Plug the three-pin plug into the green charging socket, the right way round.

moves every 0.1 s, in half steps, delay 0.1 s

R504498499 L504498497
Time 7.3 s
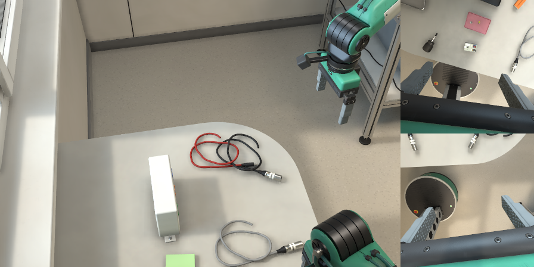C549 R575725467499600500471500596110e649642516 L550729346500600499471501596110e603686271

R498502502498492502500
R491506505499482506500
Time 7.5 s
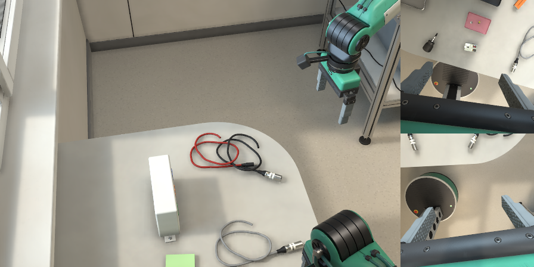C549 R575726467499600500468500595110e649642517 L550729346500600499471501596110e603686271

R482514513495468511500 L502498500
R474522518494454513494
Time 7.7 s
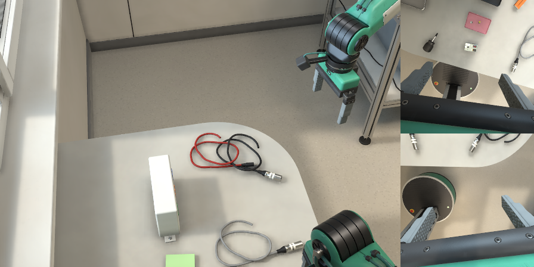C549 R572727468495600498458500591110e650646519 L550729346500600499471501596110e603686271

R467530523492444513500
R461534526490438514489
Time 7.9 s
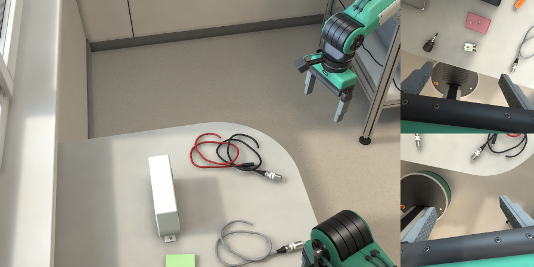C549 R569730471491599493439500579104e650652522 L550729346500600499471501596110e603686271

R459538526490434512500
R457542526491434507485
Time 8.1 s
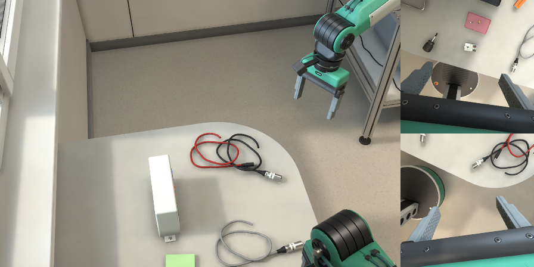C549 R564735474489598486421500562093e649659525 L550729346500600499471501596110e603686271

R453546525493434505500
R451548525495434505485
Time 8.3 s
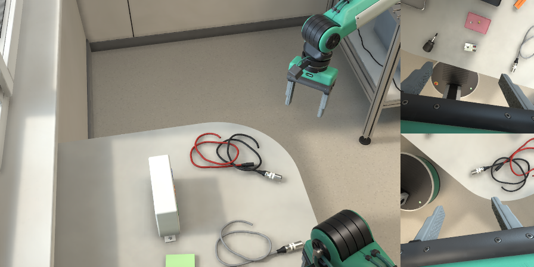C549 R558740477492598481408501540078e644666528 L550729346500600499471501596110e603686271

R451550525494434503500
R449552523496434501485
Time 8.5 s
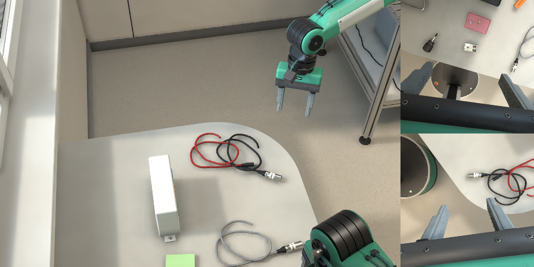C549 R552746480497597477401500516063e638674529 L550729346500600499471501596110e603686271

R446554522498434500500
R444556518498432500489
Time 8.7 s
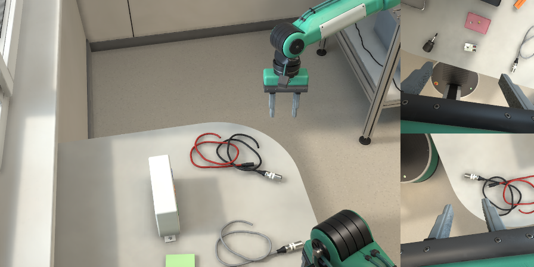C549 R546752483503597476400500490048e630685529 L550729346500600499471501596110e603686271

R439560515498432500500
R435562511498432500496
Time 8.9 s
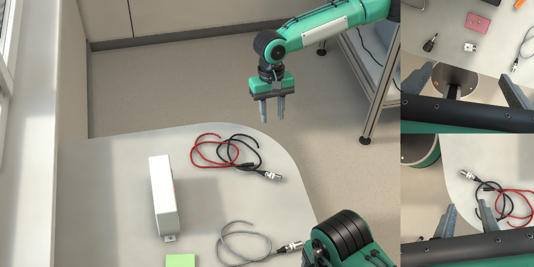C549 R539759485509597476406500465037e622699527 L550729346500600499471501596110e603686271

R432562506500434502500
R431564500500434502500
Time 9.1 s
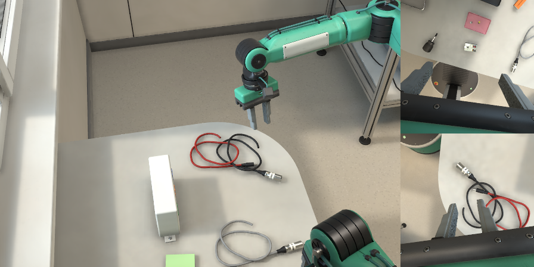C549 R531766486515596478418500442033e613713522 L550729346500600499471501596110e603686271

R428566492502434502500
R425566484502432502500
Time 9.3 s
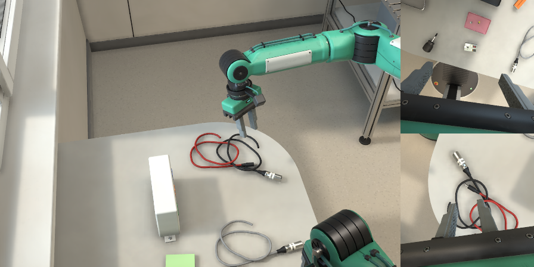C549 R523774485520596482435499424033e603723514 L550729346500600499471501596110e603686271

R428562480502436500500
R436554477502444502500
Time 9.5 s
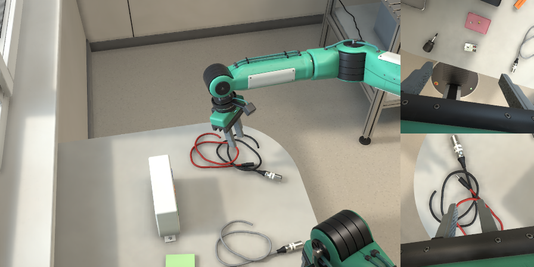C549 R514781483524596488456500410033e593729505 L550729346500600499471501596110e603686270

R448542477502456502500
R461528481502468502500
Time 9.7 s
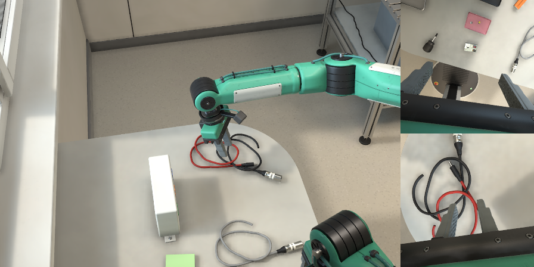C549 R508787481526596492472500404033e587731497 L549729346500600499471501596110e603686271

R478516489501482504500
R493504495501494504500
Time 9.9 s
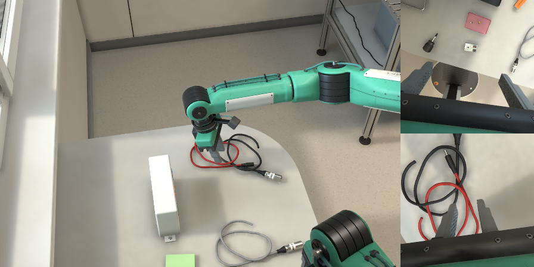C549 R505789479526596494480500402033e584732493 L550729346500600499471501596110e603686271

hold
hold
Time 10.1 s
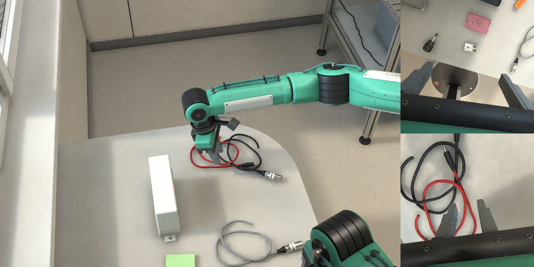C549 R505789479525597495480500402033e584732493 L550729346500600499471501596110e603686271

hold
hold
hold
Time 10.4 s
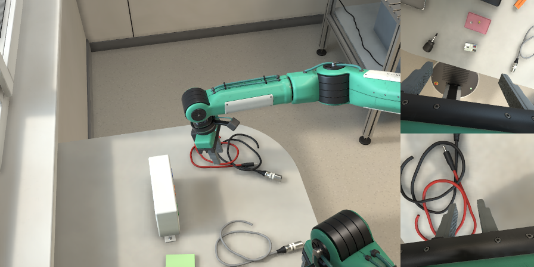C549 R505789479525597495480500402033e584732493 L550729346500600499471501596110e603686271

R504494499
hold
hold
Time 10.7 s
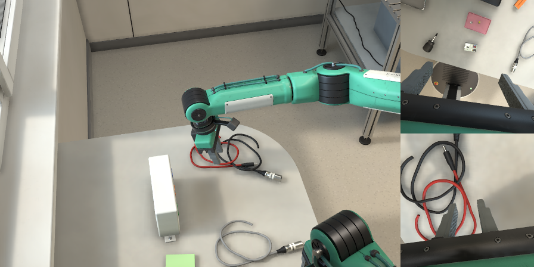C549 R505789479525597495480500402033e584732493 L550729346500600499471501596110e603686271

R504500497500498502487
R506510499501492508500
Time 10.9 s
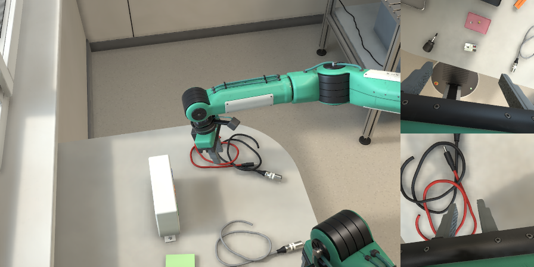C549 R505789479525597495480500402033e584732494 L550729346500600499471501596110e603686271

R510524503502486516500
R511536505503482522500 L504498499
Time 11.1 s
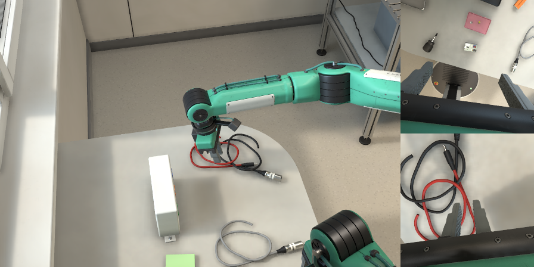C549 R505791479521598496484500401020e587733497 L550729346500600499471501596110e603686271

R508542503503482522500
R506540499500488514500
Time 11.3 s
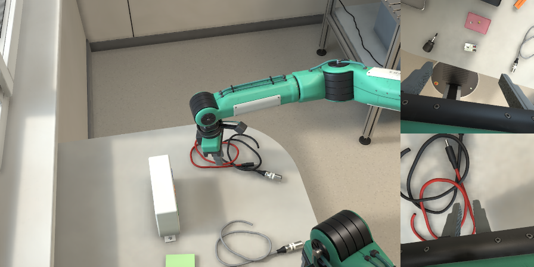C549 R506796480513599499491500400020e591734500 L550729346500600499471501596110e603686271

R504532497
R502522498
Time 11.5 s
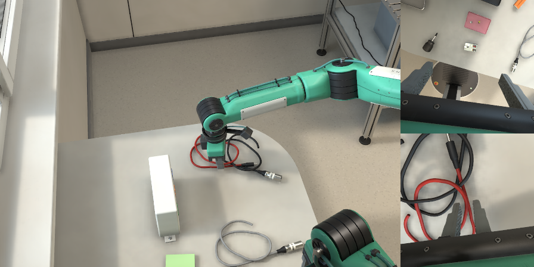C549 R507800480509600499495500400020e592735500 L550729346500600499471501596110e603686271

R502514500
R504506499
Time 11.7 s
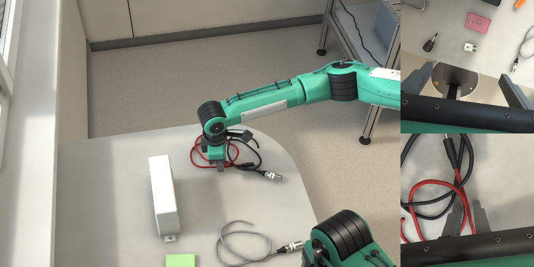C549 R506803480509600499495500400020e592736500 L550729346500600499471501596110e603686271

hold
hold
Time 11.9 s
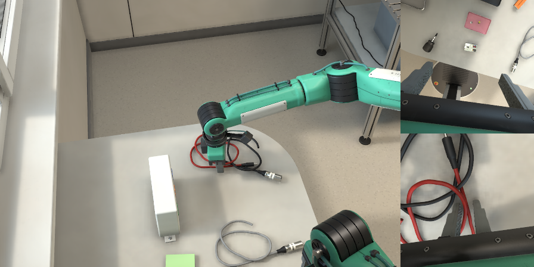C549 R506803480509600499495499400020e592736500 L550729346500600499471501596110e603686271

R504502499502500500480
hold
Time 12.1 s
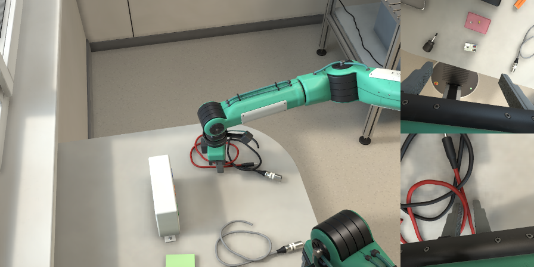C549 R506803479508600499495500400013e592736500 L550729346500600499471501596110e603686271

hold
hold
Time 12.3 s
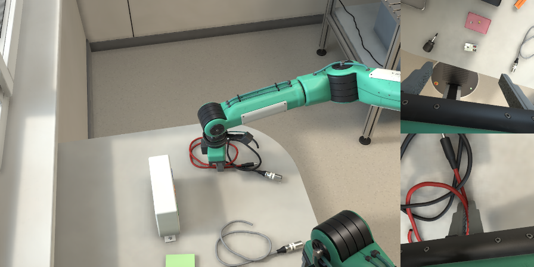C549 R506803479508600499495500400005e592736500 L550729346500600499471501596110e603686271

hold
hold
R505496503
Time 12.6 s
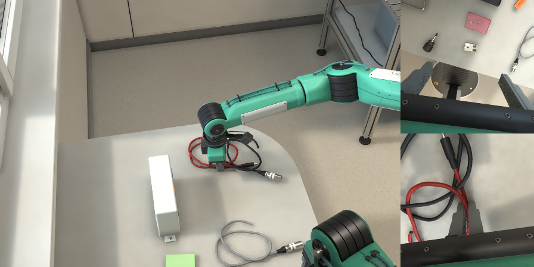C549 R506803479508600499495499400005e592736500 L550729346500600499471501596110e603686271

R502492502502504500500
R492492503500514500500
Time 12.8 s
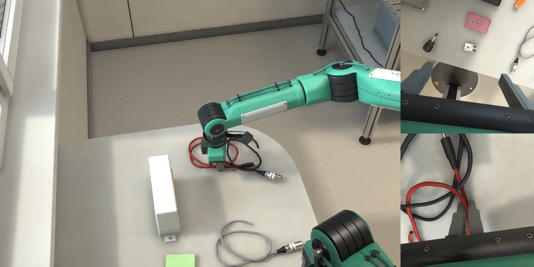C549 R507803480509600500495500400005e592736500 L550729346500600499471501596110e603686271

R484492504500524500500
R477494511500538500500
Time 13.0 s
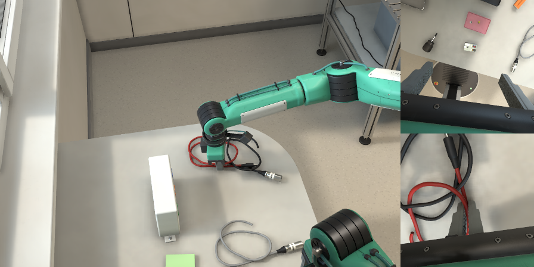C549 R505802480509600499488500401005e591736498 L550729346500600499471501596110e603686271

R474494518502548500500
R475494522502552500500
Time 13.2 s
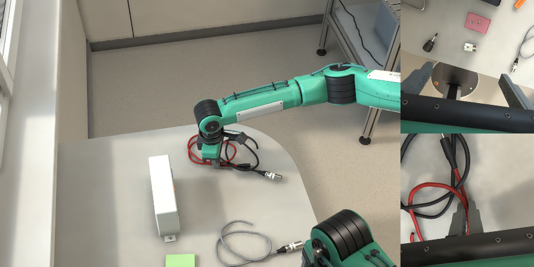C549 R502802482509600497472500404005e589736496 L550729346500600499471501596110e603686271

R480492527502552502500
R486492530502554502500
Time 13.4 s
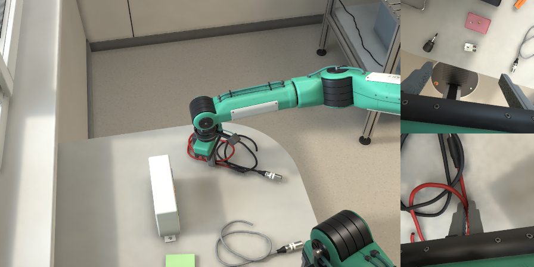C549 R499802485509600496453500412005e587736494 L550729346500600499471501596110e603686271

R491490534502554502500
R497490535500552502500e494490501
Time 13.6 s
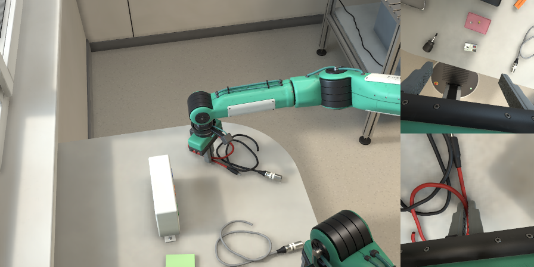C549 R497801488507600494436500423005e586736494 L550729346500600499471501596110e603686271

R501490536500552502500
R505490538502552500500
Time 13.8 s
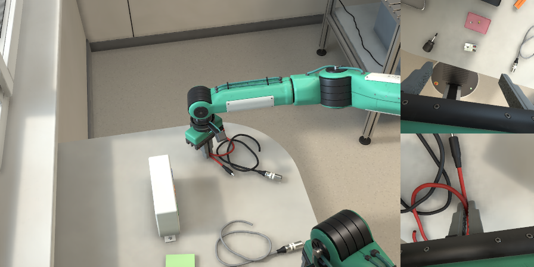C549 R497800492505600493422500438005e587735495 L550729346500600499471501596110e603686271

R512490539502552500500
R515488538502552500500
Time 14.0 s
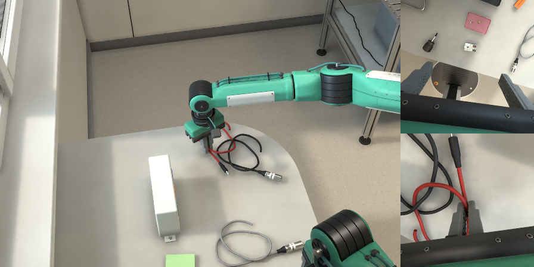C549 R497800497504600492411500455005e588734497 L550729346500600499471501596110e603686271

R519488536500554500500
R523490533500554500500
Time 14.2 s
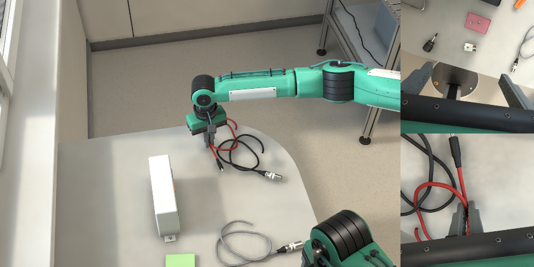C549 R499798501503600492404500474005e591734499 L550729346500600499471501596110e603686271

R525490533500550502500
R524492525500542500500
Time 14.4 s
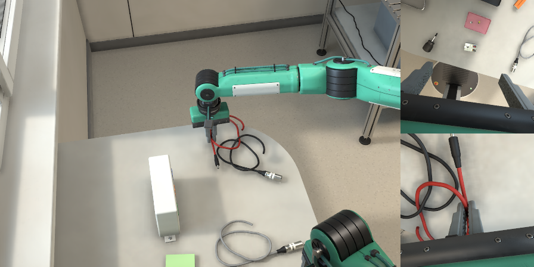C549 R501798505501600491400500494005e594734503 L550729346500600499471501596110e603686271

R520494515500532500500
R513496506500518500500
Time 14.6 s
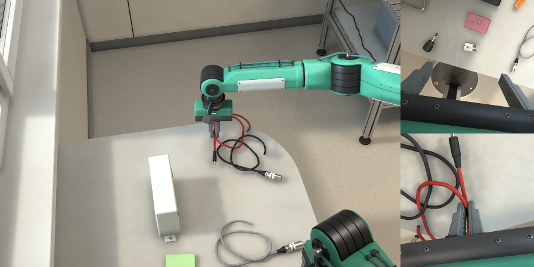C549 R503797507499600491400500509005e597733505 L550729346500600499471501596110e603686271

hold
hold
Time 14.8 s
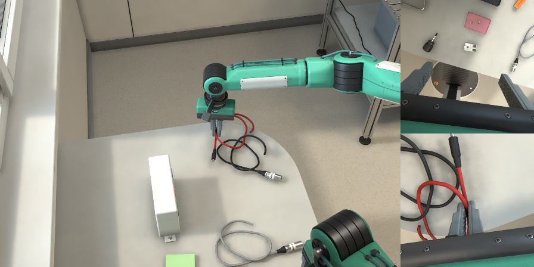C549 R504797508499600491401500514005e597733506 L550729346500600499471501596110e603686271

hold
R513498504502512500500
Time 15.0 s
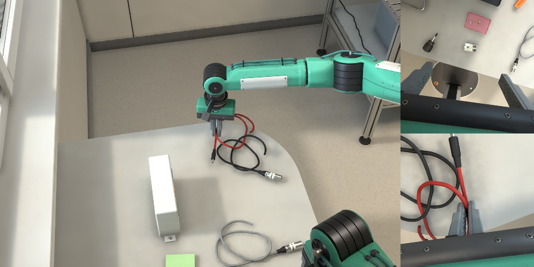C549 R504797508499600491401500514005e597733506 L550729346500600499471501596110e603686271

R522498511502526500500
R532496514502540502500
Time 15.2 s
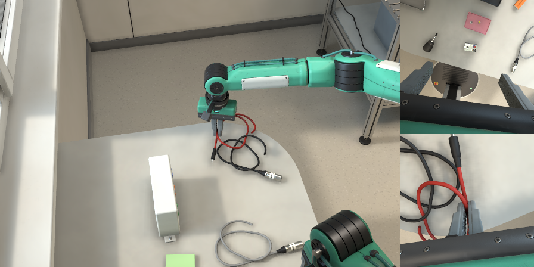C549 R506797509498600492403500523005e600733508 L550729346500600499471501596110e603686271

R542494512500548502500
R550496511500552500500e544478538
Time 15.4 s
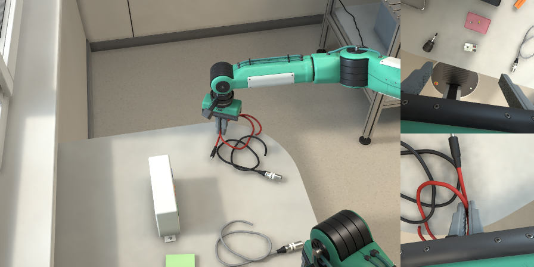C549 R510797511496600493409499541005e605732512 L550729346500600499471501596110e603686271

R551496507500554500500
R555496500500552500500
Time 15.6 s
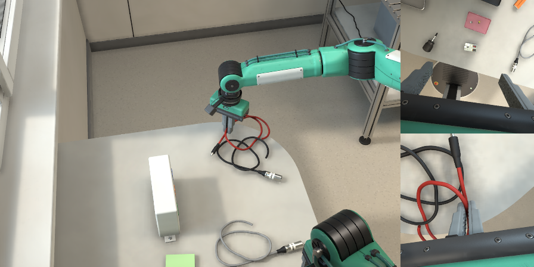C549 R515797512495600494419499559005e611728517 L550729346500600499471501596110e603686271

R556496496500552500500
R553496490500554500500
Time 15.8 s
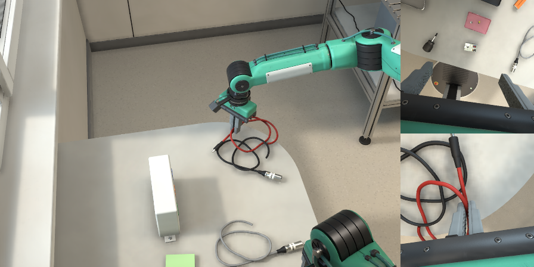C549 R521797511493600495432499573005e616723521 L550729346500600499471501596110e603686271

R553494487500554500500
R554494478500552500500
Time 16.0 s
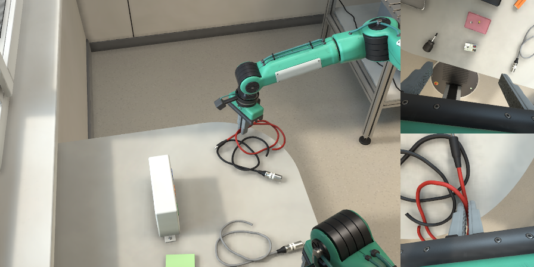C549 R527797510493600497449499586005e620716524 L550729346500600499471501596110e603686271

R552492470500552500500
R552492464500552500500
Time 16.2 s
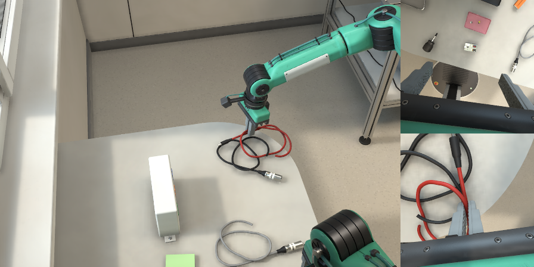C549 R532797506492600498467499594005e622709527 L550729346500600499471501596110e603686271

R547492459500552500500
R539492462500542500500
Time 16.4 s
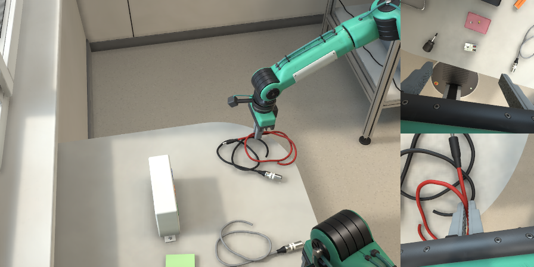C549 R537796502492600500486499599005e623702527 L550729346500600499471501596110e603686271

R528494472498530500500
R514494484498516500500
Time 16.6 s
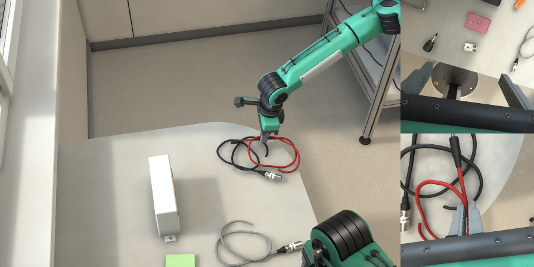C549 R540796499492600500498500600005e623698528 L550729346500600499471501596110e603686271

R507496495
hold
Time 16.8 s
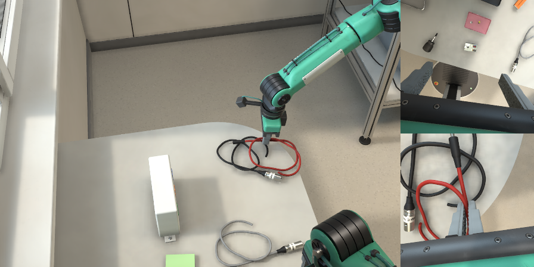C549 R541796498492600500500500600005e623698528 L550729346500600499471501596110e603686271

hold
hold
R493492493500488502500
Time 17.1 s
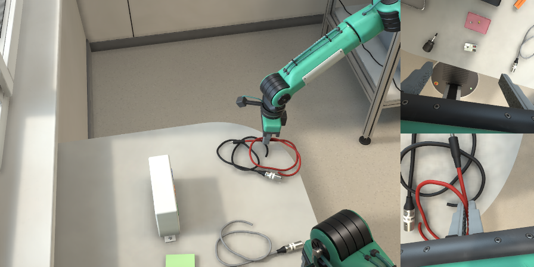C549 R541796498492600500500500600005e623698528 L550729346500600499471501596110e603686271

R480486487500474502500
R471480482500458500500
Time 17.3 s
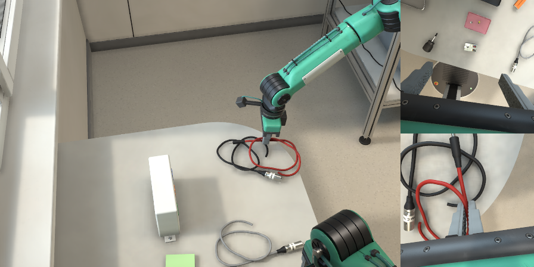C549 R539795497491600500493500600005e623701527 L550729346500600499471501596110e603686271

R465478479500446500500
R458478476500438500500
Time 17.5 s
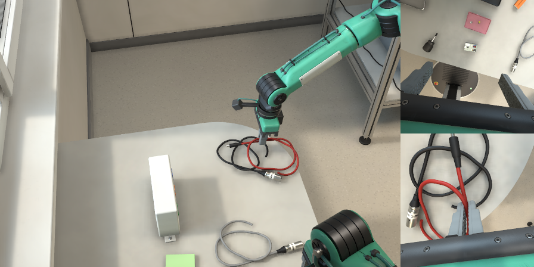C549 R536793495492600498476500597005e622707527 L550729346500600499471501596110e603686271

R458482476500436500500
R458486476500434500500
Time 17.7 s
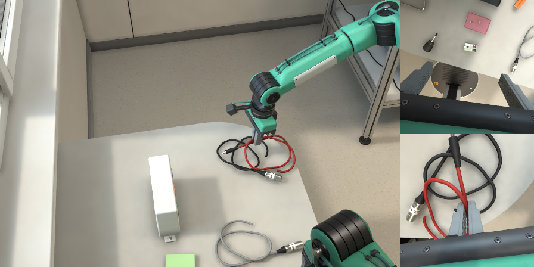C549 R531791493492600496453500588005e620715525 L550729346500600499471501596110e603686271

R460490477500432500500
R461496479500432502500
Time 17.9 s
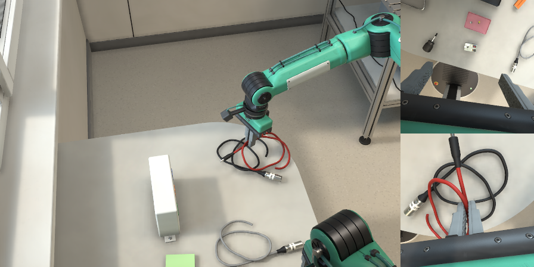C549 R526790491494600494432500574005e616722522 L550729346500600499471501596110e603686271

R463498481500434502500
R465498481500434500500
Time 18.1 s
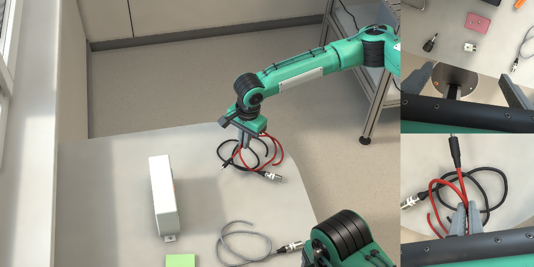C549 R522790489495600493416500554005e612727518 L550729346500600499471501596110e603686271

R465496483500432500500
R467498482500432500500
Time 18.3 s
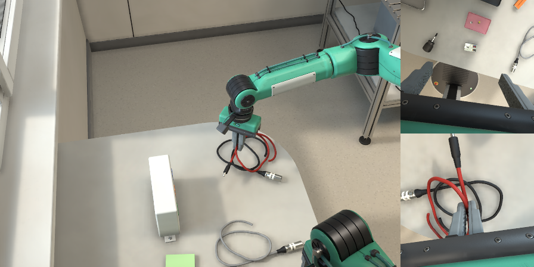C549 R517790487497600492405500531005e608730514 L550729346500600499471501596110e603686271

R468498484500434500500
R470498486500434500500
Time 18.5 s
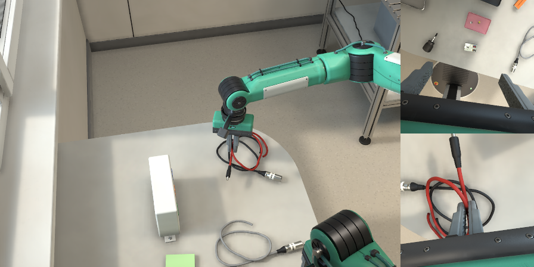C549 R513790485500600492400500505005e603733510 L550729346500600499471501596110e603686271

R470496488500432500500
R472496488500432500500
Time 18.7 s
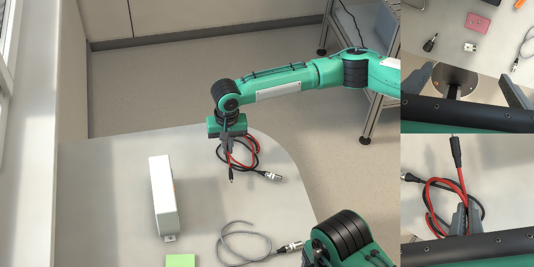C549 R510790484502600492402500480005e599734507 L550729346500600499471501596110e603686271

R474498487500434502500
R476500489500434502500
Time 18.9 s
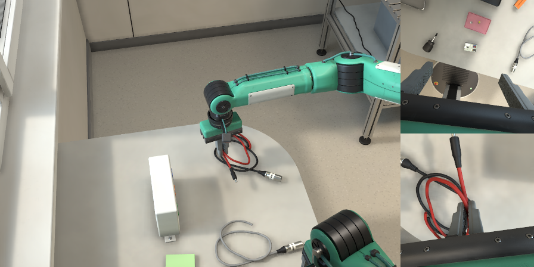C549 R506790483504600493411500455005e595734503 L550729346500600499471501596110e603686271

R477498491498434500500
R479498491500432500500
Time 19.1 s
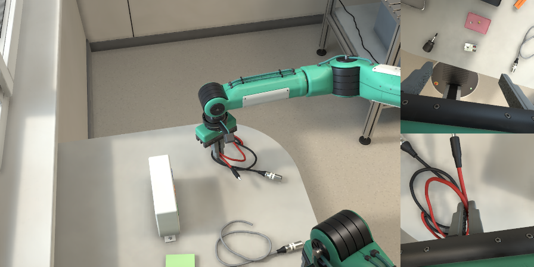C549 R504790482505600494425500434005e592734500 L550729346500600499471501596110e603686271

R479498491500432500500
R481502491500432500500
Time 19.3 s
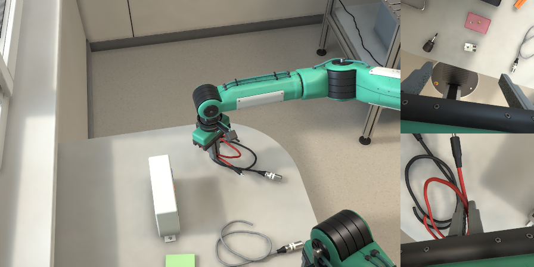C549 R501791481507600496444500417005e589734497 L550729346500600499471501596110e603686271

R483508492500436500500
R487524494500444500500
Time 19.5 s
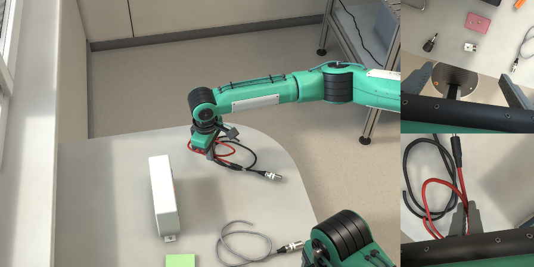C549 R498791480508600498467500405005e586734494 L550729346500600499471501596110e603686271

R490538497500458500500
R496542499500476500500
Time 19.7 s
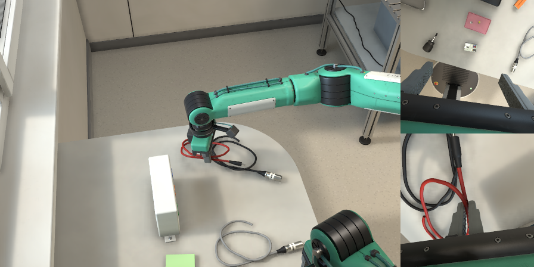C549 R497795480509600499486500401005e584735492 L550729346500600499471501596110e603686271

R502534498
R504518499500500502500
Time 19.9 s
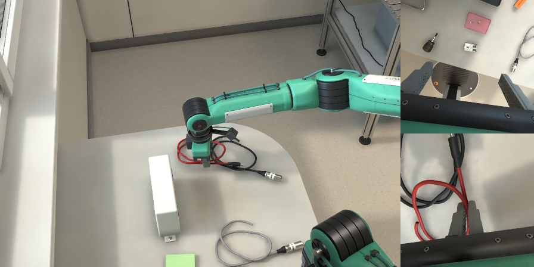C549 R496800480509600500493500400005e584736490 L550729346500600499471501596110e603686271

hold
hold
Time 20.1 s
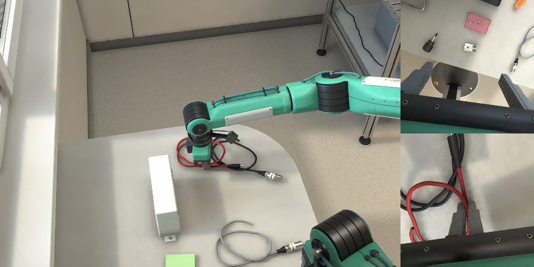C549 R496802480508600500493501400005e584737490 L550729346500600499471501596110e603686271

hold
hold
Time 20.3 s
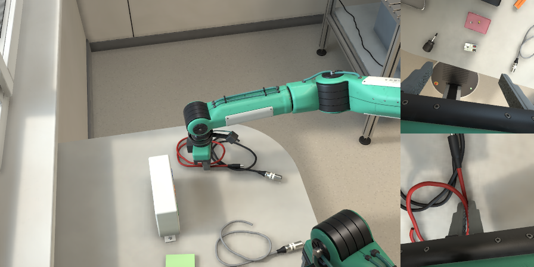C549 R496802480508600500493500400005e584737490 L550729346500600499471501596110e603686271

R519500503
R536502511
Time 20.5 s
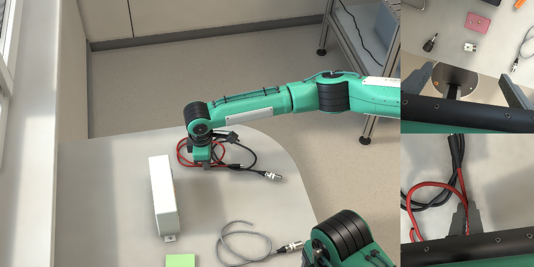C549 R496802480508600500493500400005e585737492 L550729346500600499471501596110e603686271

R551502519e534494542
R562500524498500498500
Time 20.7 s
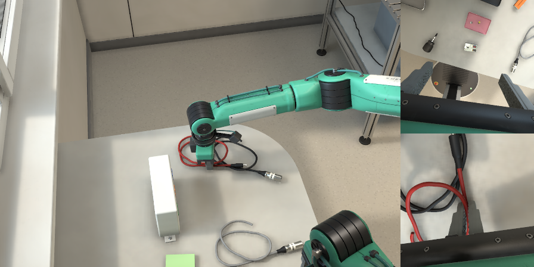C549 R501802481508600500493501400005e590736497 L550729346500600499471501596110e603686271

R566500527
R564500525
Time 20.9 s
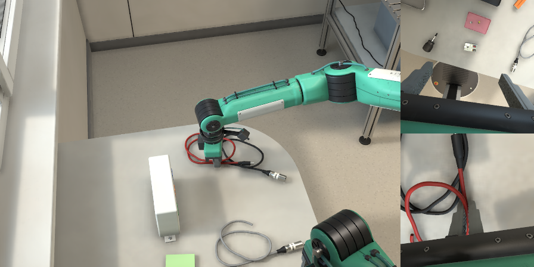C549 R508802484508600500493500400005e595734503 L550729346500600499471501596110e603686271

R555500520
R541500516
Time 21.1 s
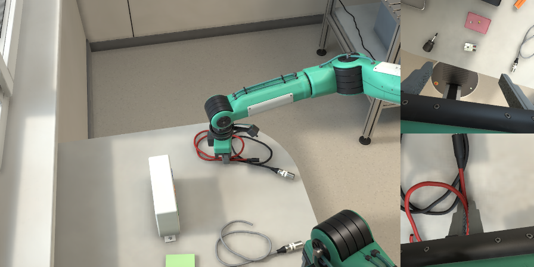C549 R514802487508600500493500400005e600732508 L550729346500600499471501596110e603686271

R523500509
hold
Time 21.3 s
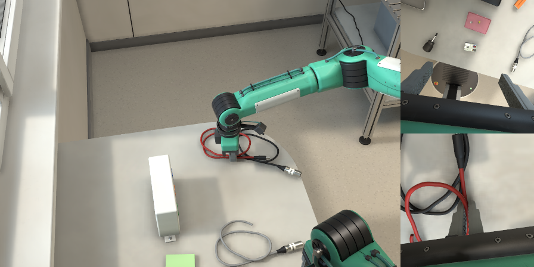C549 R517802489508600500493500400005e602731510 L550729346500600499471501596110e603686271

hold
hold
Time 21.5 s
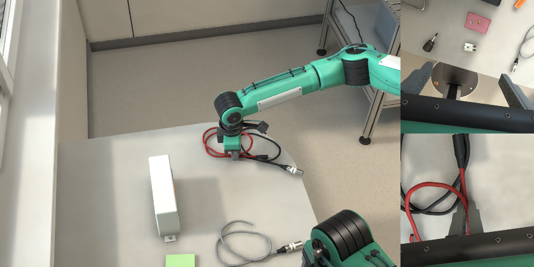C549 R518802489509600499493500400005e603731510 L550729346500600499471501596110e603686271

R495490495
R488478490
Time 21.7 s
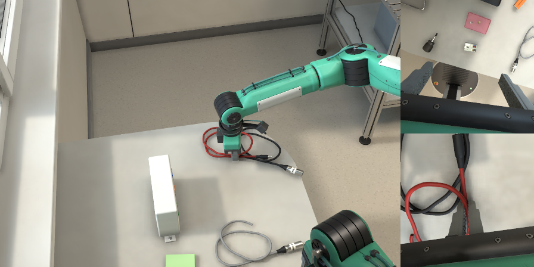C549 R518802489509600499493500400005e602731510 L550729346500600499471501596110e603686271

R478460485
R469450478
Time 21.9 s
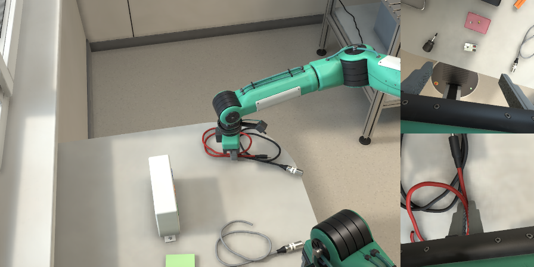C549 R516799488509600499493500400005e600731509 L550729346500600499471501596110e603686271

R457462470
R448482463
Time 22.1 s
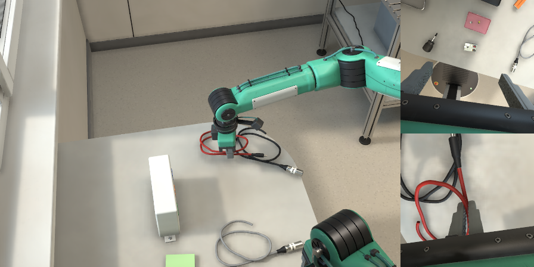C549 R512794485509600499493500400005e596732505 L550729346500600499471501596110e603686271

R451508465502498500500
R460528473
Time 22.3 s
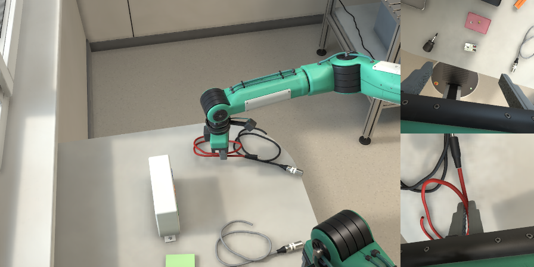C549 R506793481509600499493500400005e591734499 L550729346500600499471501596110e603686271

R477538483500498502500
R491538491
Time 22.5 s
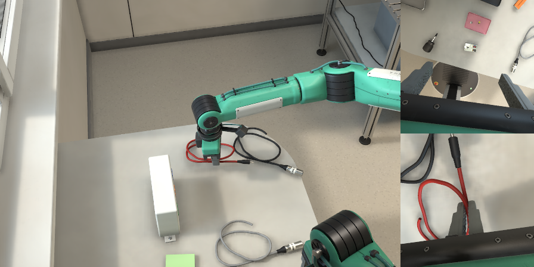C549 R501798478510600499494500400005e588736495 L549729346500600499471501596110e603686271

R500522498
R502506498
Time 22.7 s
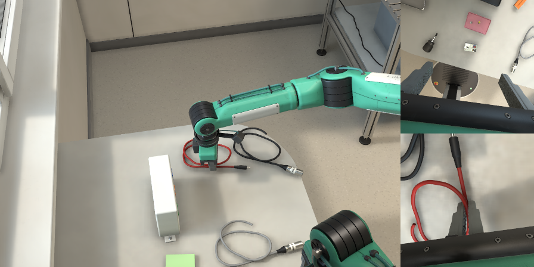C549 R501802478509600499494500400005e587737494 L550729346500600499471501596110e603686271

hold
hold
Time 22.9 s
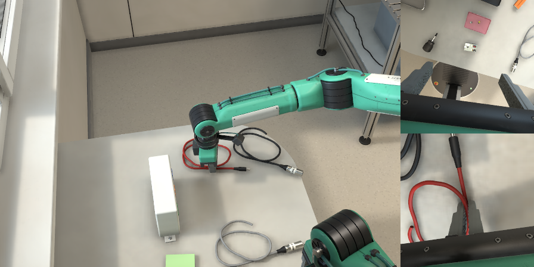C549 R500802478509600499494500400005e587737494 L550729346500600499471501596110e603686271

hold
hold
R504496499500500500514
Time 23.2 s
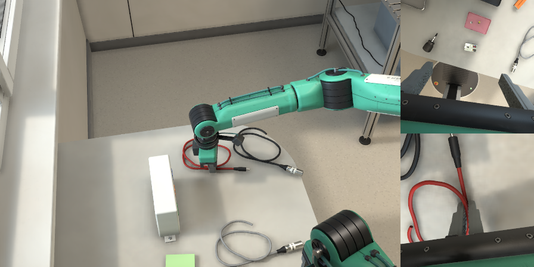C549 R500802478509600499494500400005e587737494 L550729346500600499471501596110e603686271

hold
hold
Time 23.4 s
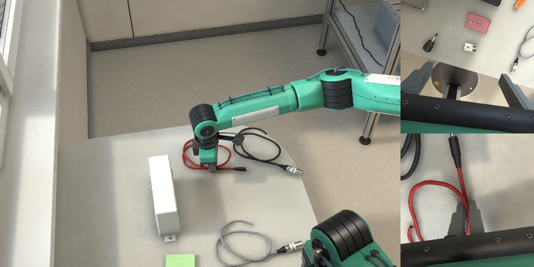C549 R501802478509600499494500400019e587737494 L550729346500600499471501596110e603686271

hold
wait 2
R504480499
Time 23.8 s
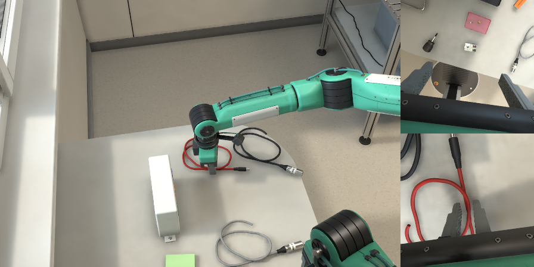C549 R501802478509600499494500400019e587737494 L550729346500600499471501596110e603686271

R510462499
R524448497500502498500
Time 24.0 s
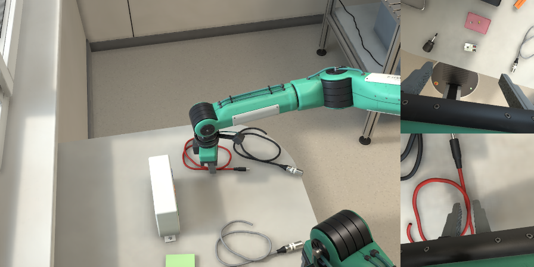C549 R501798478509600500494500400019e588736496 L550729346500600499471501596110e603686271

R544442496499506492509
R574442496496514482500
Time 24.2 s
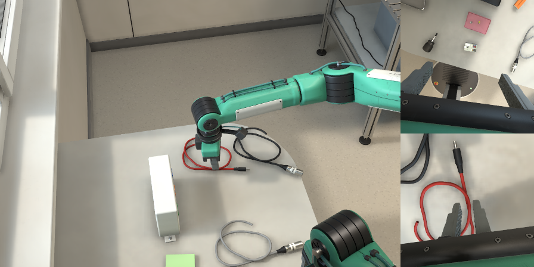C549 R505792478511599499492500400020e590734499 L550729346500600499471501596110e603686271

R600448492492520473520
R616462492491524467500
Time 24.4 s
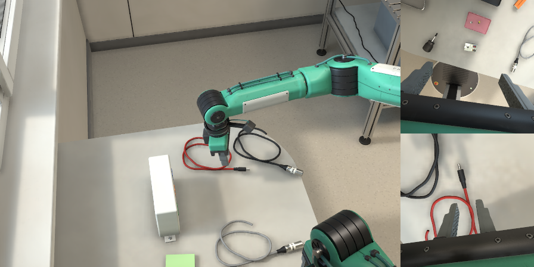C549 R516787477520598495485498401041e595732504 L550729346500600499471501596110e603686271

R622476491491528463508e542486541
R624488491490528461500e544482540
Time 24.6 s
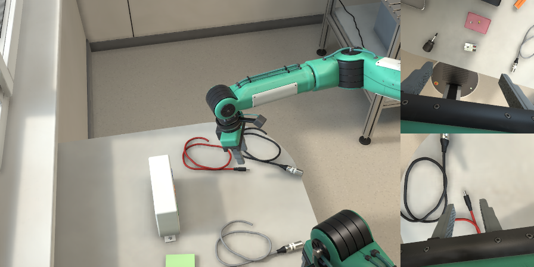C549 R529784476532594490475498403049e600729510 L550729346500600499471501596110e603686271

R620494489491526463500
R608502491492522471500
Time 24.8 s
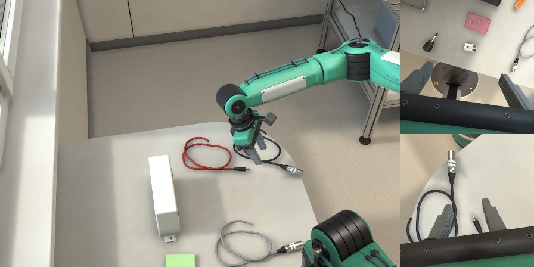C549 R542784475543589483465499406049e606727515 L550729346500600499471501596110e603686271

R594508493493518477500
R574512494496512484500
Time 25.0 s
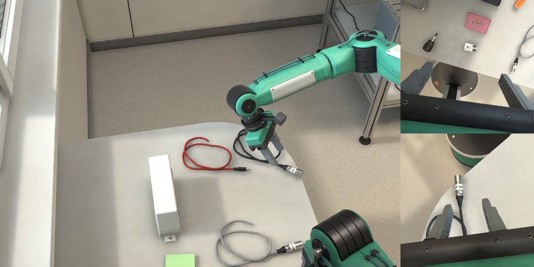C549 R552785474549584478459500409049e611724519 L550729346500600499471501596110e603686271

R550510497497506492500
R526506498
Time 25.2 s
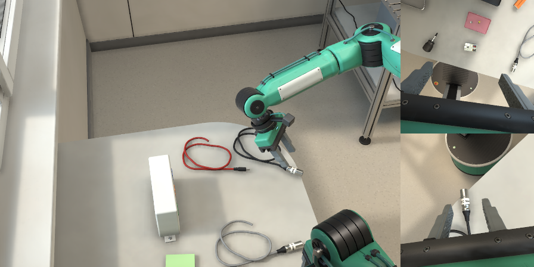C549 R558787474551582476457500410049e614721521 L550729346500600499471501596110e603686271

hold
R504498497
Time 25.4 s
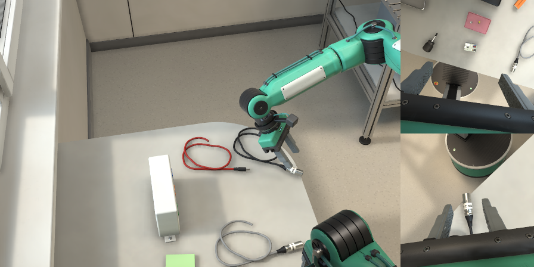C549 R559787474551582475457500410049e615721521 L550729346500600499471501596110e603686271

hold
R504502499
R506522501500502500500
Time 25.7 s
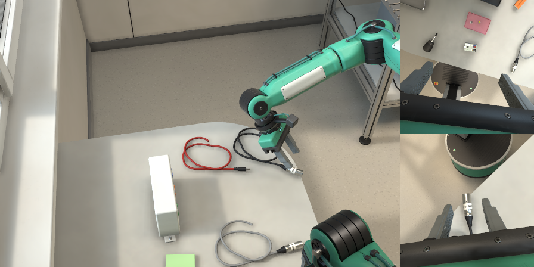C549 R559787474551582475457500410049e615721521 L550729346500600499471501596110e603686271

R508542503500504500500
R508550501500504500500
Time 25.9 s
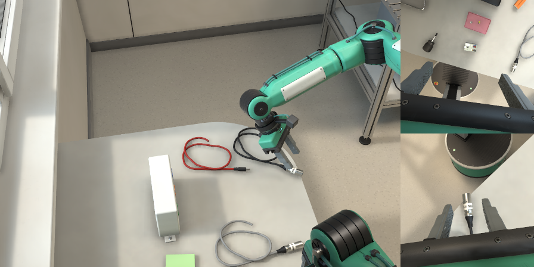C549 R559791474551582475456500410049e615722521 L550729346500600499471501596110e603686271

R506548499
R504536499500502500500
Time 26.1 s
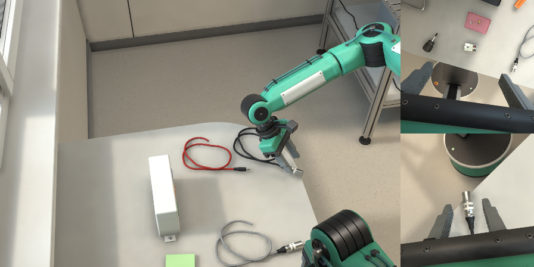C549 R560797474551582474455500411049e615725520 L550729346500600499471501596110e603686271

R504524499
R504512499
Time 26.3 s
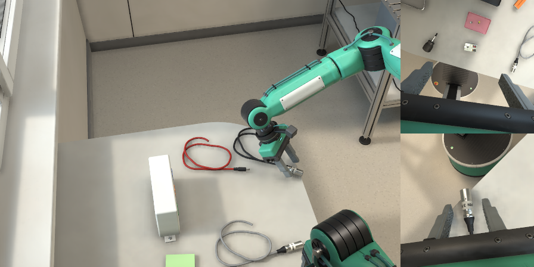C549 R560800474551582473454500411049e615726519 L550729346500600499471501596110e603686271

hold
hold
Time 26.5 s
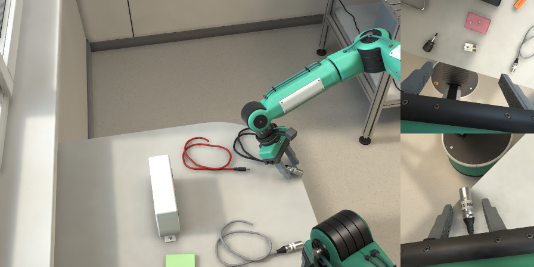C549 R560802474551582473454500411049e615727519 L550729346500600499471501596110e603686271

R502496498502500500460
R502498498500500500460
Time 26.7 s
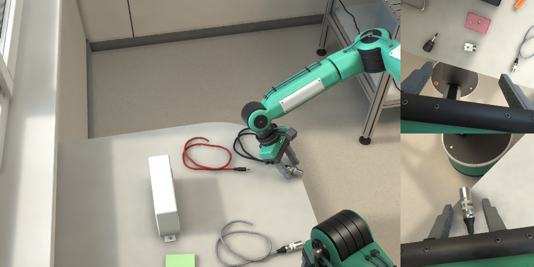C549 R560801474551582474454501411038e615727519 L550729346500600499471501596110e603686271

R502498500500500500461
hold
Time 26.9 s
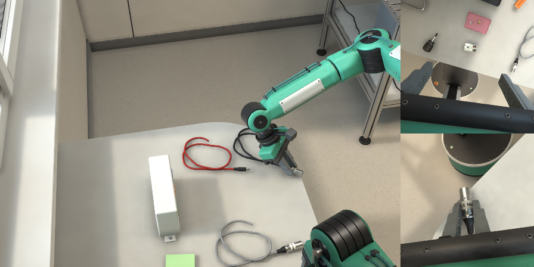C549 R560801474551582474454500411018e615727519 L550729346500600499471501596110e603686271

hold
hold
R502476498
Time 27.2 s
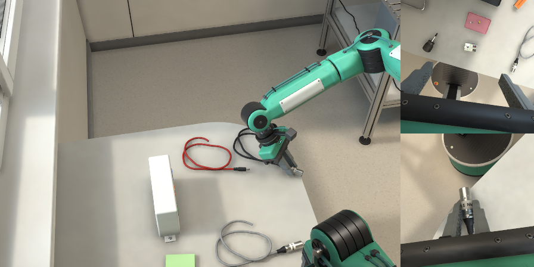C549 R560802474551582474454501411018e615727519 L550729346500600499471501596110e603686271

R502452498
R502436500
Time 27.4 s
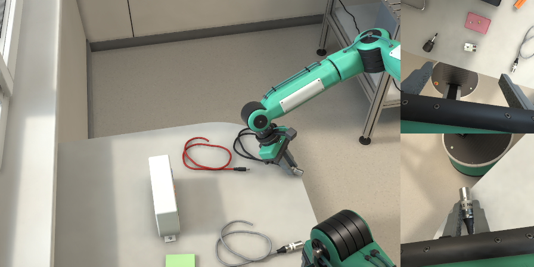C549 R560798474551582474454501411018e615724520 L550729346500600499471501596110e603686271

R502434500
R502454498
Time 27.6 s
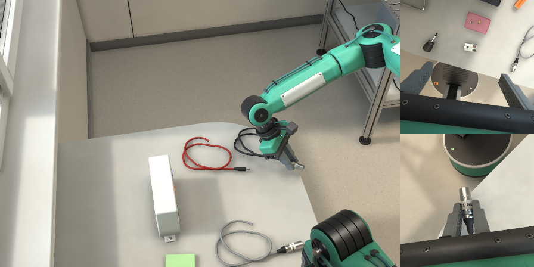C549 R560791474551582474454501411018e616721522 L550729346500600499471501596110e603686271

R502482498
hold
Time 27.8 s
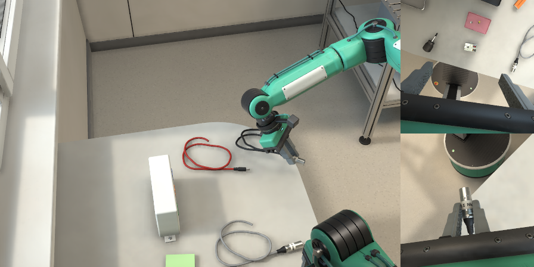C549 R560788474551582474454501411018e616720522 L550729346500600499471501596110e603686271

hold
hold
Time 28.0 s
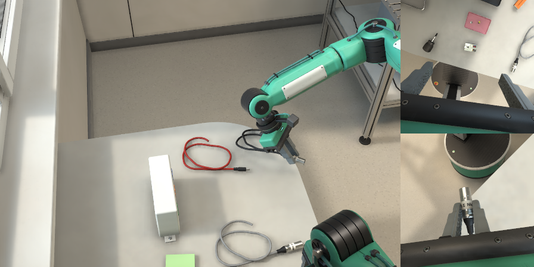C549 R560788474552582474454501411018e615720522 L550729346500600499471501596110e603686271

R500484484500510502500
R493468467500524502500
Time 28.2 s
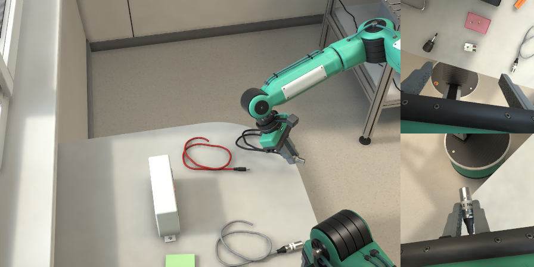C549 R560787474551582473453501412018e616719522 L550729346500600499471501596110e603686271

R483458452500538502500
R473456439500550500500
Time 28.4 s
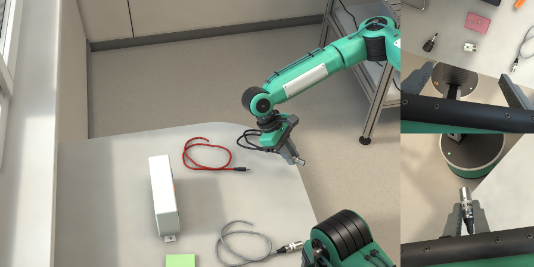C549 R558784469547582468443500418018e616718523 L550729346500600499471501596110e603686271

R465460436500560500500
R459464437500564502500
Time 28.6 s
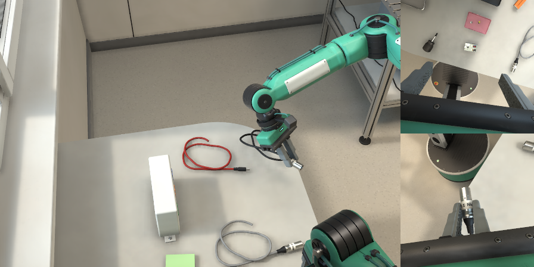C549 R555779462540582459428501431018e617716523 L550729346500600499471501596110e603686271

R453470442500564502500e498486502
R448476449500564500500
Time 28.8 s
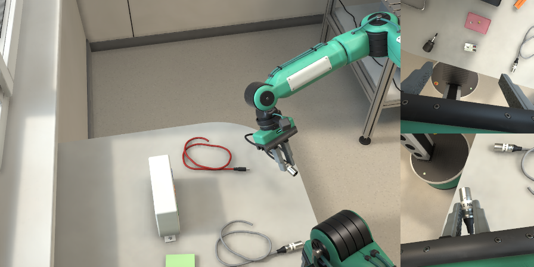C549 R550776456528582451413500451018e617715523 L550729346500600499471501596110e603686271

R443482455500566500500
R442486464500564500500
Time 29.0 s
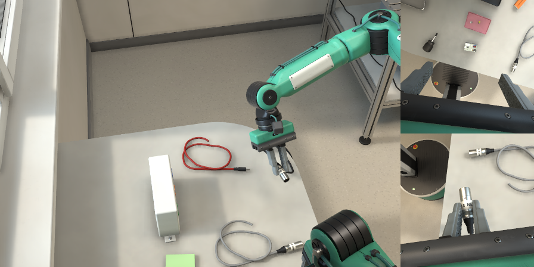C549 R544773450516582445404501473018e617714523 L550729346500600499471501596110e603686271

R442490472500564500500
R440496476500564500500
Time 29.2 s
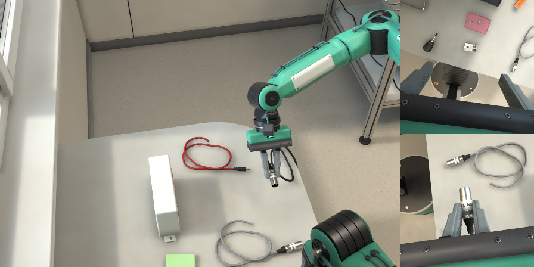C549 R537772447503582442400502498018e616715523 L550729346500600499471501596110e603686271

R441502484502564500500
R442504490502566500500
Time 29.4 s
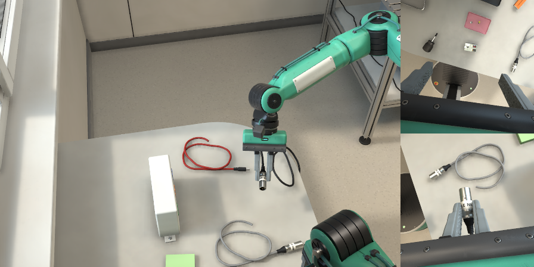C549 R530772444489582443402502522018e616716523 L550729346500600499471501596110e603686271

R445506496500566500500
R446510502500564500500
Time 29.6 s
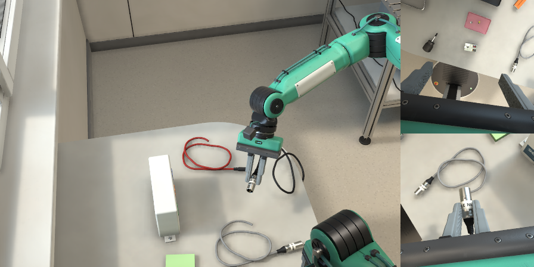C549 R524773444476582448411503545018e615717522 L550729346500600499471501596110e603686271

R448514505500564500500
R453516509500564500500
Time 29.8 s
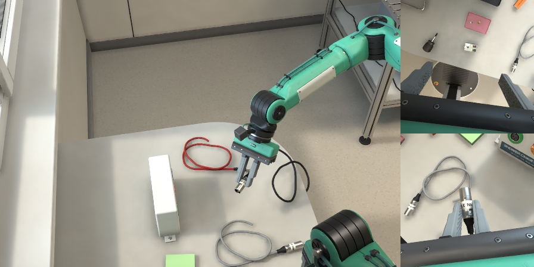C549 R518774444464582454425504566018e613720521 L550729346500600499471501596110e603686271

R457516510500564500500
R456520506500564500500
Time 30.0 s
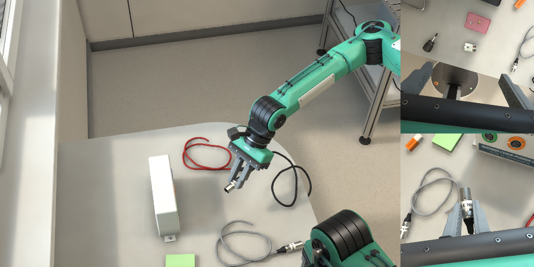C549 R512776445455581463442505582018e612723519 L550729346500600499471501596110e603686271

R448528489500560502500
R439532470502552502500
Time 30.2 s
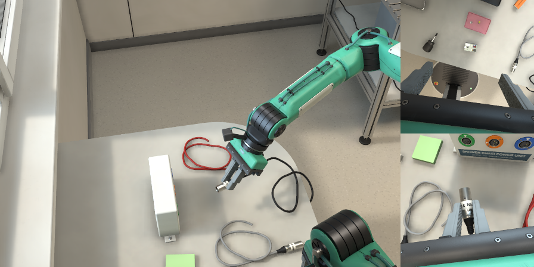C549 R507779445448581474463506593018e608730515 L550729346500600499471501596110e603686271

R443528455502532500500
R455520450502512500500
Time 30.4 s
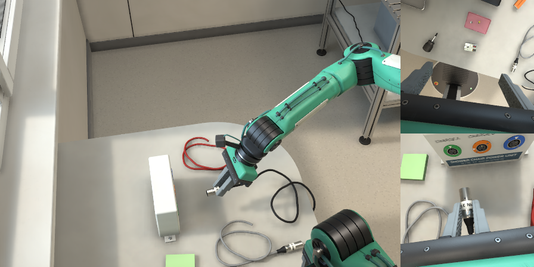C549 R500782441444581483480506598018e602738507 L550729346500600499471501596110e603686271

R466512456
R477506469
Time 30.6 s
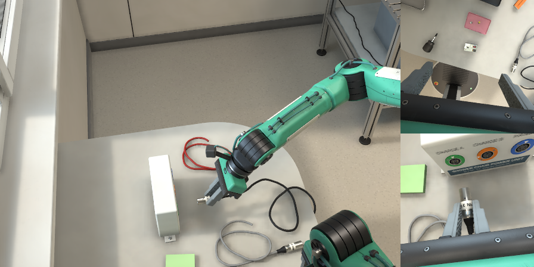C549 R495785436444582485482506598018e598742501 L549730346500600499471501596110e603686271

R488502484500500502500
R495500493
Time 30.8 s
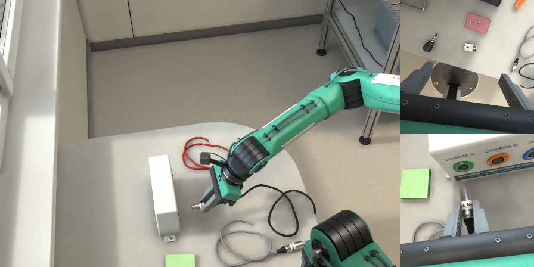C549 R492786434444581486483505598018e597744499 L550729346500600499471501596110e603686271

R500498498
hold
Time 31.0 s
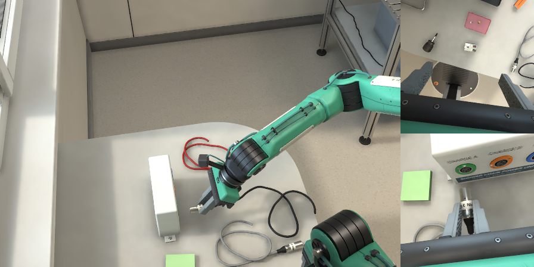C549 R492786433443581486483505598018e596744499 L550729346500600499471501596110e603686271

hold
R494496501
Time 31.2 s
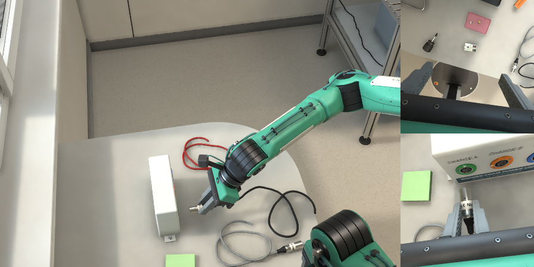C549 R492786433443581485482505598018e596744499 L550729346500600499471501596110e603686271

R486494502500502500500
R482494503
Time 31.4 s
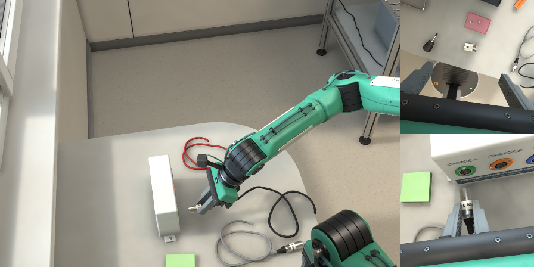C549 R490785434443581486483505598018e595744498 L550729346500600499471501596110e603686271

R482494503502502502500
R486494502
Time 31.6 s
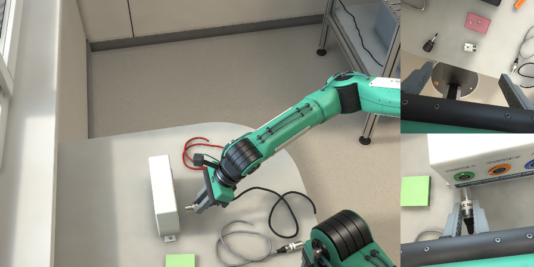C549 R488785434443581487484505599018e594744496 L550729346500600499471501596110e603686271

R492494499
R496496499
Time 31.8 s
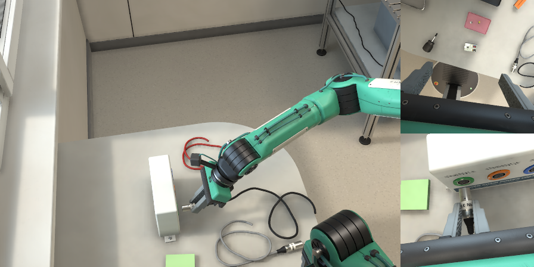C549 R486785434443581487484504599018e594744496 L550729346500600499471501596110e603686271

hold
hold
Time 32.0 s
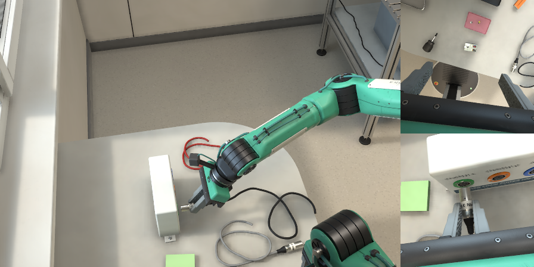C549 R486785434443581487484504599018e593744495 L550729346500600499471501596110e603686271

hold
R500496498498500500500
R496496499498500498500
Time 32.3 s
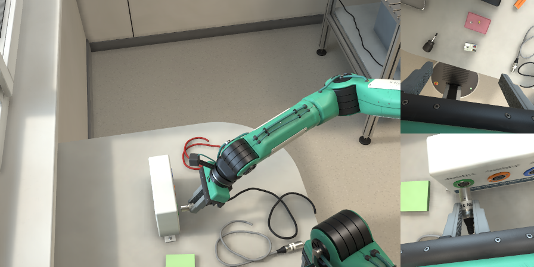C549 R486785434443581487484505599018e593744495 L550729346500600499471501596110e603686271

R494498497
R495498497
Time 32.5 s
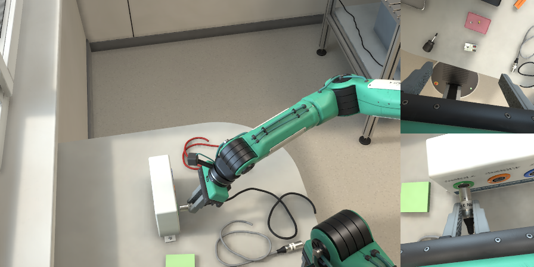C549 R485785434443581486484506599018e593744494 L550729346500600499471501596110e603686271

R494496497
R492496497
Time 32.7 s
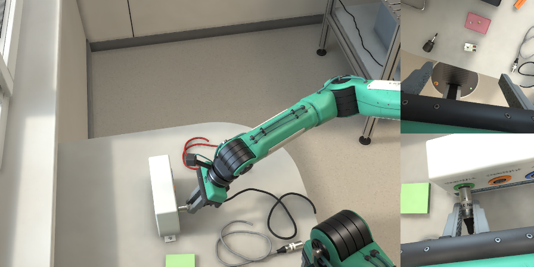C549 R484785434443581486484506599018e592745494 L550729346500600499471501596110e603686271

R492496497
R492496497
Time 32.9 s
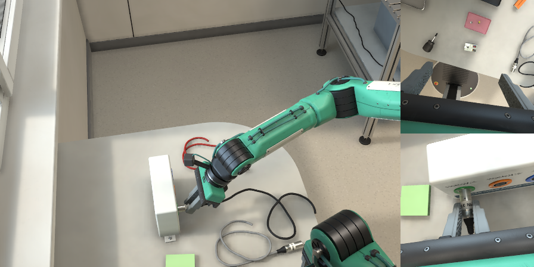C549 R483785434443581486484506599018e591745493 L550729346500600499471501596110e603686271

R494496497
hold
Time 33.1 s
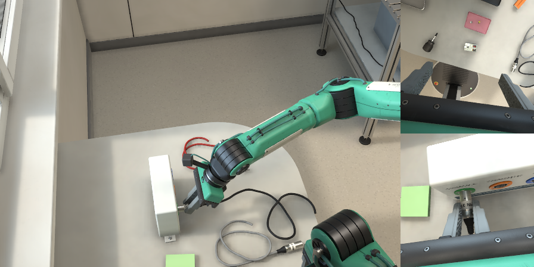C549 R482785434444581486484506599018e591745492 L550729346500600499471501596110e603686271

hold
R496496499
R492496497
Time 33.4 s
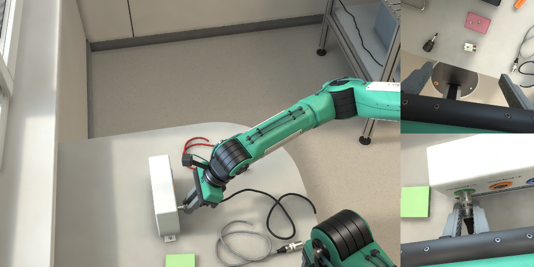C549 R482785434444581486484506599018e591745492 L550729346500600499471501596110e603686271

R485496496
R481498497
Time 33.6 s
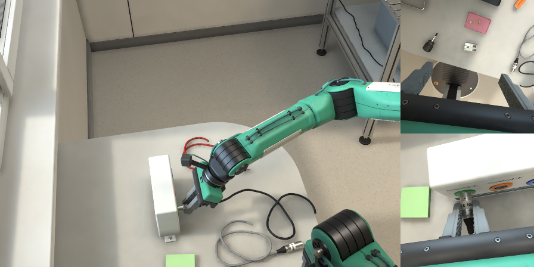C549 R482785433444582486484505599018e590745491 L550729346500600499471501596110e603686271

R481498497
R483496496
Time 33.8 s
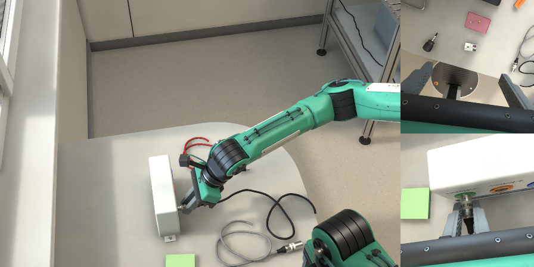C549 R481785433444582486484506599018e589745490 L550729346500600499471501596110e603686271

R485496496499502504500
R486496498
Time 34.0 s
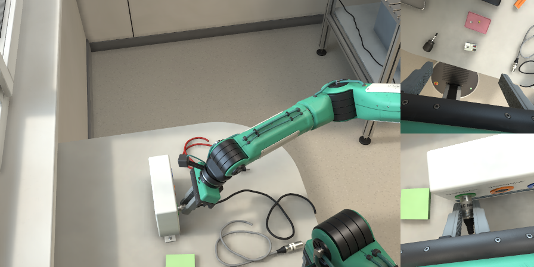C549 R481785433445582486484506599018e589745490 L550729346500600499471501596110e603686271

hold
hold
R494496499
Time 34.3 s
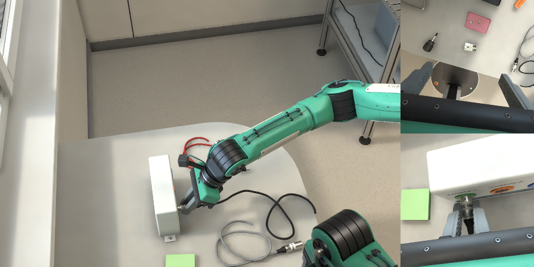C549 R480785433445582486484506599018e589745490 L550729346500600499471501596110e603686271

R500496500
R506496499
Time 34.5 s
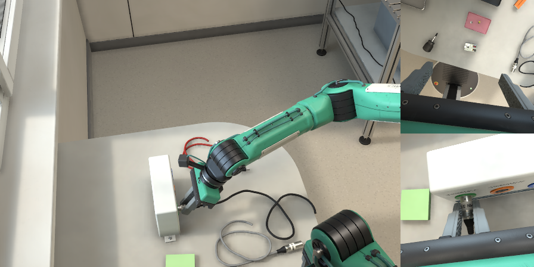C549 R480785433444582486484506599018e590745491 L549729346500600499471501596110e603686271

R508496501
R508494499
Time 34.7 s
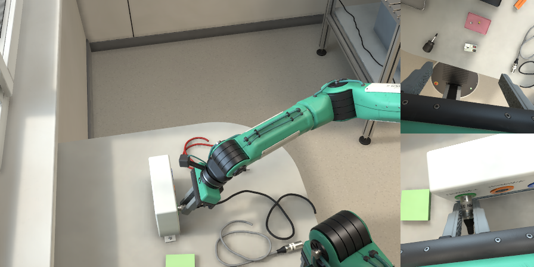C549 R480785433443581486484506599018e590745491 L549730346500600499471501596110e603686271

R508494499
L506496497
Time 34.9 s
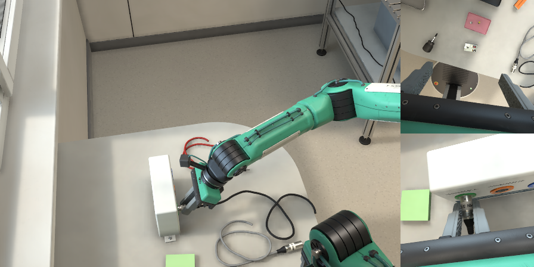C549 R480785433443581486484506599018e590745492 L549730346500600499471501596110e603686271

hold
hold
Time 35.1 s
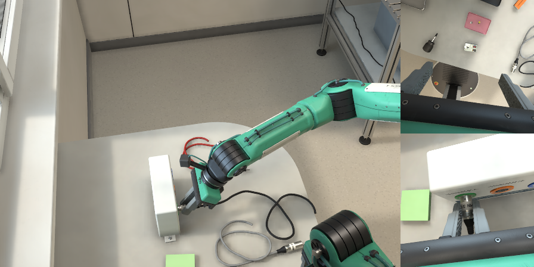C549 R480785433443581486484506599018e590745492 L550729346500600499471501596110e603686270

R504494499 L504498499
R500494498500500498532
hold
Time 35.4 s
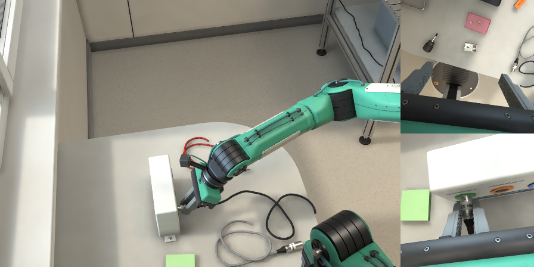C549 R480785433443581486484506599018e590745491 L550729346500600499471501596110e603686271

hold
R500500500
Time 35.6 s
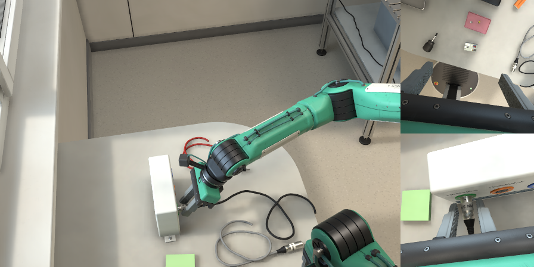C549 R480785433443581486484506599049e590745491 L550729346500600499471501596110e603686271

R502498500
R512488500 L504498499
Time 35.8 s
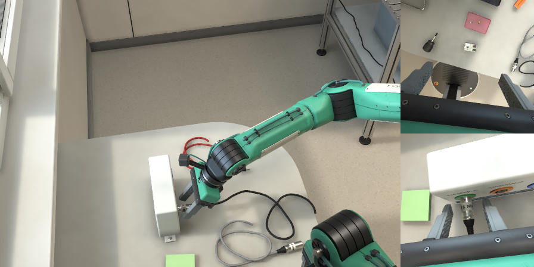C549 R480785433444581486484506599050e590745491 L550729346500600499471501596110e603686271

R523476503
R537462507e512480529
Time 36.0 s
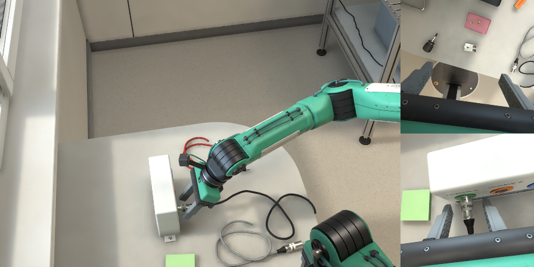C549 R481784434443581486484506599050e591744493 L550729346500600499471501596110e603686271

R548450509
R552440511
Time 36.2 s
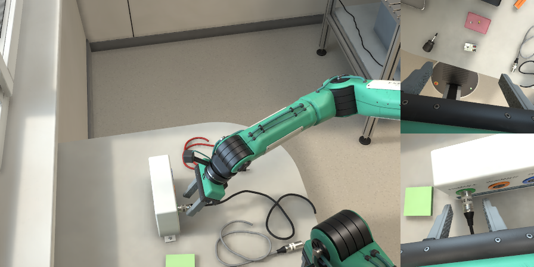C549 R486779434443581486484506599050e593741497 L550729346500600499471501596110e603686271

R552438511
R544444508
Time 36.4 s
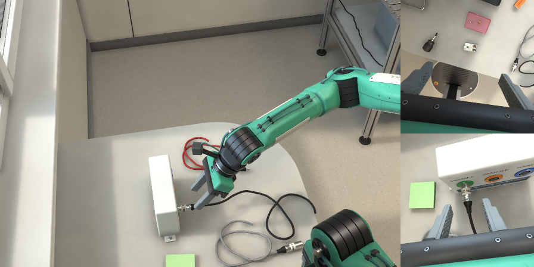C549 R491773436443581486484506599050e596738502 L550729346500600499471501596110e603686271

R533454505
R518474501
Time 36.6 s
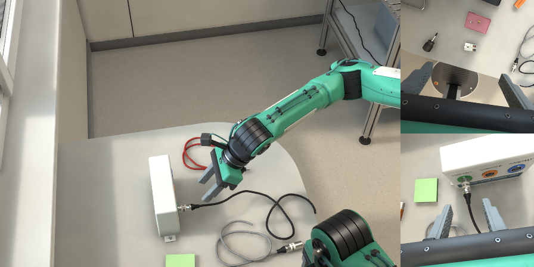C549 R496767437443581486484506599050e597735505 L550729346500600499471501596110e603686271

R508490501 L502498498
hold
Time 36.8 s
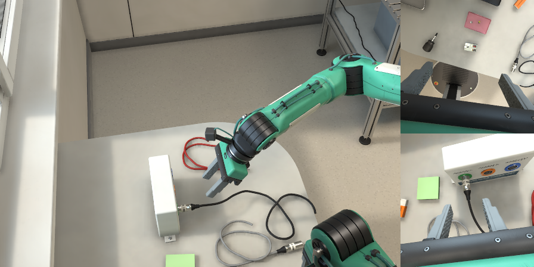C549 R497765437443581486484506599050e598735505 L550729346500600499471501596110e603686271

hold
hold
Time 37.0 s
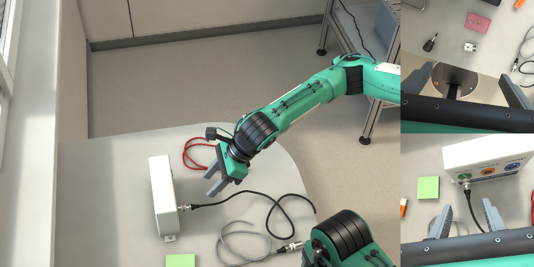C549 R497765437443581486484506599050e598735505 L550729346500600499471501596110e603686271

hold
hold
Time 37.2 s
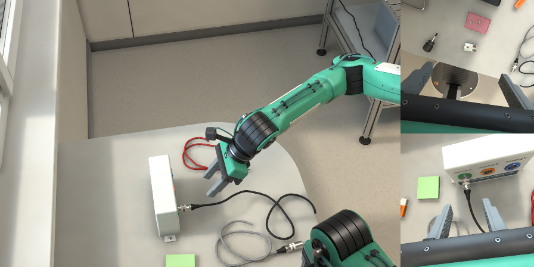C549 R497765437443581486484506599050e598735505 L550729346500600499471501596110e603686271

hold
hold
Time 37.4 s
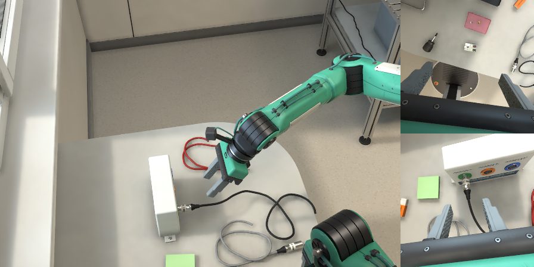C549 R497765437444581486484506599050e598735505 L550729346500600499471501596110e603686271

hold
hold
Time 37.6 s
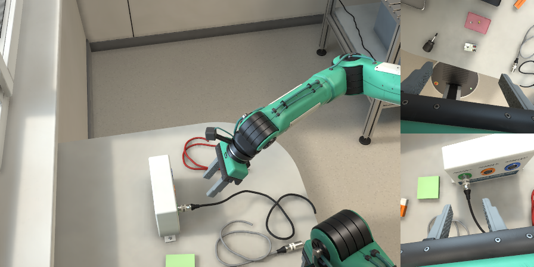C549 R497765437444581486484506599050e598735505 L550729346500600499471501596110e603686271

done
